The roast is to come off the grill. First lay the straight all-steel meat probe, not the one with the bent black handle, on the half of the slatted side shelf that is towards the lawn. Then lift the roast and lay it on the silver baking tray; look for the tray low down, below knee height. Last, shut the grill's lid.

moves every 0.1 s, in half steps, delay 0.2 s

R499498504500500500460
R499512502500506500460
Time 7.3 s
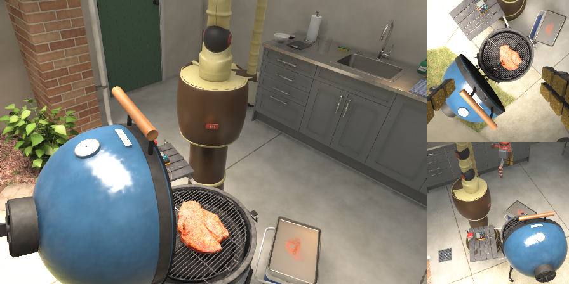C536 R476537488500600500600500501132e506495585

R497534503500516500460
R494562502500528500500
R492584500498538501460
R490600501498544501460
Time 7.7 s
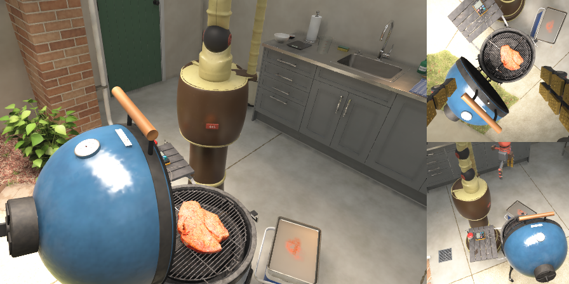C536 R476543488500600500600500493126e507495586

R490606503500546500460
R490610503500548500460
R490610501498548501460
R490610501498548499460
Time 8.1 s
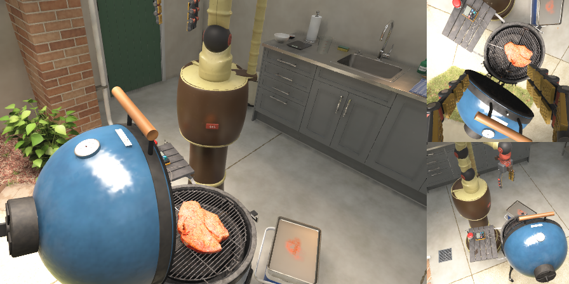C536 R474565488500600501592501461091e507496587

R490608503498548499460
R490610503500548500460
R490610501500548500465
R490610501498548501500
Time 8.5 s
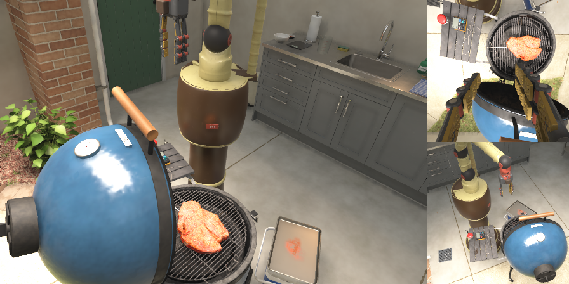C536 R472589487500600500572500431055e506497585

R490610501498548501500
R490608501498548501500
R490608501498550501500
R490610501498550501500
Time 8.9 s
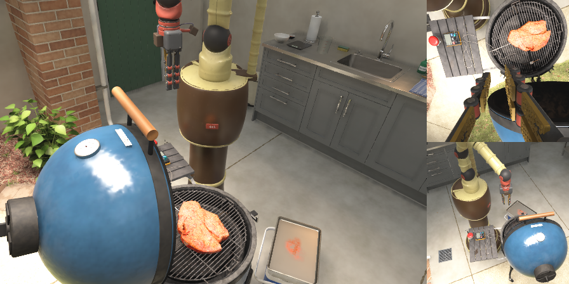C536 R470614487500600501543500410024e503500578

R490610501498548501500
R489610499498548501500
R490610501498548501500
R492610500499548502500
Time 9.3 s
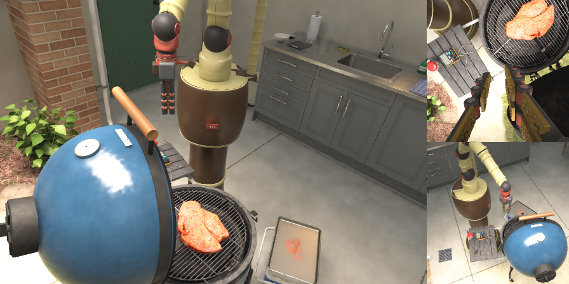C536 R468638486500600500508500400024e498505567

R491610498499550502500
R491610498498550501500
R489610499498548501500
R490604501498546501500
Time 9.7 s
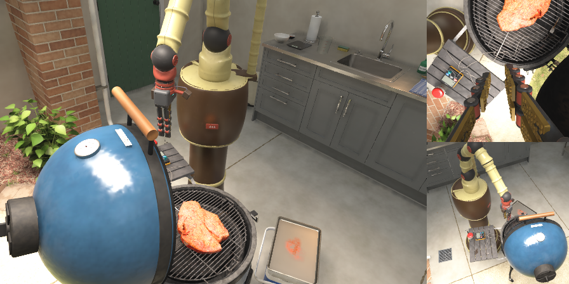C536 R466662486500600501471501404024e493514553

R490598501498544501500
R492578500498536501500
R496556501498526501500
R498530501497514503500
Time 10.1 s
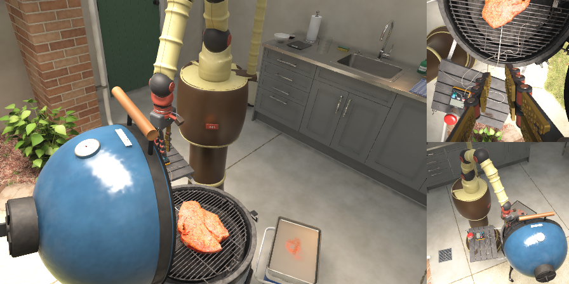C536 R463685486501600501442501419024e486526540

hold
hold
R502496501500500500500
hold
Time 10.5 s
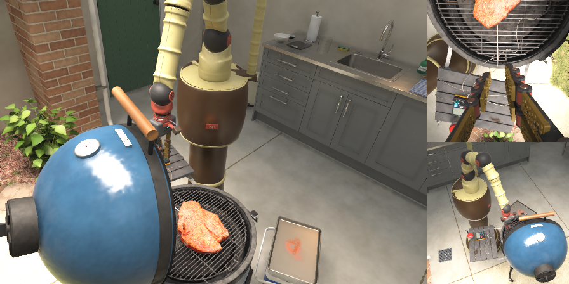C536 R463691485500600500434500424024e484531536

hold
R501500502
R501508504e498514494
R503520503e498526494
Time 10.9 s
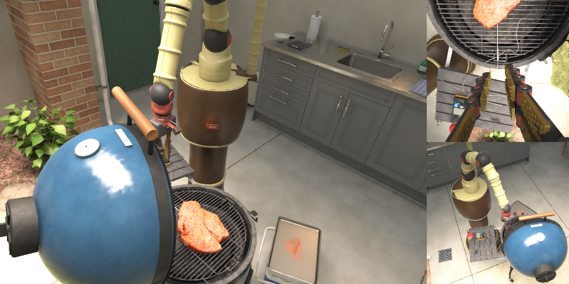C536 R463691485500600500434500425024e484532535

R503532503e500538494
R502540501e497546490
R501542502e497546490
R501536502e498542492
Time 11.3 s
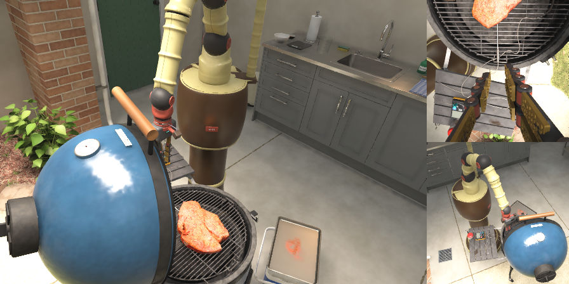C536 R463697485500600500434500425024e484536535

R501532502e499538496
R501530502e499538496
R501530502e499538496
R502530501e501538496
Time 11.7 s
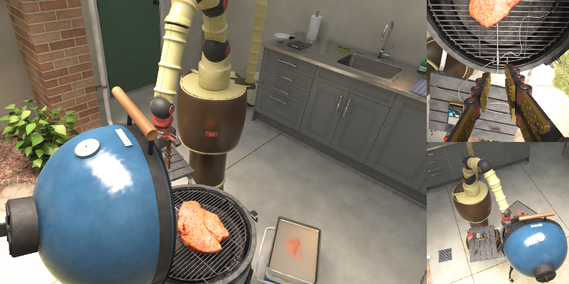C536 R463706485500600500434500424024e484545534

R502532501e500540494
R503534503e498540494
R501530504e499538496
R501530502e499538496
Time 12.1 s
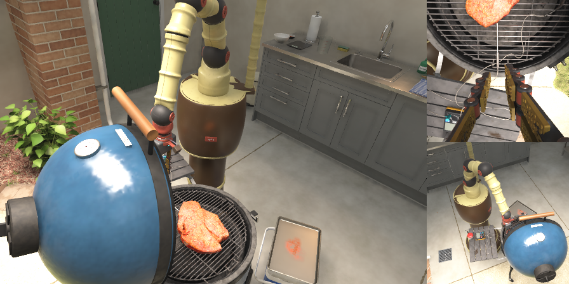C536 R463713485500600500434500424024e484552534

R501530502e498538494
R502530501e498536494
R502526501e499534496
R501528502e499536496
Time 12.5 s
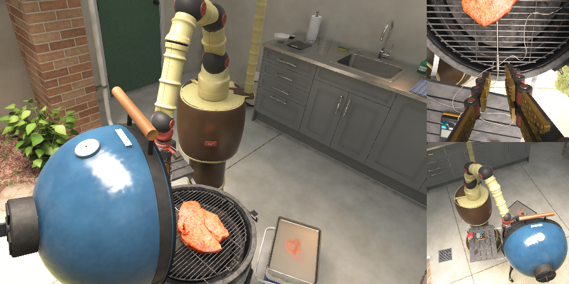C536 R463720485500600500434500424024e484559534

R501528504e499536496
R501528504e499536496
R501526502e499534496
R501528502e498536494
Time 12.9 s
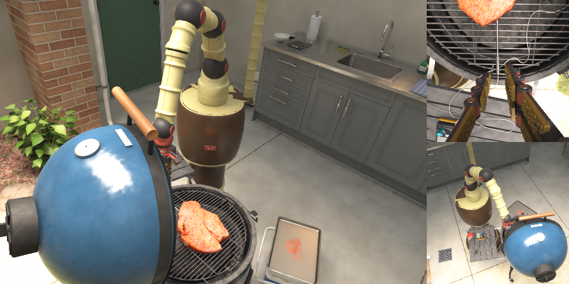C536 R463727485500600500434500424024e484566534

R502528501e501536496
R502530501e500538494
R502528501e498536494
R501522502e501532498
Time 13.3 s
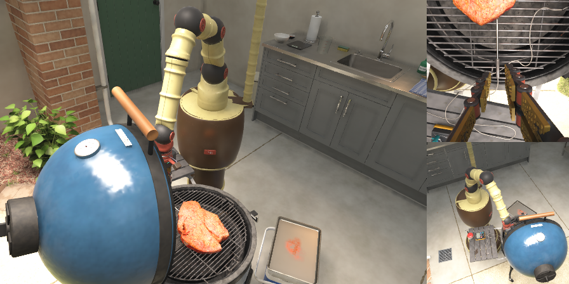C536 R463734485500600500434500424024e484573534

R501514502e503526503
Re501516502
hold
hold
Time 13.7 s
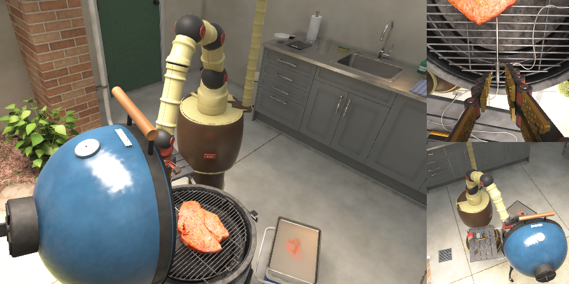C536 R463739485500600500434500424024e484579535

hold
hold
R508516498500504500500
R513536494500506500500
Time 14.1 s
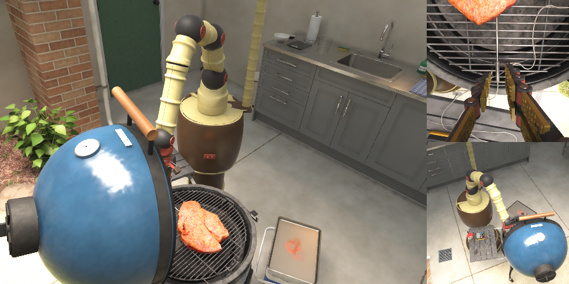C536 R463738485500600500434500424024e484579535

R513544494500504500500
R507540496498502501500
R504532501498502501500
R503522503
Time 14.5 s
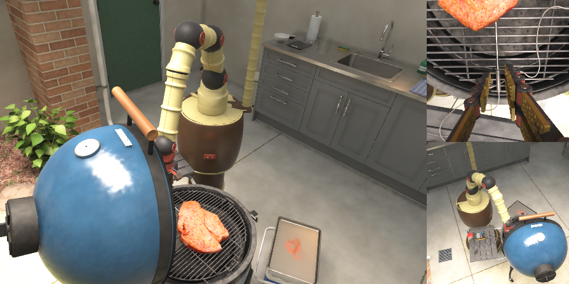C536 R465746484500600500432500426024e484584531

R501510504
hold
hold
R501502504499500498476
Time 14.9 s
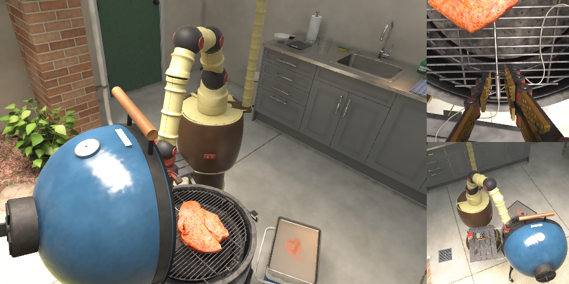C536 R465750483499600500432499427024e483587529

hold
hold
R503502503502500499500
hold
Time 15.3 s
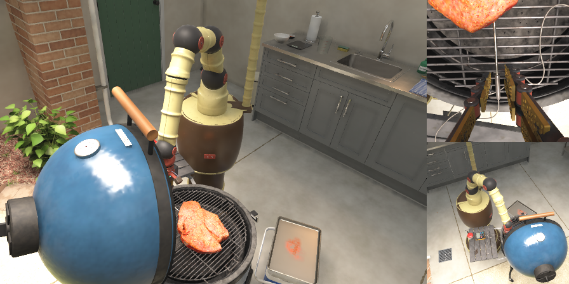C536 R465750483500600499432499427024e483587529

hold
hold
hold
hold
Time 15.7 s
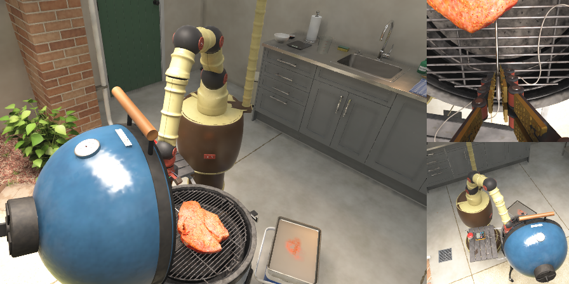C536 R465750483499600500432500427008e483588528

hold
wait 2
R493484512
R482468522
R468446533
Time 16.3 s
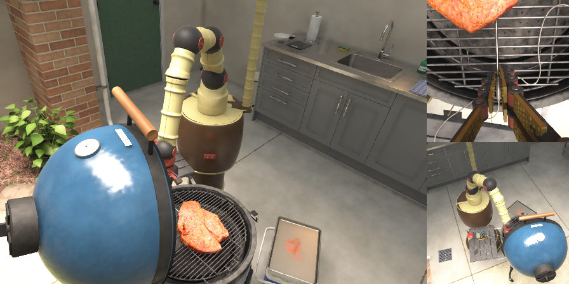C536 R465750483500600500432500427007e483588528

R461438543500504500500
R452444554500514500500
R448462564502526499500
R449480566502534501500
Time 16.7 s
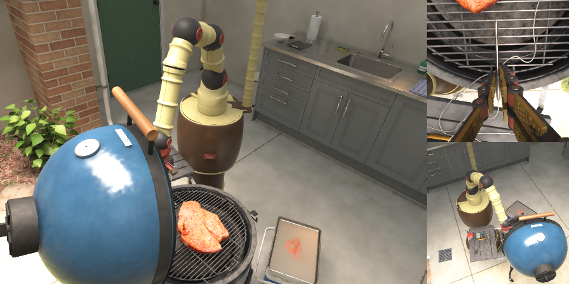C536 R459741490500600499431500428007e481580537

R453494566502538501500
R456500563502538501500
R457502565501538502500
R456500563501540502500
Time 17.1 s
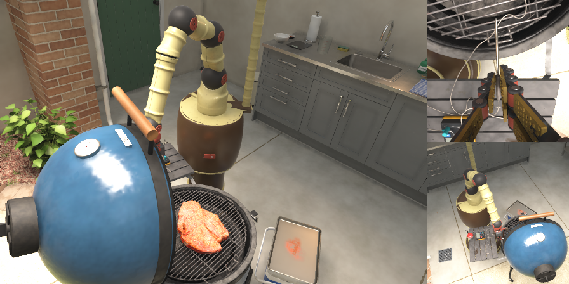C536 R448736503500600499416500445007e476575546

R457500565501540502500
R456500563502538501500
R456500563502538499500
R458500563500540500500
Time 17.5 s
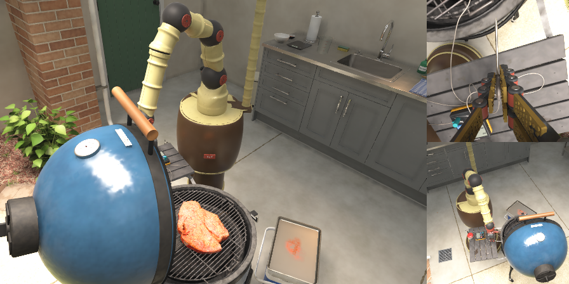C536 R438737517500600499404500471007e470574553

R458500563501540502500
R457504565502538501500
R458510563502538501500
R464526553501532502500
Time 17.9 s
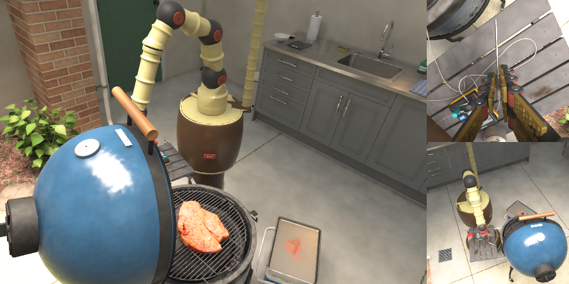C536 R429738530501600499400501500007e464574560

R472544540501524502500
R486554523502514501500
R498554507
R502544499
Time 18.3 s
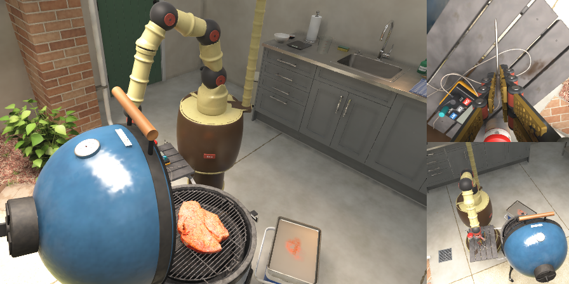C536 R421743541501600499403501524007e455578564

R502528501
R502512501
R503502503
hold
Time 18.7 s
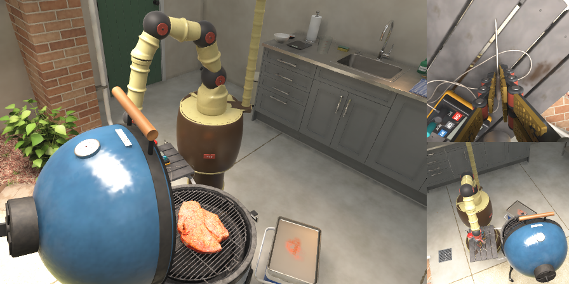C536 R420753542500600500403500526007e450586561

hold
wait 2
R502496501
R503494503
hold
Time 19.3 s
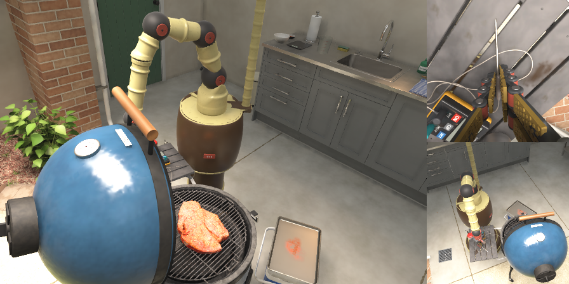C536 R421754542500600500403500526007e450586561

hold
hold
R501496502498500501513
hold
R502496501
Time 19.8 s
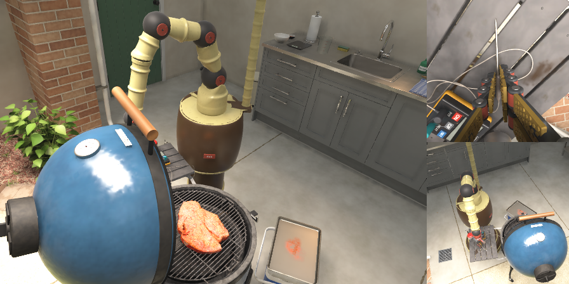C536 R421754542500600500403500526007e450586561

hold
hold
R501498502
hold
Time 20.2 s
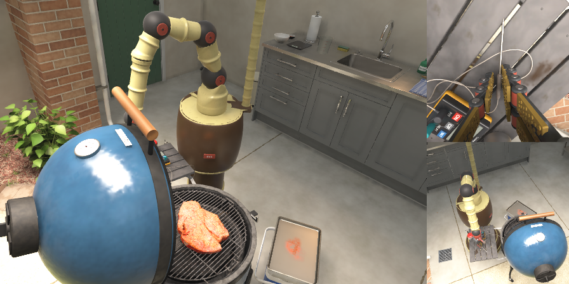C536 R421754542500600499403500526018e450586561

hold
hold
hold
hold
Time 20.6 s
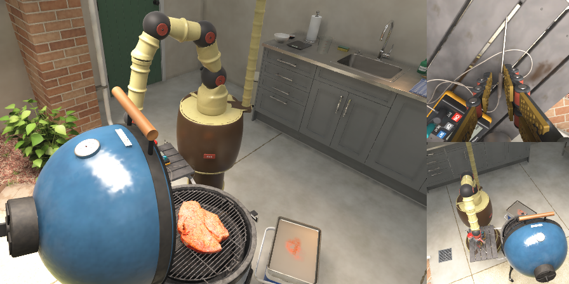C536 R421754542500600499403500526020e450586561

R502476501500500500540
R502452501500500500540
R502426501500500500540
R506414498498498501540
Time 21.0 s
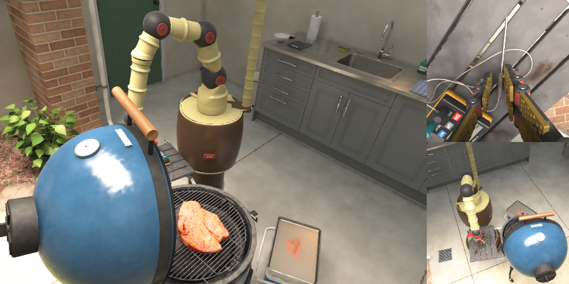C536 R421752542500600500403500526020e451585562

R518412482489494499540
R536424466480488498540
R552448451470482497540
R559472440463480496540
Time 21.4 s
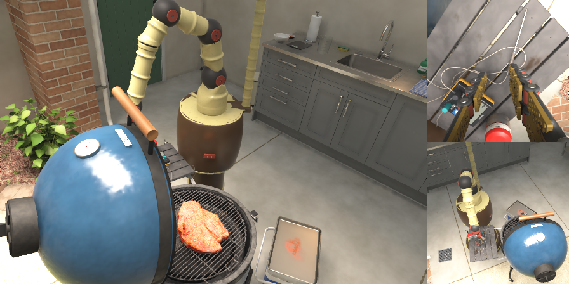C536 R422736541500600496403501524042e461572568

R564488435460478498540
R567494432458476498540
R572496428453474497540
R575496423451474498540
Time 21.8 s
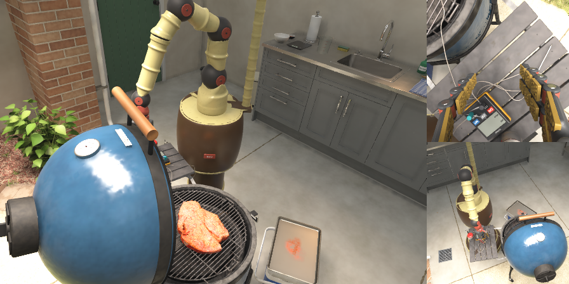C536 R434729528503596473401506509078e474571575

R577496423449472497537
R577494423449472497500e514558504
R577494423449474497500
R577496423449474497500
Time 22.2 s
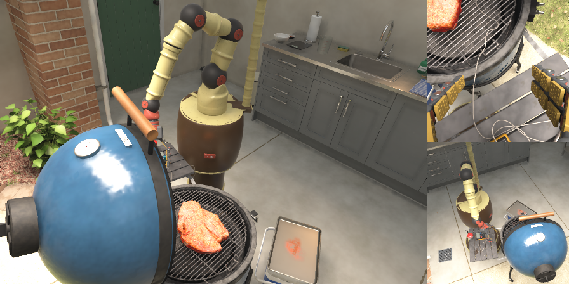C536 R450729512512583445401506487113e485582581

R578492424449472497500
R580494426449474497500
R578498426451476498500
R572504428457478496500
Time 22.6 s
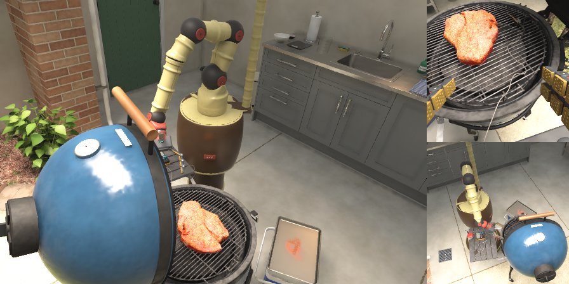C536 R466728495527559424406499466132e484595578

R565512430466482498500
R554524438479490498500
R543528449
R533524463
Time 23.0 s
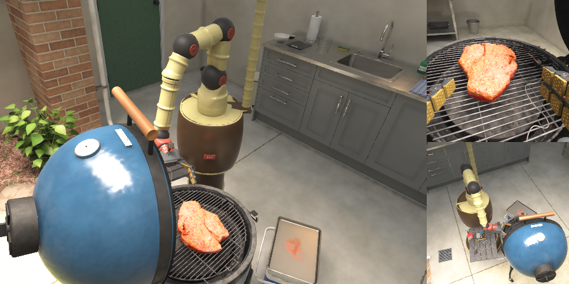C536 R481730478541535416413488452132e478608564

R521516479
R510506493
Re458486437
Re458484437
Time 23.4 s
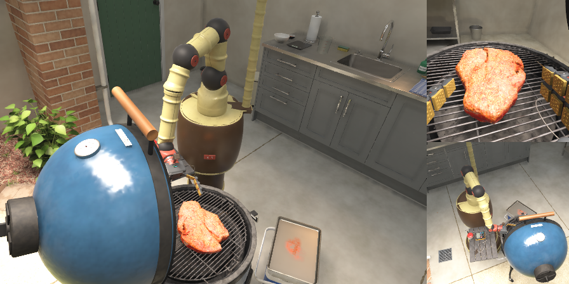C536 R487735469543531415414487451132e479615556

Re465490446
R501498502498500501500
hold
hold
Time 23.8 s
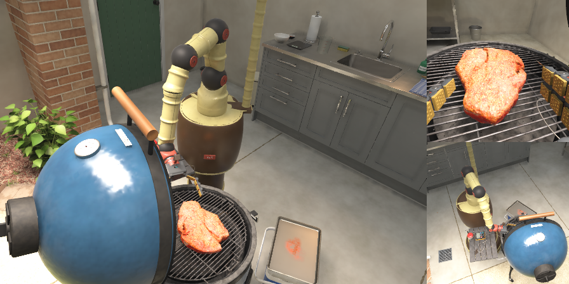C536 R488735469543531415413487452132e477614554

R505512496e494512481
R512530490500502500500e489526464
R516542485500504500500e490534453
R518542484500504500500e494536452
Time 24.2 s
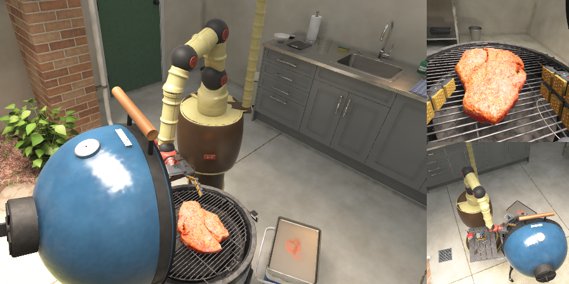C536 R488736469543531415413486452132e477615553

R516534485e495532456
R514526485500502500500e496526459
R512516484e500518466
R510510484
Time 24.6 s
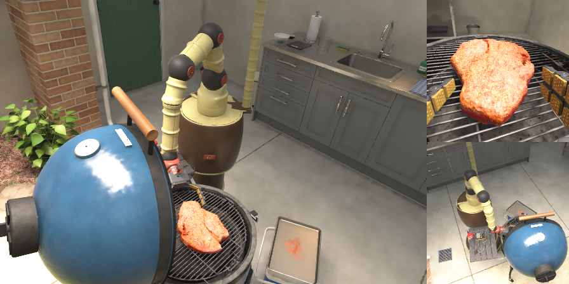C536 R491746465541531414412487453132e475622543

R506504492
hold
hold
hold
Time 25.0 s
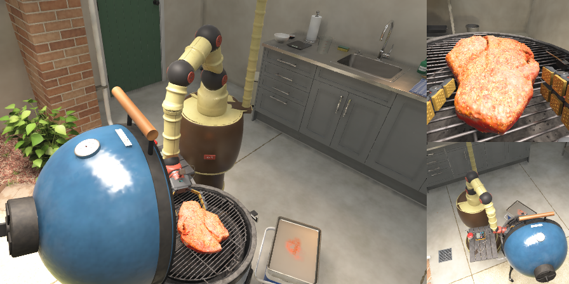C536 R493749461541531414412487454132e475625539

R501496502500500500460
R502496501500500500460
R502498501500500500460
R501498502
R501496502500500500460
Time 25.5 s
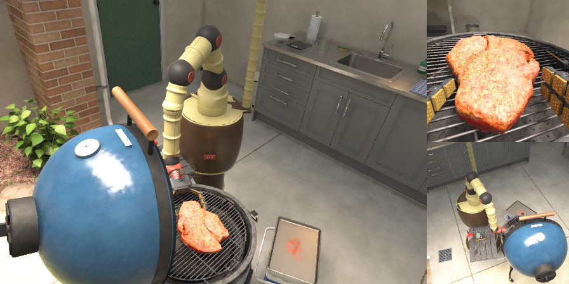C536 R493749462540531414412487454132e475625539

R500496500500500500460
R499496498500500500490
R501498498500502500490
R501498498498502501490
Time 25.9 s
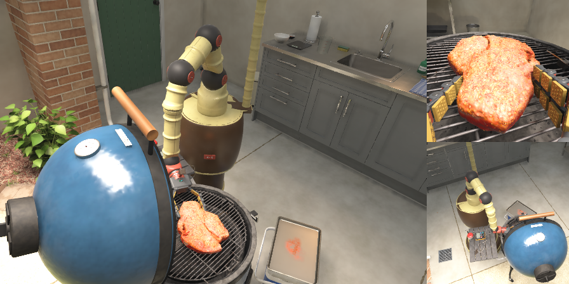C536 R493749462541531414412487454109e475625539

R501498498498500501490
R501500498500500500490
R502500499502500499490
R502498501500502500490
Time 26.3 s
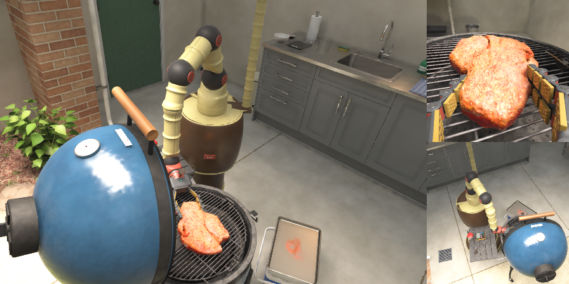C536 R493749462541530414412487454100e475625539

R502498501500502500490
R504500499500500500490
R504498499502500499490
R502498501502500499490
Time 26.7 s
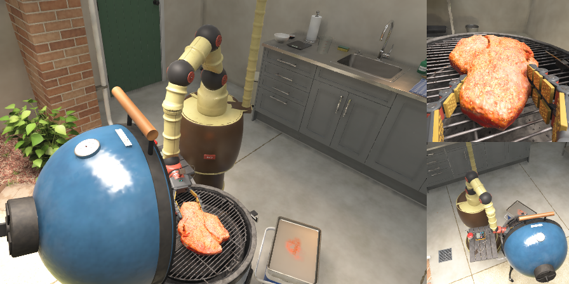C536 R493749462540530414412487454095e475625539

R502498501500500500490
R502500499500500500490
R504500499500500500490
R504500499500502500490
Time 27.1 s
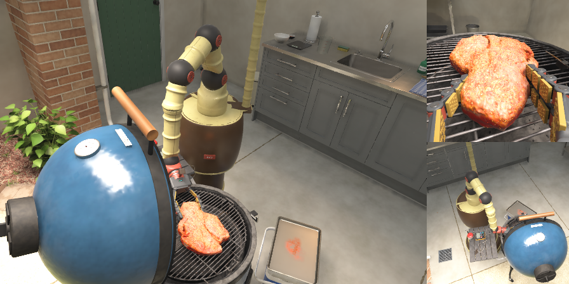C536 R493748462541530414412487454092e475625539

R504500499502502499490
R504500499502500499490
R504500499502500499490
R502500499500500500490
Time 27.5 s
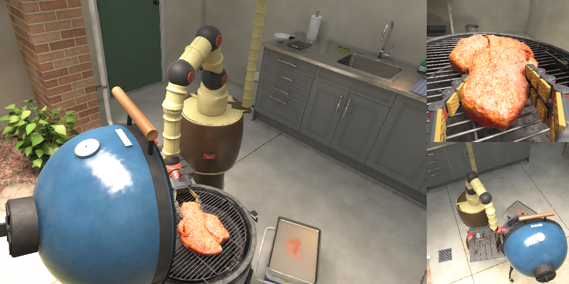C536 R493749462540530414412486454089e475625539

R504500501500500500490
R504500501502500499490
R504500499502500499490
R504500499502500499490
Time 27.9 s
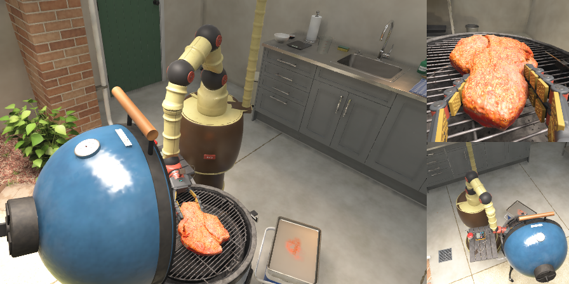C536 R493748462540530414412486454086e475625539

R504488499507500502500
R505468494517500507500
R508446491529500512500
R509426487534500517500
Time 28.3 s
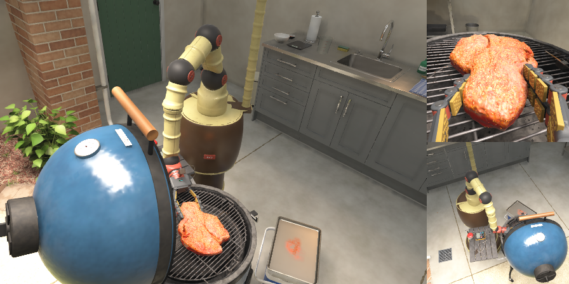C536 R493748462540532414412486454084e476623539

R511416486539500518490
R509410483541498519500
R510412478542498521490
R508418477537500520490
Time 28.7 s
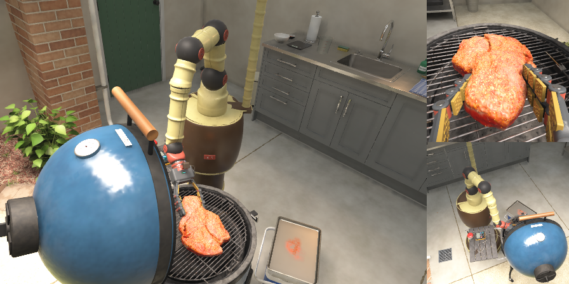C536 R494736460535556425413489451081e485599544

R510426478535500519490
R509434483530498516490
R510440484525498513490
R511446488522500510490e521458481
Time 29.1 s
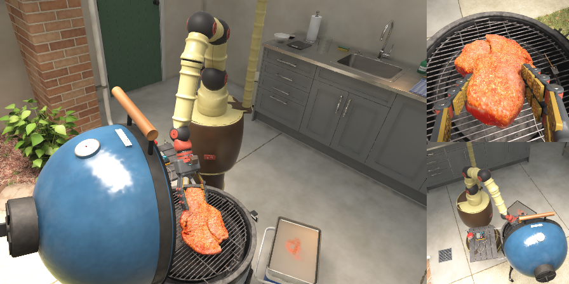C536 R497722455526580446415492448078e495576545

R512446490520500511490
R514444492520500511500
R519446494522500510500
R521448494522500510500
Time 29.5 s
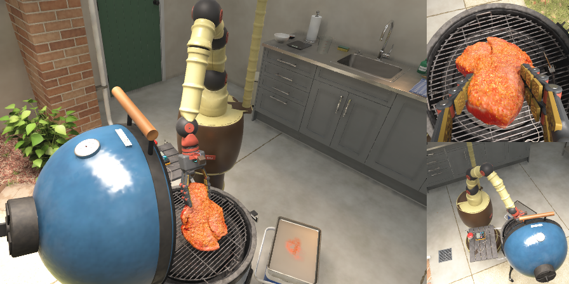C536 R499712452519590461416494447076e499565542

R519444494522500510500
R526438496527498513500
R541420498534496517490
R560408505540492521500
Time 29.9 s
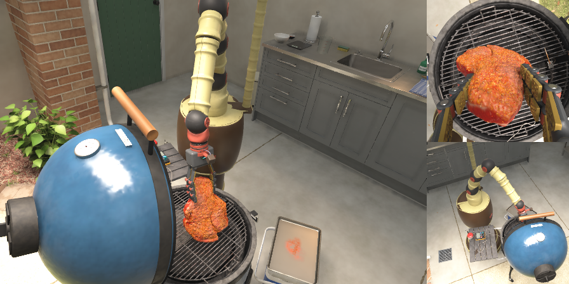C536 R504703451511597477416497446075e504560540

R585412520535482521500
R608432541525470515500
R621458562512460507490
R627476575506454500490
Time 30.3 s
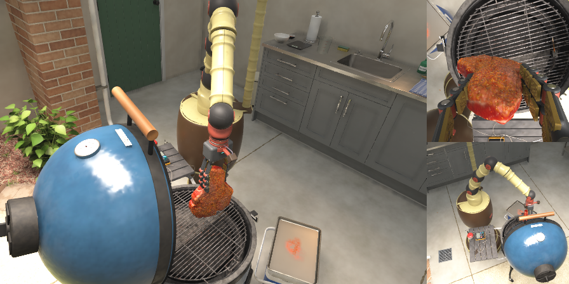C536 R516688452498600502420500440073e514560539

R627488581503452497490
R624492580501450498490
R624492580501450498490
R627492577501450496500
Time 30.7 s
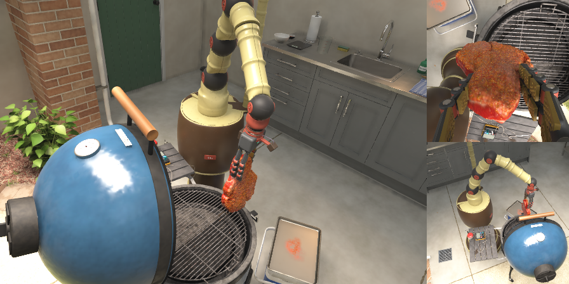C536 R543684465492599506443500418071e526556547

R629496576503452495500
R626506577503452495500
R621526576503450497500
R614546572503452497500
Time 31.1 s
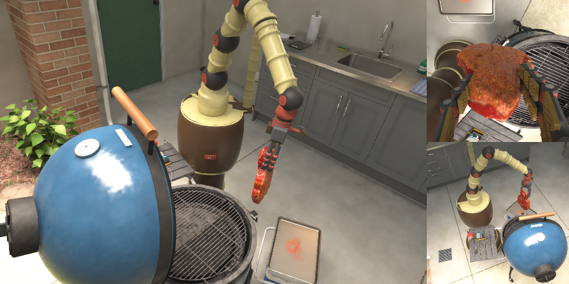C536 R570685481490600502476500403070e536554555

R603572565503456495500
R590590556502458493500
R578606550502462493500
R568614544500466494500
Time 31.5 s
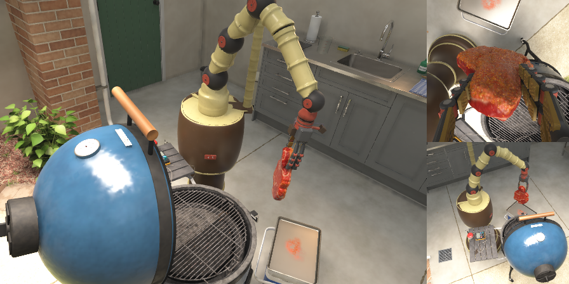C536 R595696495490600500511501401070e549558556

R560620540501468496500
R558622539501468496500
R558622539503468495500
R560622538502468493500
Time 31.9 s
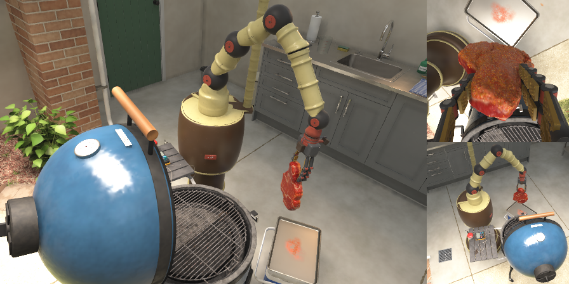C536 R610722504493600499536502407070e566571551

R560620538500468494500
R560620538500468494500
R558620539501468496500
R557622537501468496500
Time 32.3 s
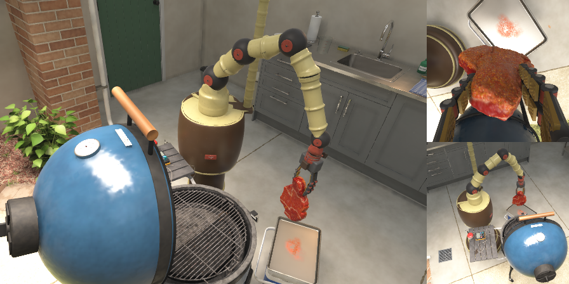C536 R624750512495600499557502418070e583591546

R557622537501468496500
R557622537500468494500
R559620537500468494500
R553618530504470493500
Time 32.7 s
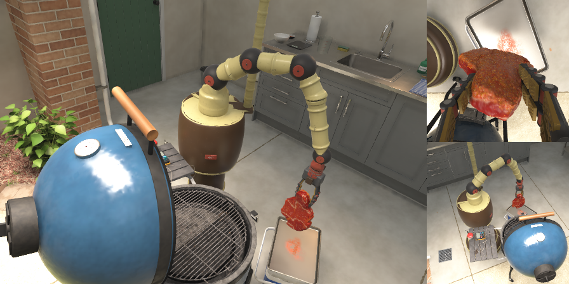C536 R636778519496600499575503434070e598615546

R534614509511476486500
R509602481520484482500e493620443
R481580451527492477500
R468560435529498477500
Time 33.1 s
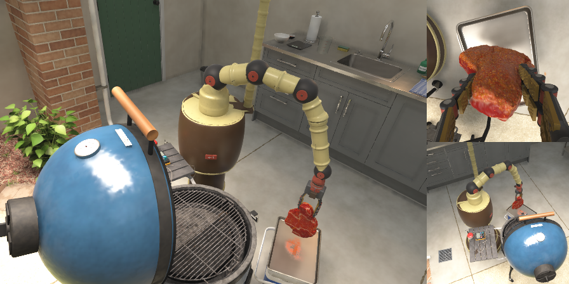C536 R648806525500600503588501452070e606642547

R463552432527500477500
R461558439523500480500
R462564444520502484500
R466568450517502487500
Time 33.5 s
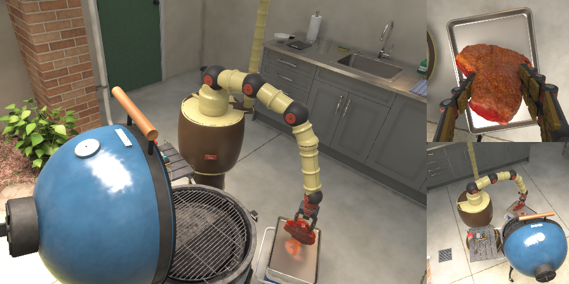C536 R643821513514597522589497455070e596661529

R468574457508502491500
R476570461496502495500
R481566472487504500500
R486566481482504503500
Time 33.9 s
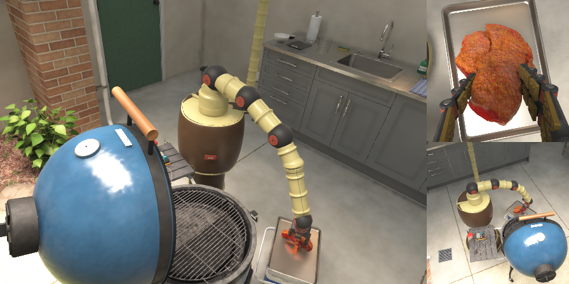C536 R636836501522592534589495455070e583684521

R491562490480504502500
R494554495477504501500
R494546502477506501500
R495536506481504499500
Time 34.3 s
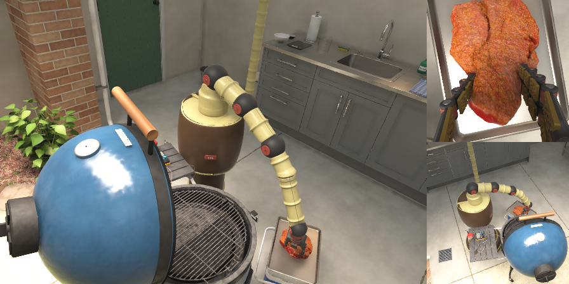C536 R634851496521595525589492454070e579698524

R496522507
hold
hold
hold
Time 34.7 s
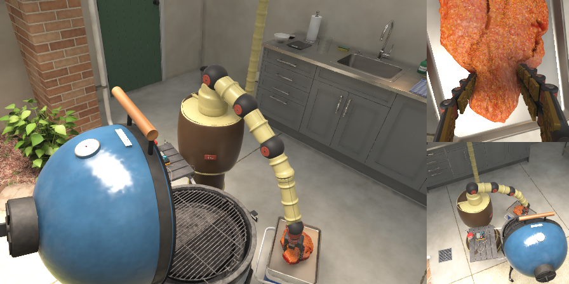C536 R633858495522597514588487454070e580702527

R497510509498502501540
R497510509498502501540
R495508510499502502540
R495506510499502502540
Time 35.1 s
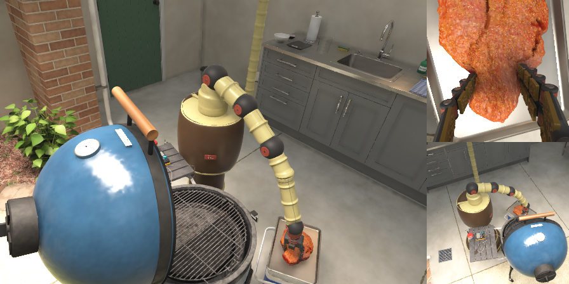C536 R634858495522597513588486454070e580702527

R495506510498502501540
R495504510500502500533
hold
R493498506500500500500
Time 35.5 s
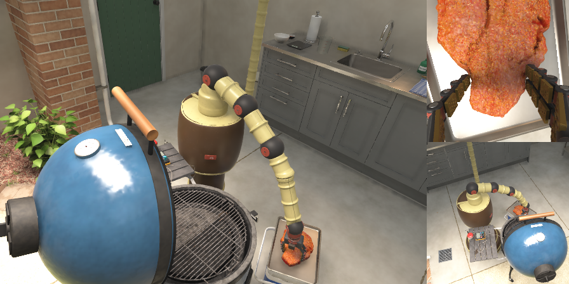C536 R634859495521597512587487453095e580703528

R497496503
hold
hold
hold
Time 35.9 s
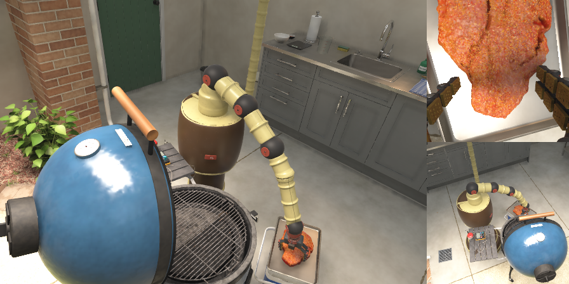C536 R633860496521597512587487453120e580703528

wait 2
R497494503
R495494504
R495494504
hold
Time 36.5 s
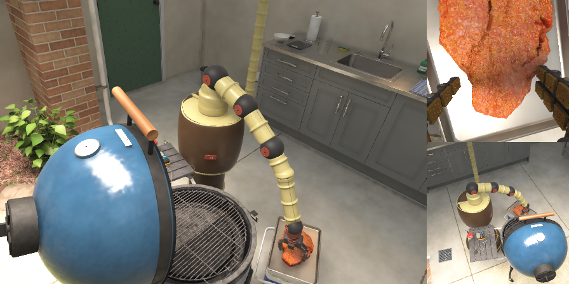C536 R633860496521597513587487453120e580703528

hold
R496492501500500500460
R493472496500500500460
R491448490500500500460
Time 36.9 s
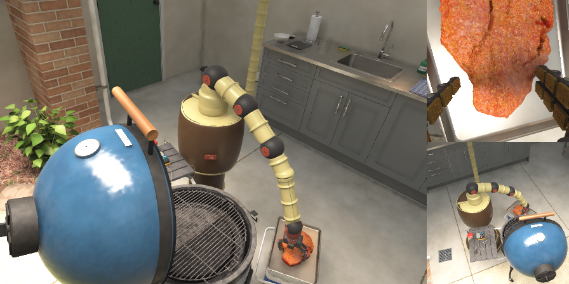C536 R633860496521597513587487453120e580703528

R490420480
R482404480
R479390479501498502460
R476386482499496502460
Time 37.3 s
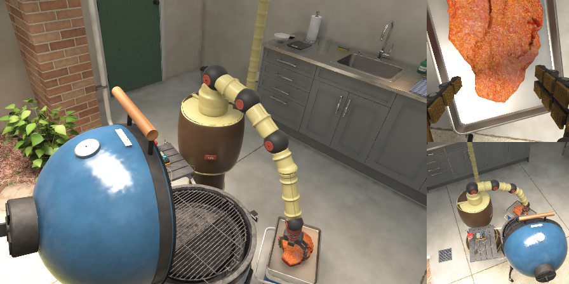C536 R631848493522597512587486453113e582691524

R474382483499492504460
R471380486500490506468
R469378488498488507500
R468378491496486507500
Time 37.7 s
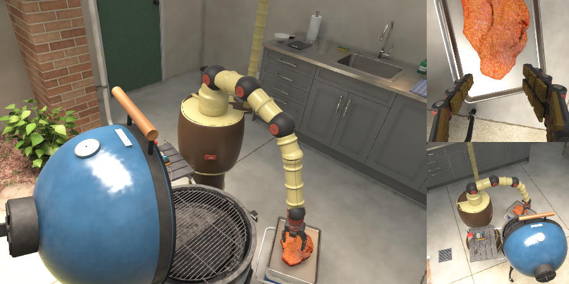C536 R625824489520597511589487457078e582666518

R466376489496486507500
R467376487496488507500
R467378487498488507500
R467378489498488507500
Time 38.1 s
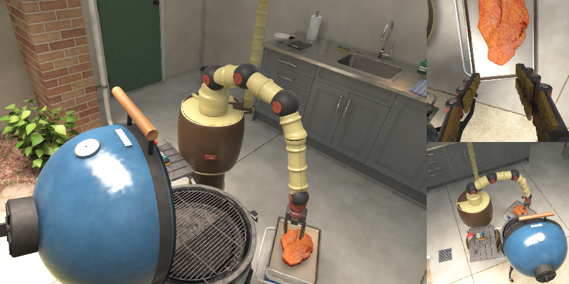C536 R619799486515598509593489465060e579639517

R466376489496486507500
R467376489496486507500
R467376487496488507500
R467378487496488507500
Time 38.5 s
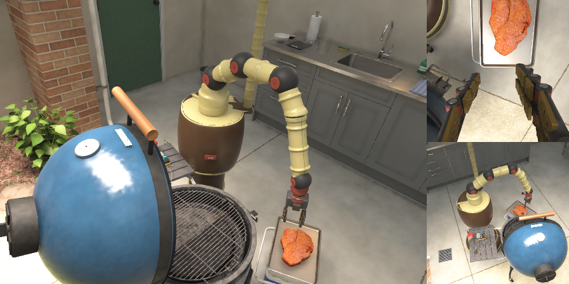C536 R612774484511599506596491474060e574616520

R465378488496488507500
R462378486496488507500
R460380485497486509500
R456382484497486509500
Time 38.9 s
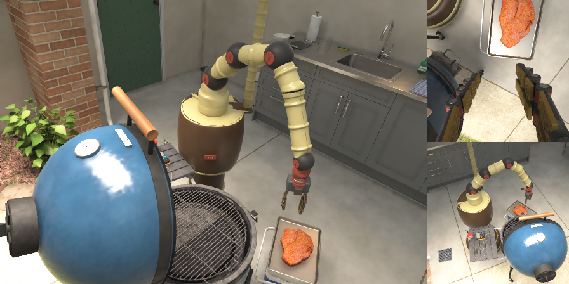C536 R605748481506600503598494483060e566595526

R451384481497488511500
R446384481497488511500
R441386478496488514500
R436390475496488514500
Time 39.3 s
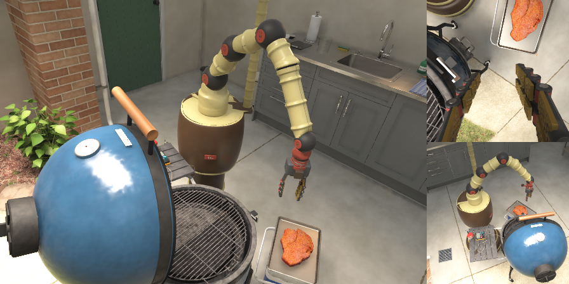C536 R595724477500600501600500493060e556578535

R432394475496488516500
R427398474496488516500
R423402473495490518500
R420402472495490518500
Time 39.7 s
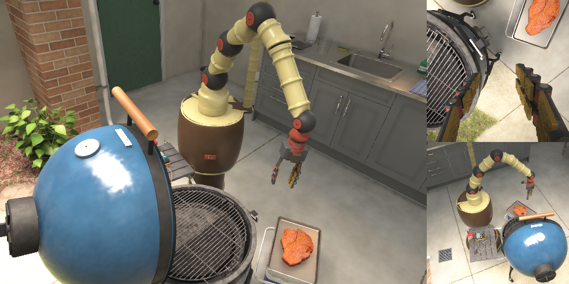C536 R582702472491600497600509502060e547566543

R416404471495488518500
R416406469495488518500
R415406467495490518500
R416406469496490520500
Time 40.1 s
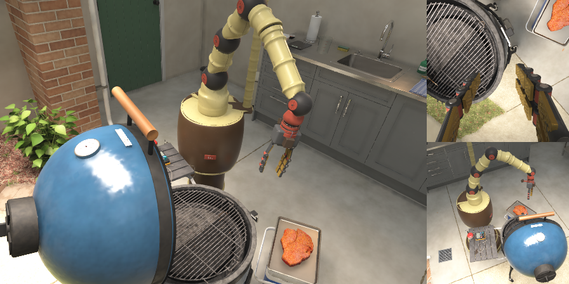C536 R565682466480598492597520510060e538559550

R416406469496488520500
R416404469493488519500
R414406470493490519500
R414406470495490518500
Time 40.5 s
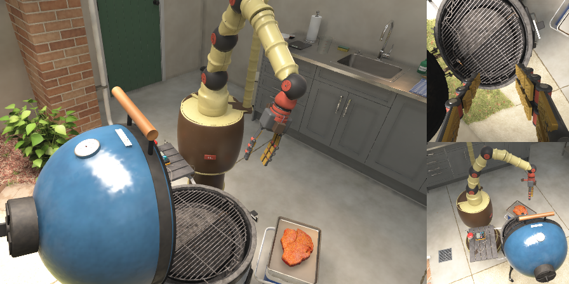C536 R547663460469594487593532517060e531554556

R416406469496490520500
R414406470496490520500
R416404469493488519500
R414404472493488519500
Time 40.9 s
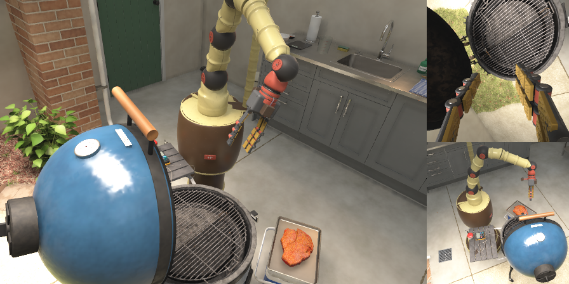C536 R530645453459589482587544523060e525550561

R414406472495490518500
R416406471495490518500
R416406469493490519500
R416406469493488519500
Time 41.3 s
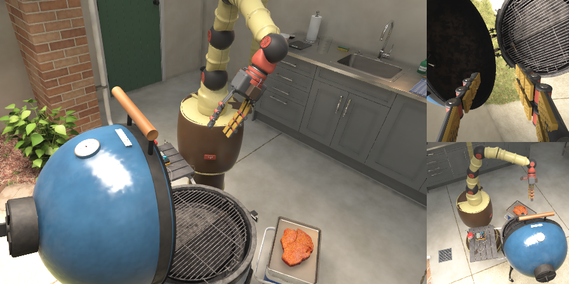C536 R512625447451583475579555528060e521548565

R416406471495488518500
R415406473495490518500
R414408472493490519500
R414408470493490517500
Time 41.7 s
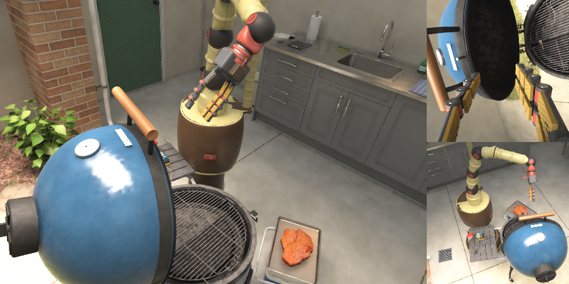C536 R494606441443576468569565533060e517547567

R413420468494490516500
R410442464494490516500
R413484459495492512500
R420520457496496507500
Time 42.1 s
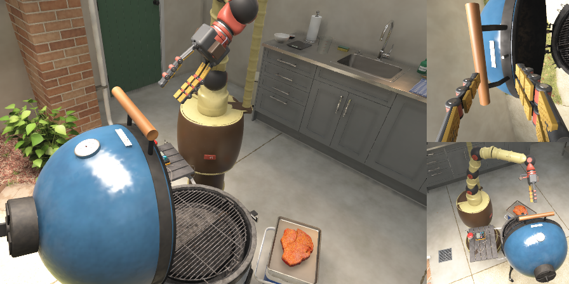C536 R476589434438568461558573535060e514547566

R432542460
R442550465
R452544473
R462536478
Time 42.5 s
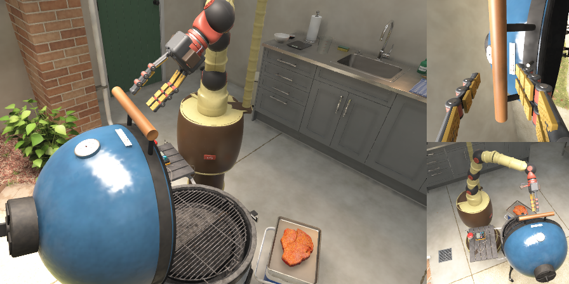C536 R460594425436565459554576536060e510549560

R470528484
R478522488
R488512493
hold
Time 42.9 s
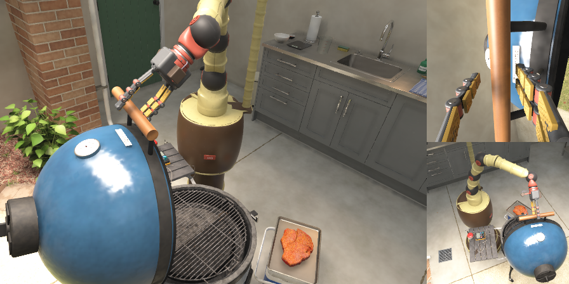C536 R452602420436564458554577535060e507551554

hold
hold
hold
hold
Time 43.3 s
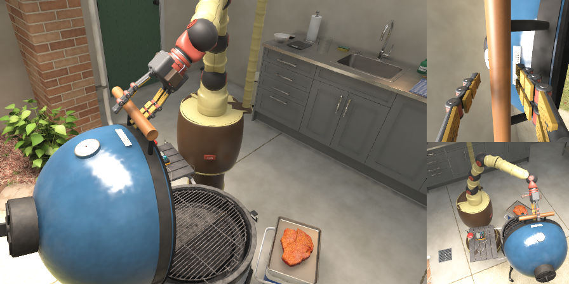C536 R451603419436564458554577535060e507552553

R501500502
hold
hold
hold
R499496504500500500465
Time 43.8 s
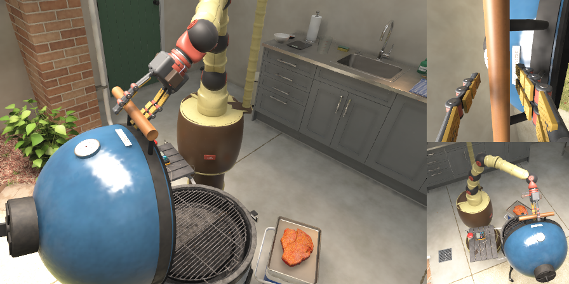C536 R452603419436564458554577535060e507552553

hold
hold
hold
hold
hold
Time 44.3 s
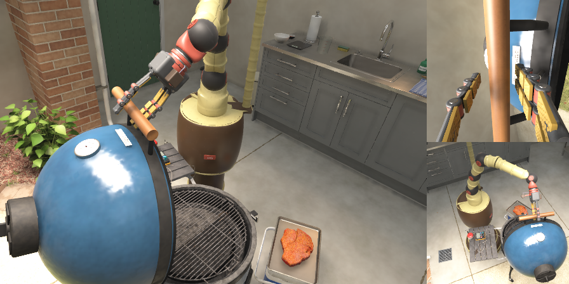C536 R452603419436564458554577535056e507552553

hold
hold
hold
hold
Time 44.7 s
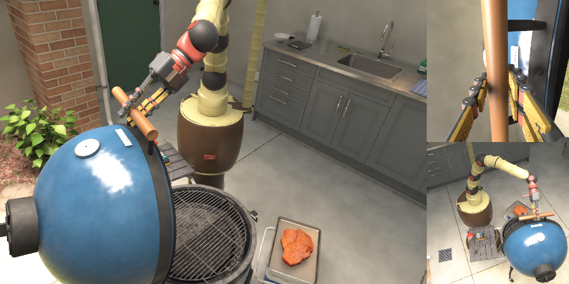C536 R452604419436564458554577535029e507552553

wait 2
R517496514
R538500528
R567510549502500499507
R590518565501500498500
R603528573
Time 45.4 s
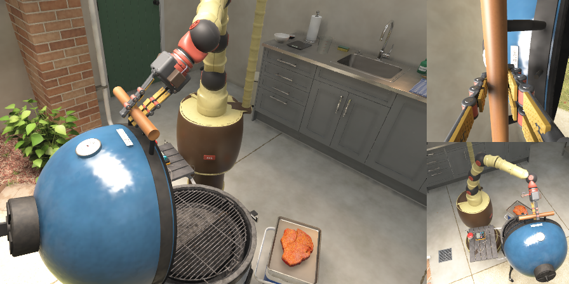C536 R454604420436564458554577535028e508551556

R601534572
R595538565503500497500
R589542561
R587548561
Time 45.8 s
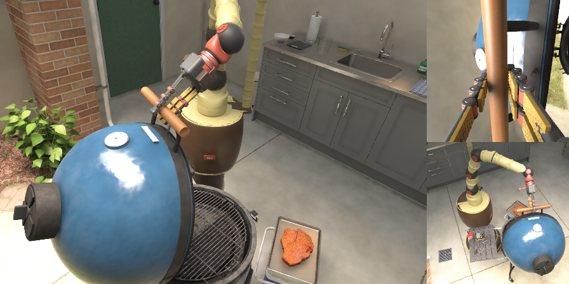C536 R473609433436564458554577535029e513547567

R587554561505500496500
R587562561
R585566560
R582572557505500494500
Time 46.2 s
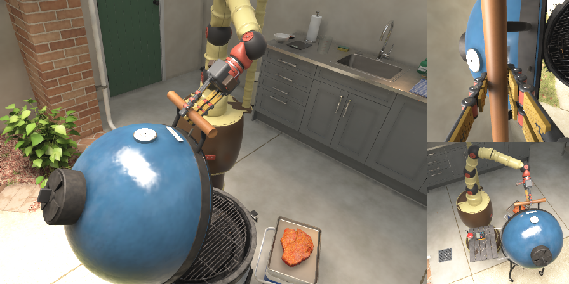C536 R491617445436564458554577535029e516546574

R579574556
R575578555
R574582553
R572584551503500497500
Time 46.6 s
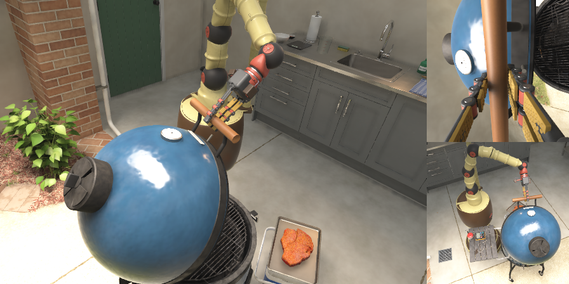C536 R509629456437566458555575535029e520546577

R569586550
R564588547503500497500
R562590546503500497500
R560592547
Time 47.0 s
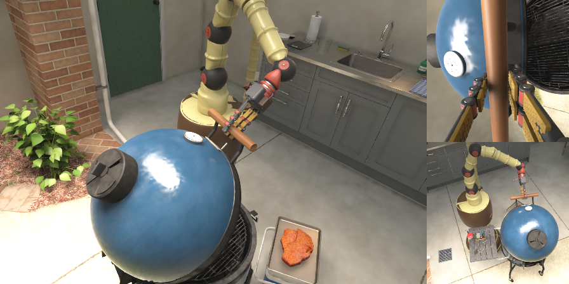C536 R525645467438566459556575536029e525547576

R559596545503500497500
R555598544503500497500
R552600541
R549602539
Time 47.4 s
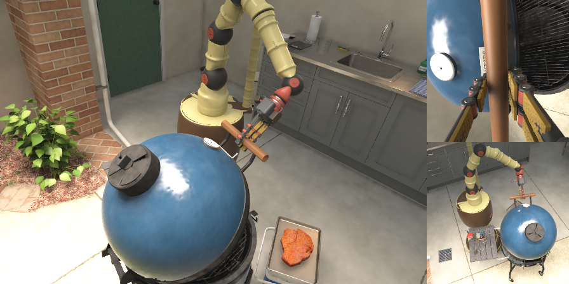C536 R538663475438567459557574536028e533551570

R547602538
R542604535503500497500
R539606534
R536608531
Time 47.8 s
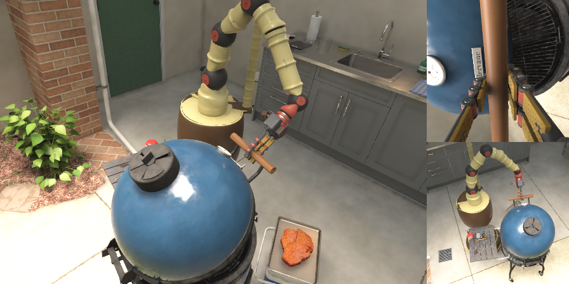C536 R549683482439568460557573537028e545559563

R534610529e571562458
R531610528e569566458
R528610525503500495500e566570463
R521604521e561570465
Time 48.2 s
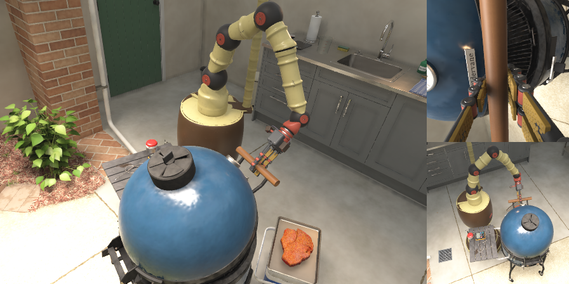C536 R557705487439569460558573537027e558570555

R515592516
R510572514
R505556511
R502540508
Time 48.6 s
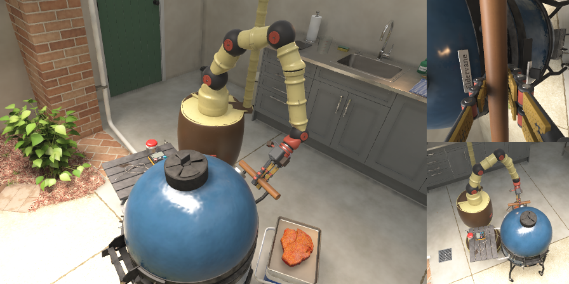C536 R563727491440570461558572538028e571584548

R502532508
R500524506
R499518504
hold
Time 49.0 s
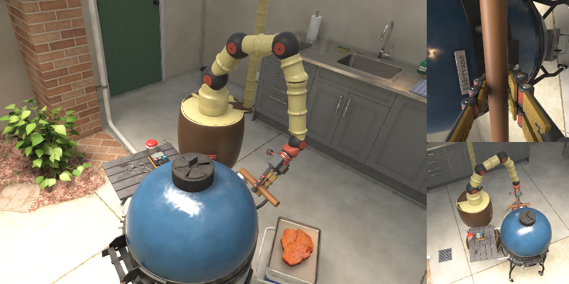C536 R564738492440570461559571538028e576592545

R497498503
R497494503
hold
R497494503501500498524
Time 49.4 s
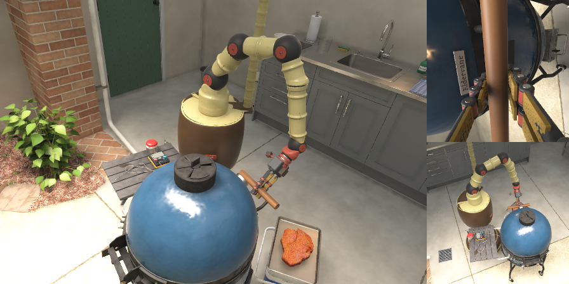C536 R565741492440570461559571538028e577594545

hold
R497494503500500500500
hold
hold
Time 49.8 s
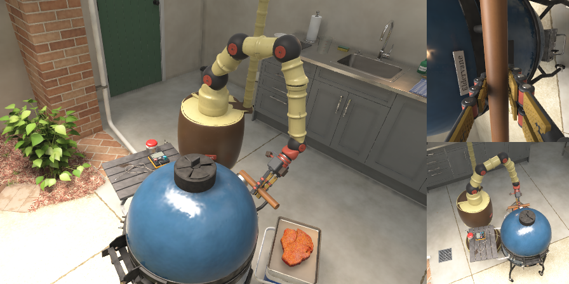C536 R565741492441571462560571539029e576594544

hold
hold
hold
hold
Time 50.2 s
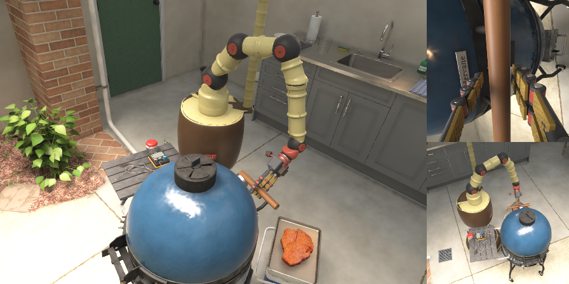C536 R565741492441571461559571538052e577594545

hold
hold
hold
R496496501
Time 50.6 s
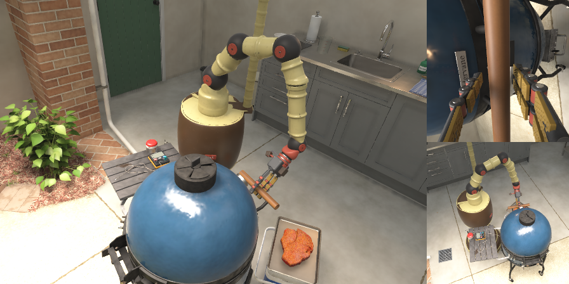C536 R565741492441571462559571538053e577594545

hold
hold
hold
R509482510
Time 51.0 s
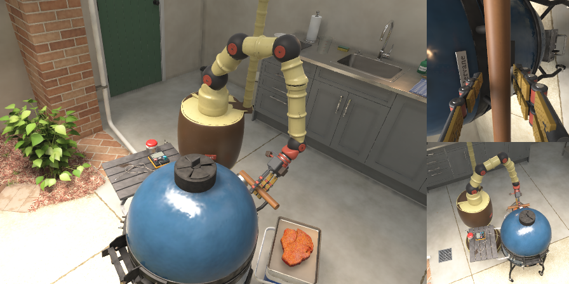C536 R564741492441571461559571538053e576594544

R522466518
R535450525
R538438528
R535426525
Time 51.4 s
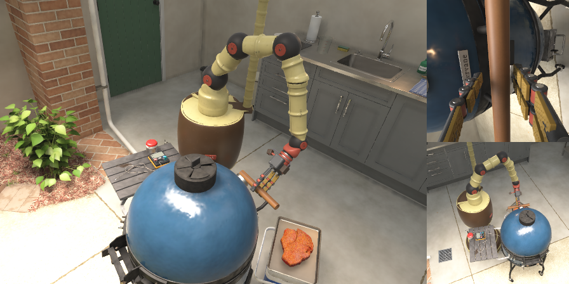C536 R567738494441571461559571538053e577592547

R527418521
R520418517
R514422512
R509438510
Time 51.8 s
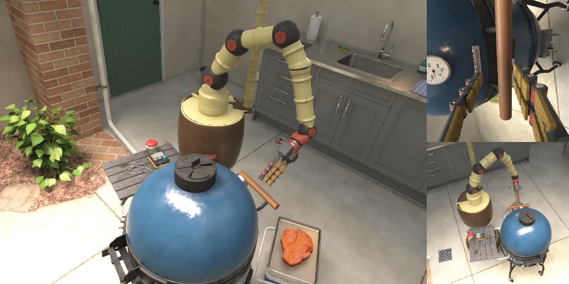C536 R575723499441571461559571538053e575582555

R506456507
R501478504
hold
R499498502500500500500
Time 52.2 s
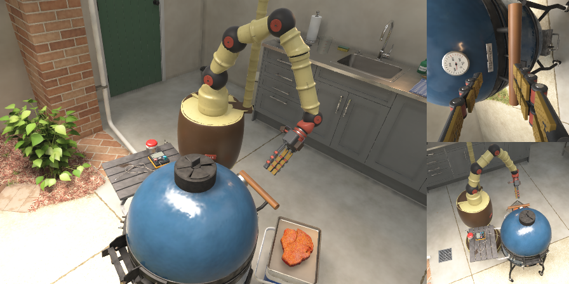C536 R577710501441571461559571539053e570574561

R499496502
hold
hold
hold
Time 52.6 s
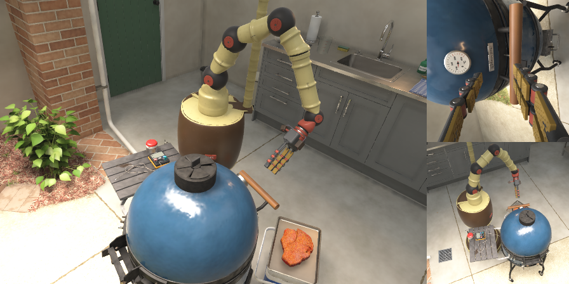C536 R578710501441571461559571539053e570573561

hold
hold
hold
hold
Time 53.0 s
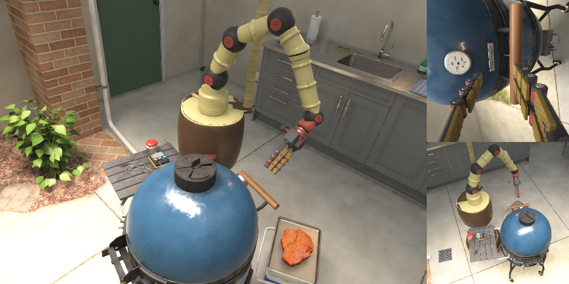C536 R578710501441571461559571539053e570573561

hold
hold
hold
hold
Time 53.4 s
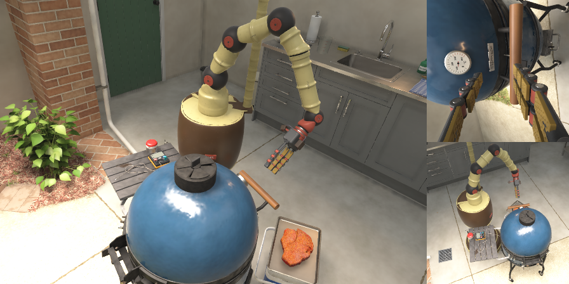C536 R578710501441571461559571539053e570573561

hold
hold
hold
hold
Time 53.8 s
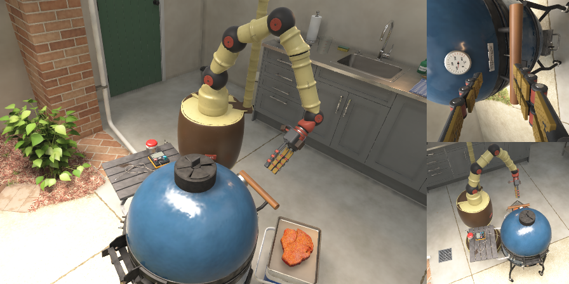C536 R578710501441571461559571539053e570573561

done
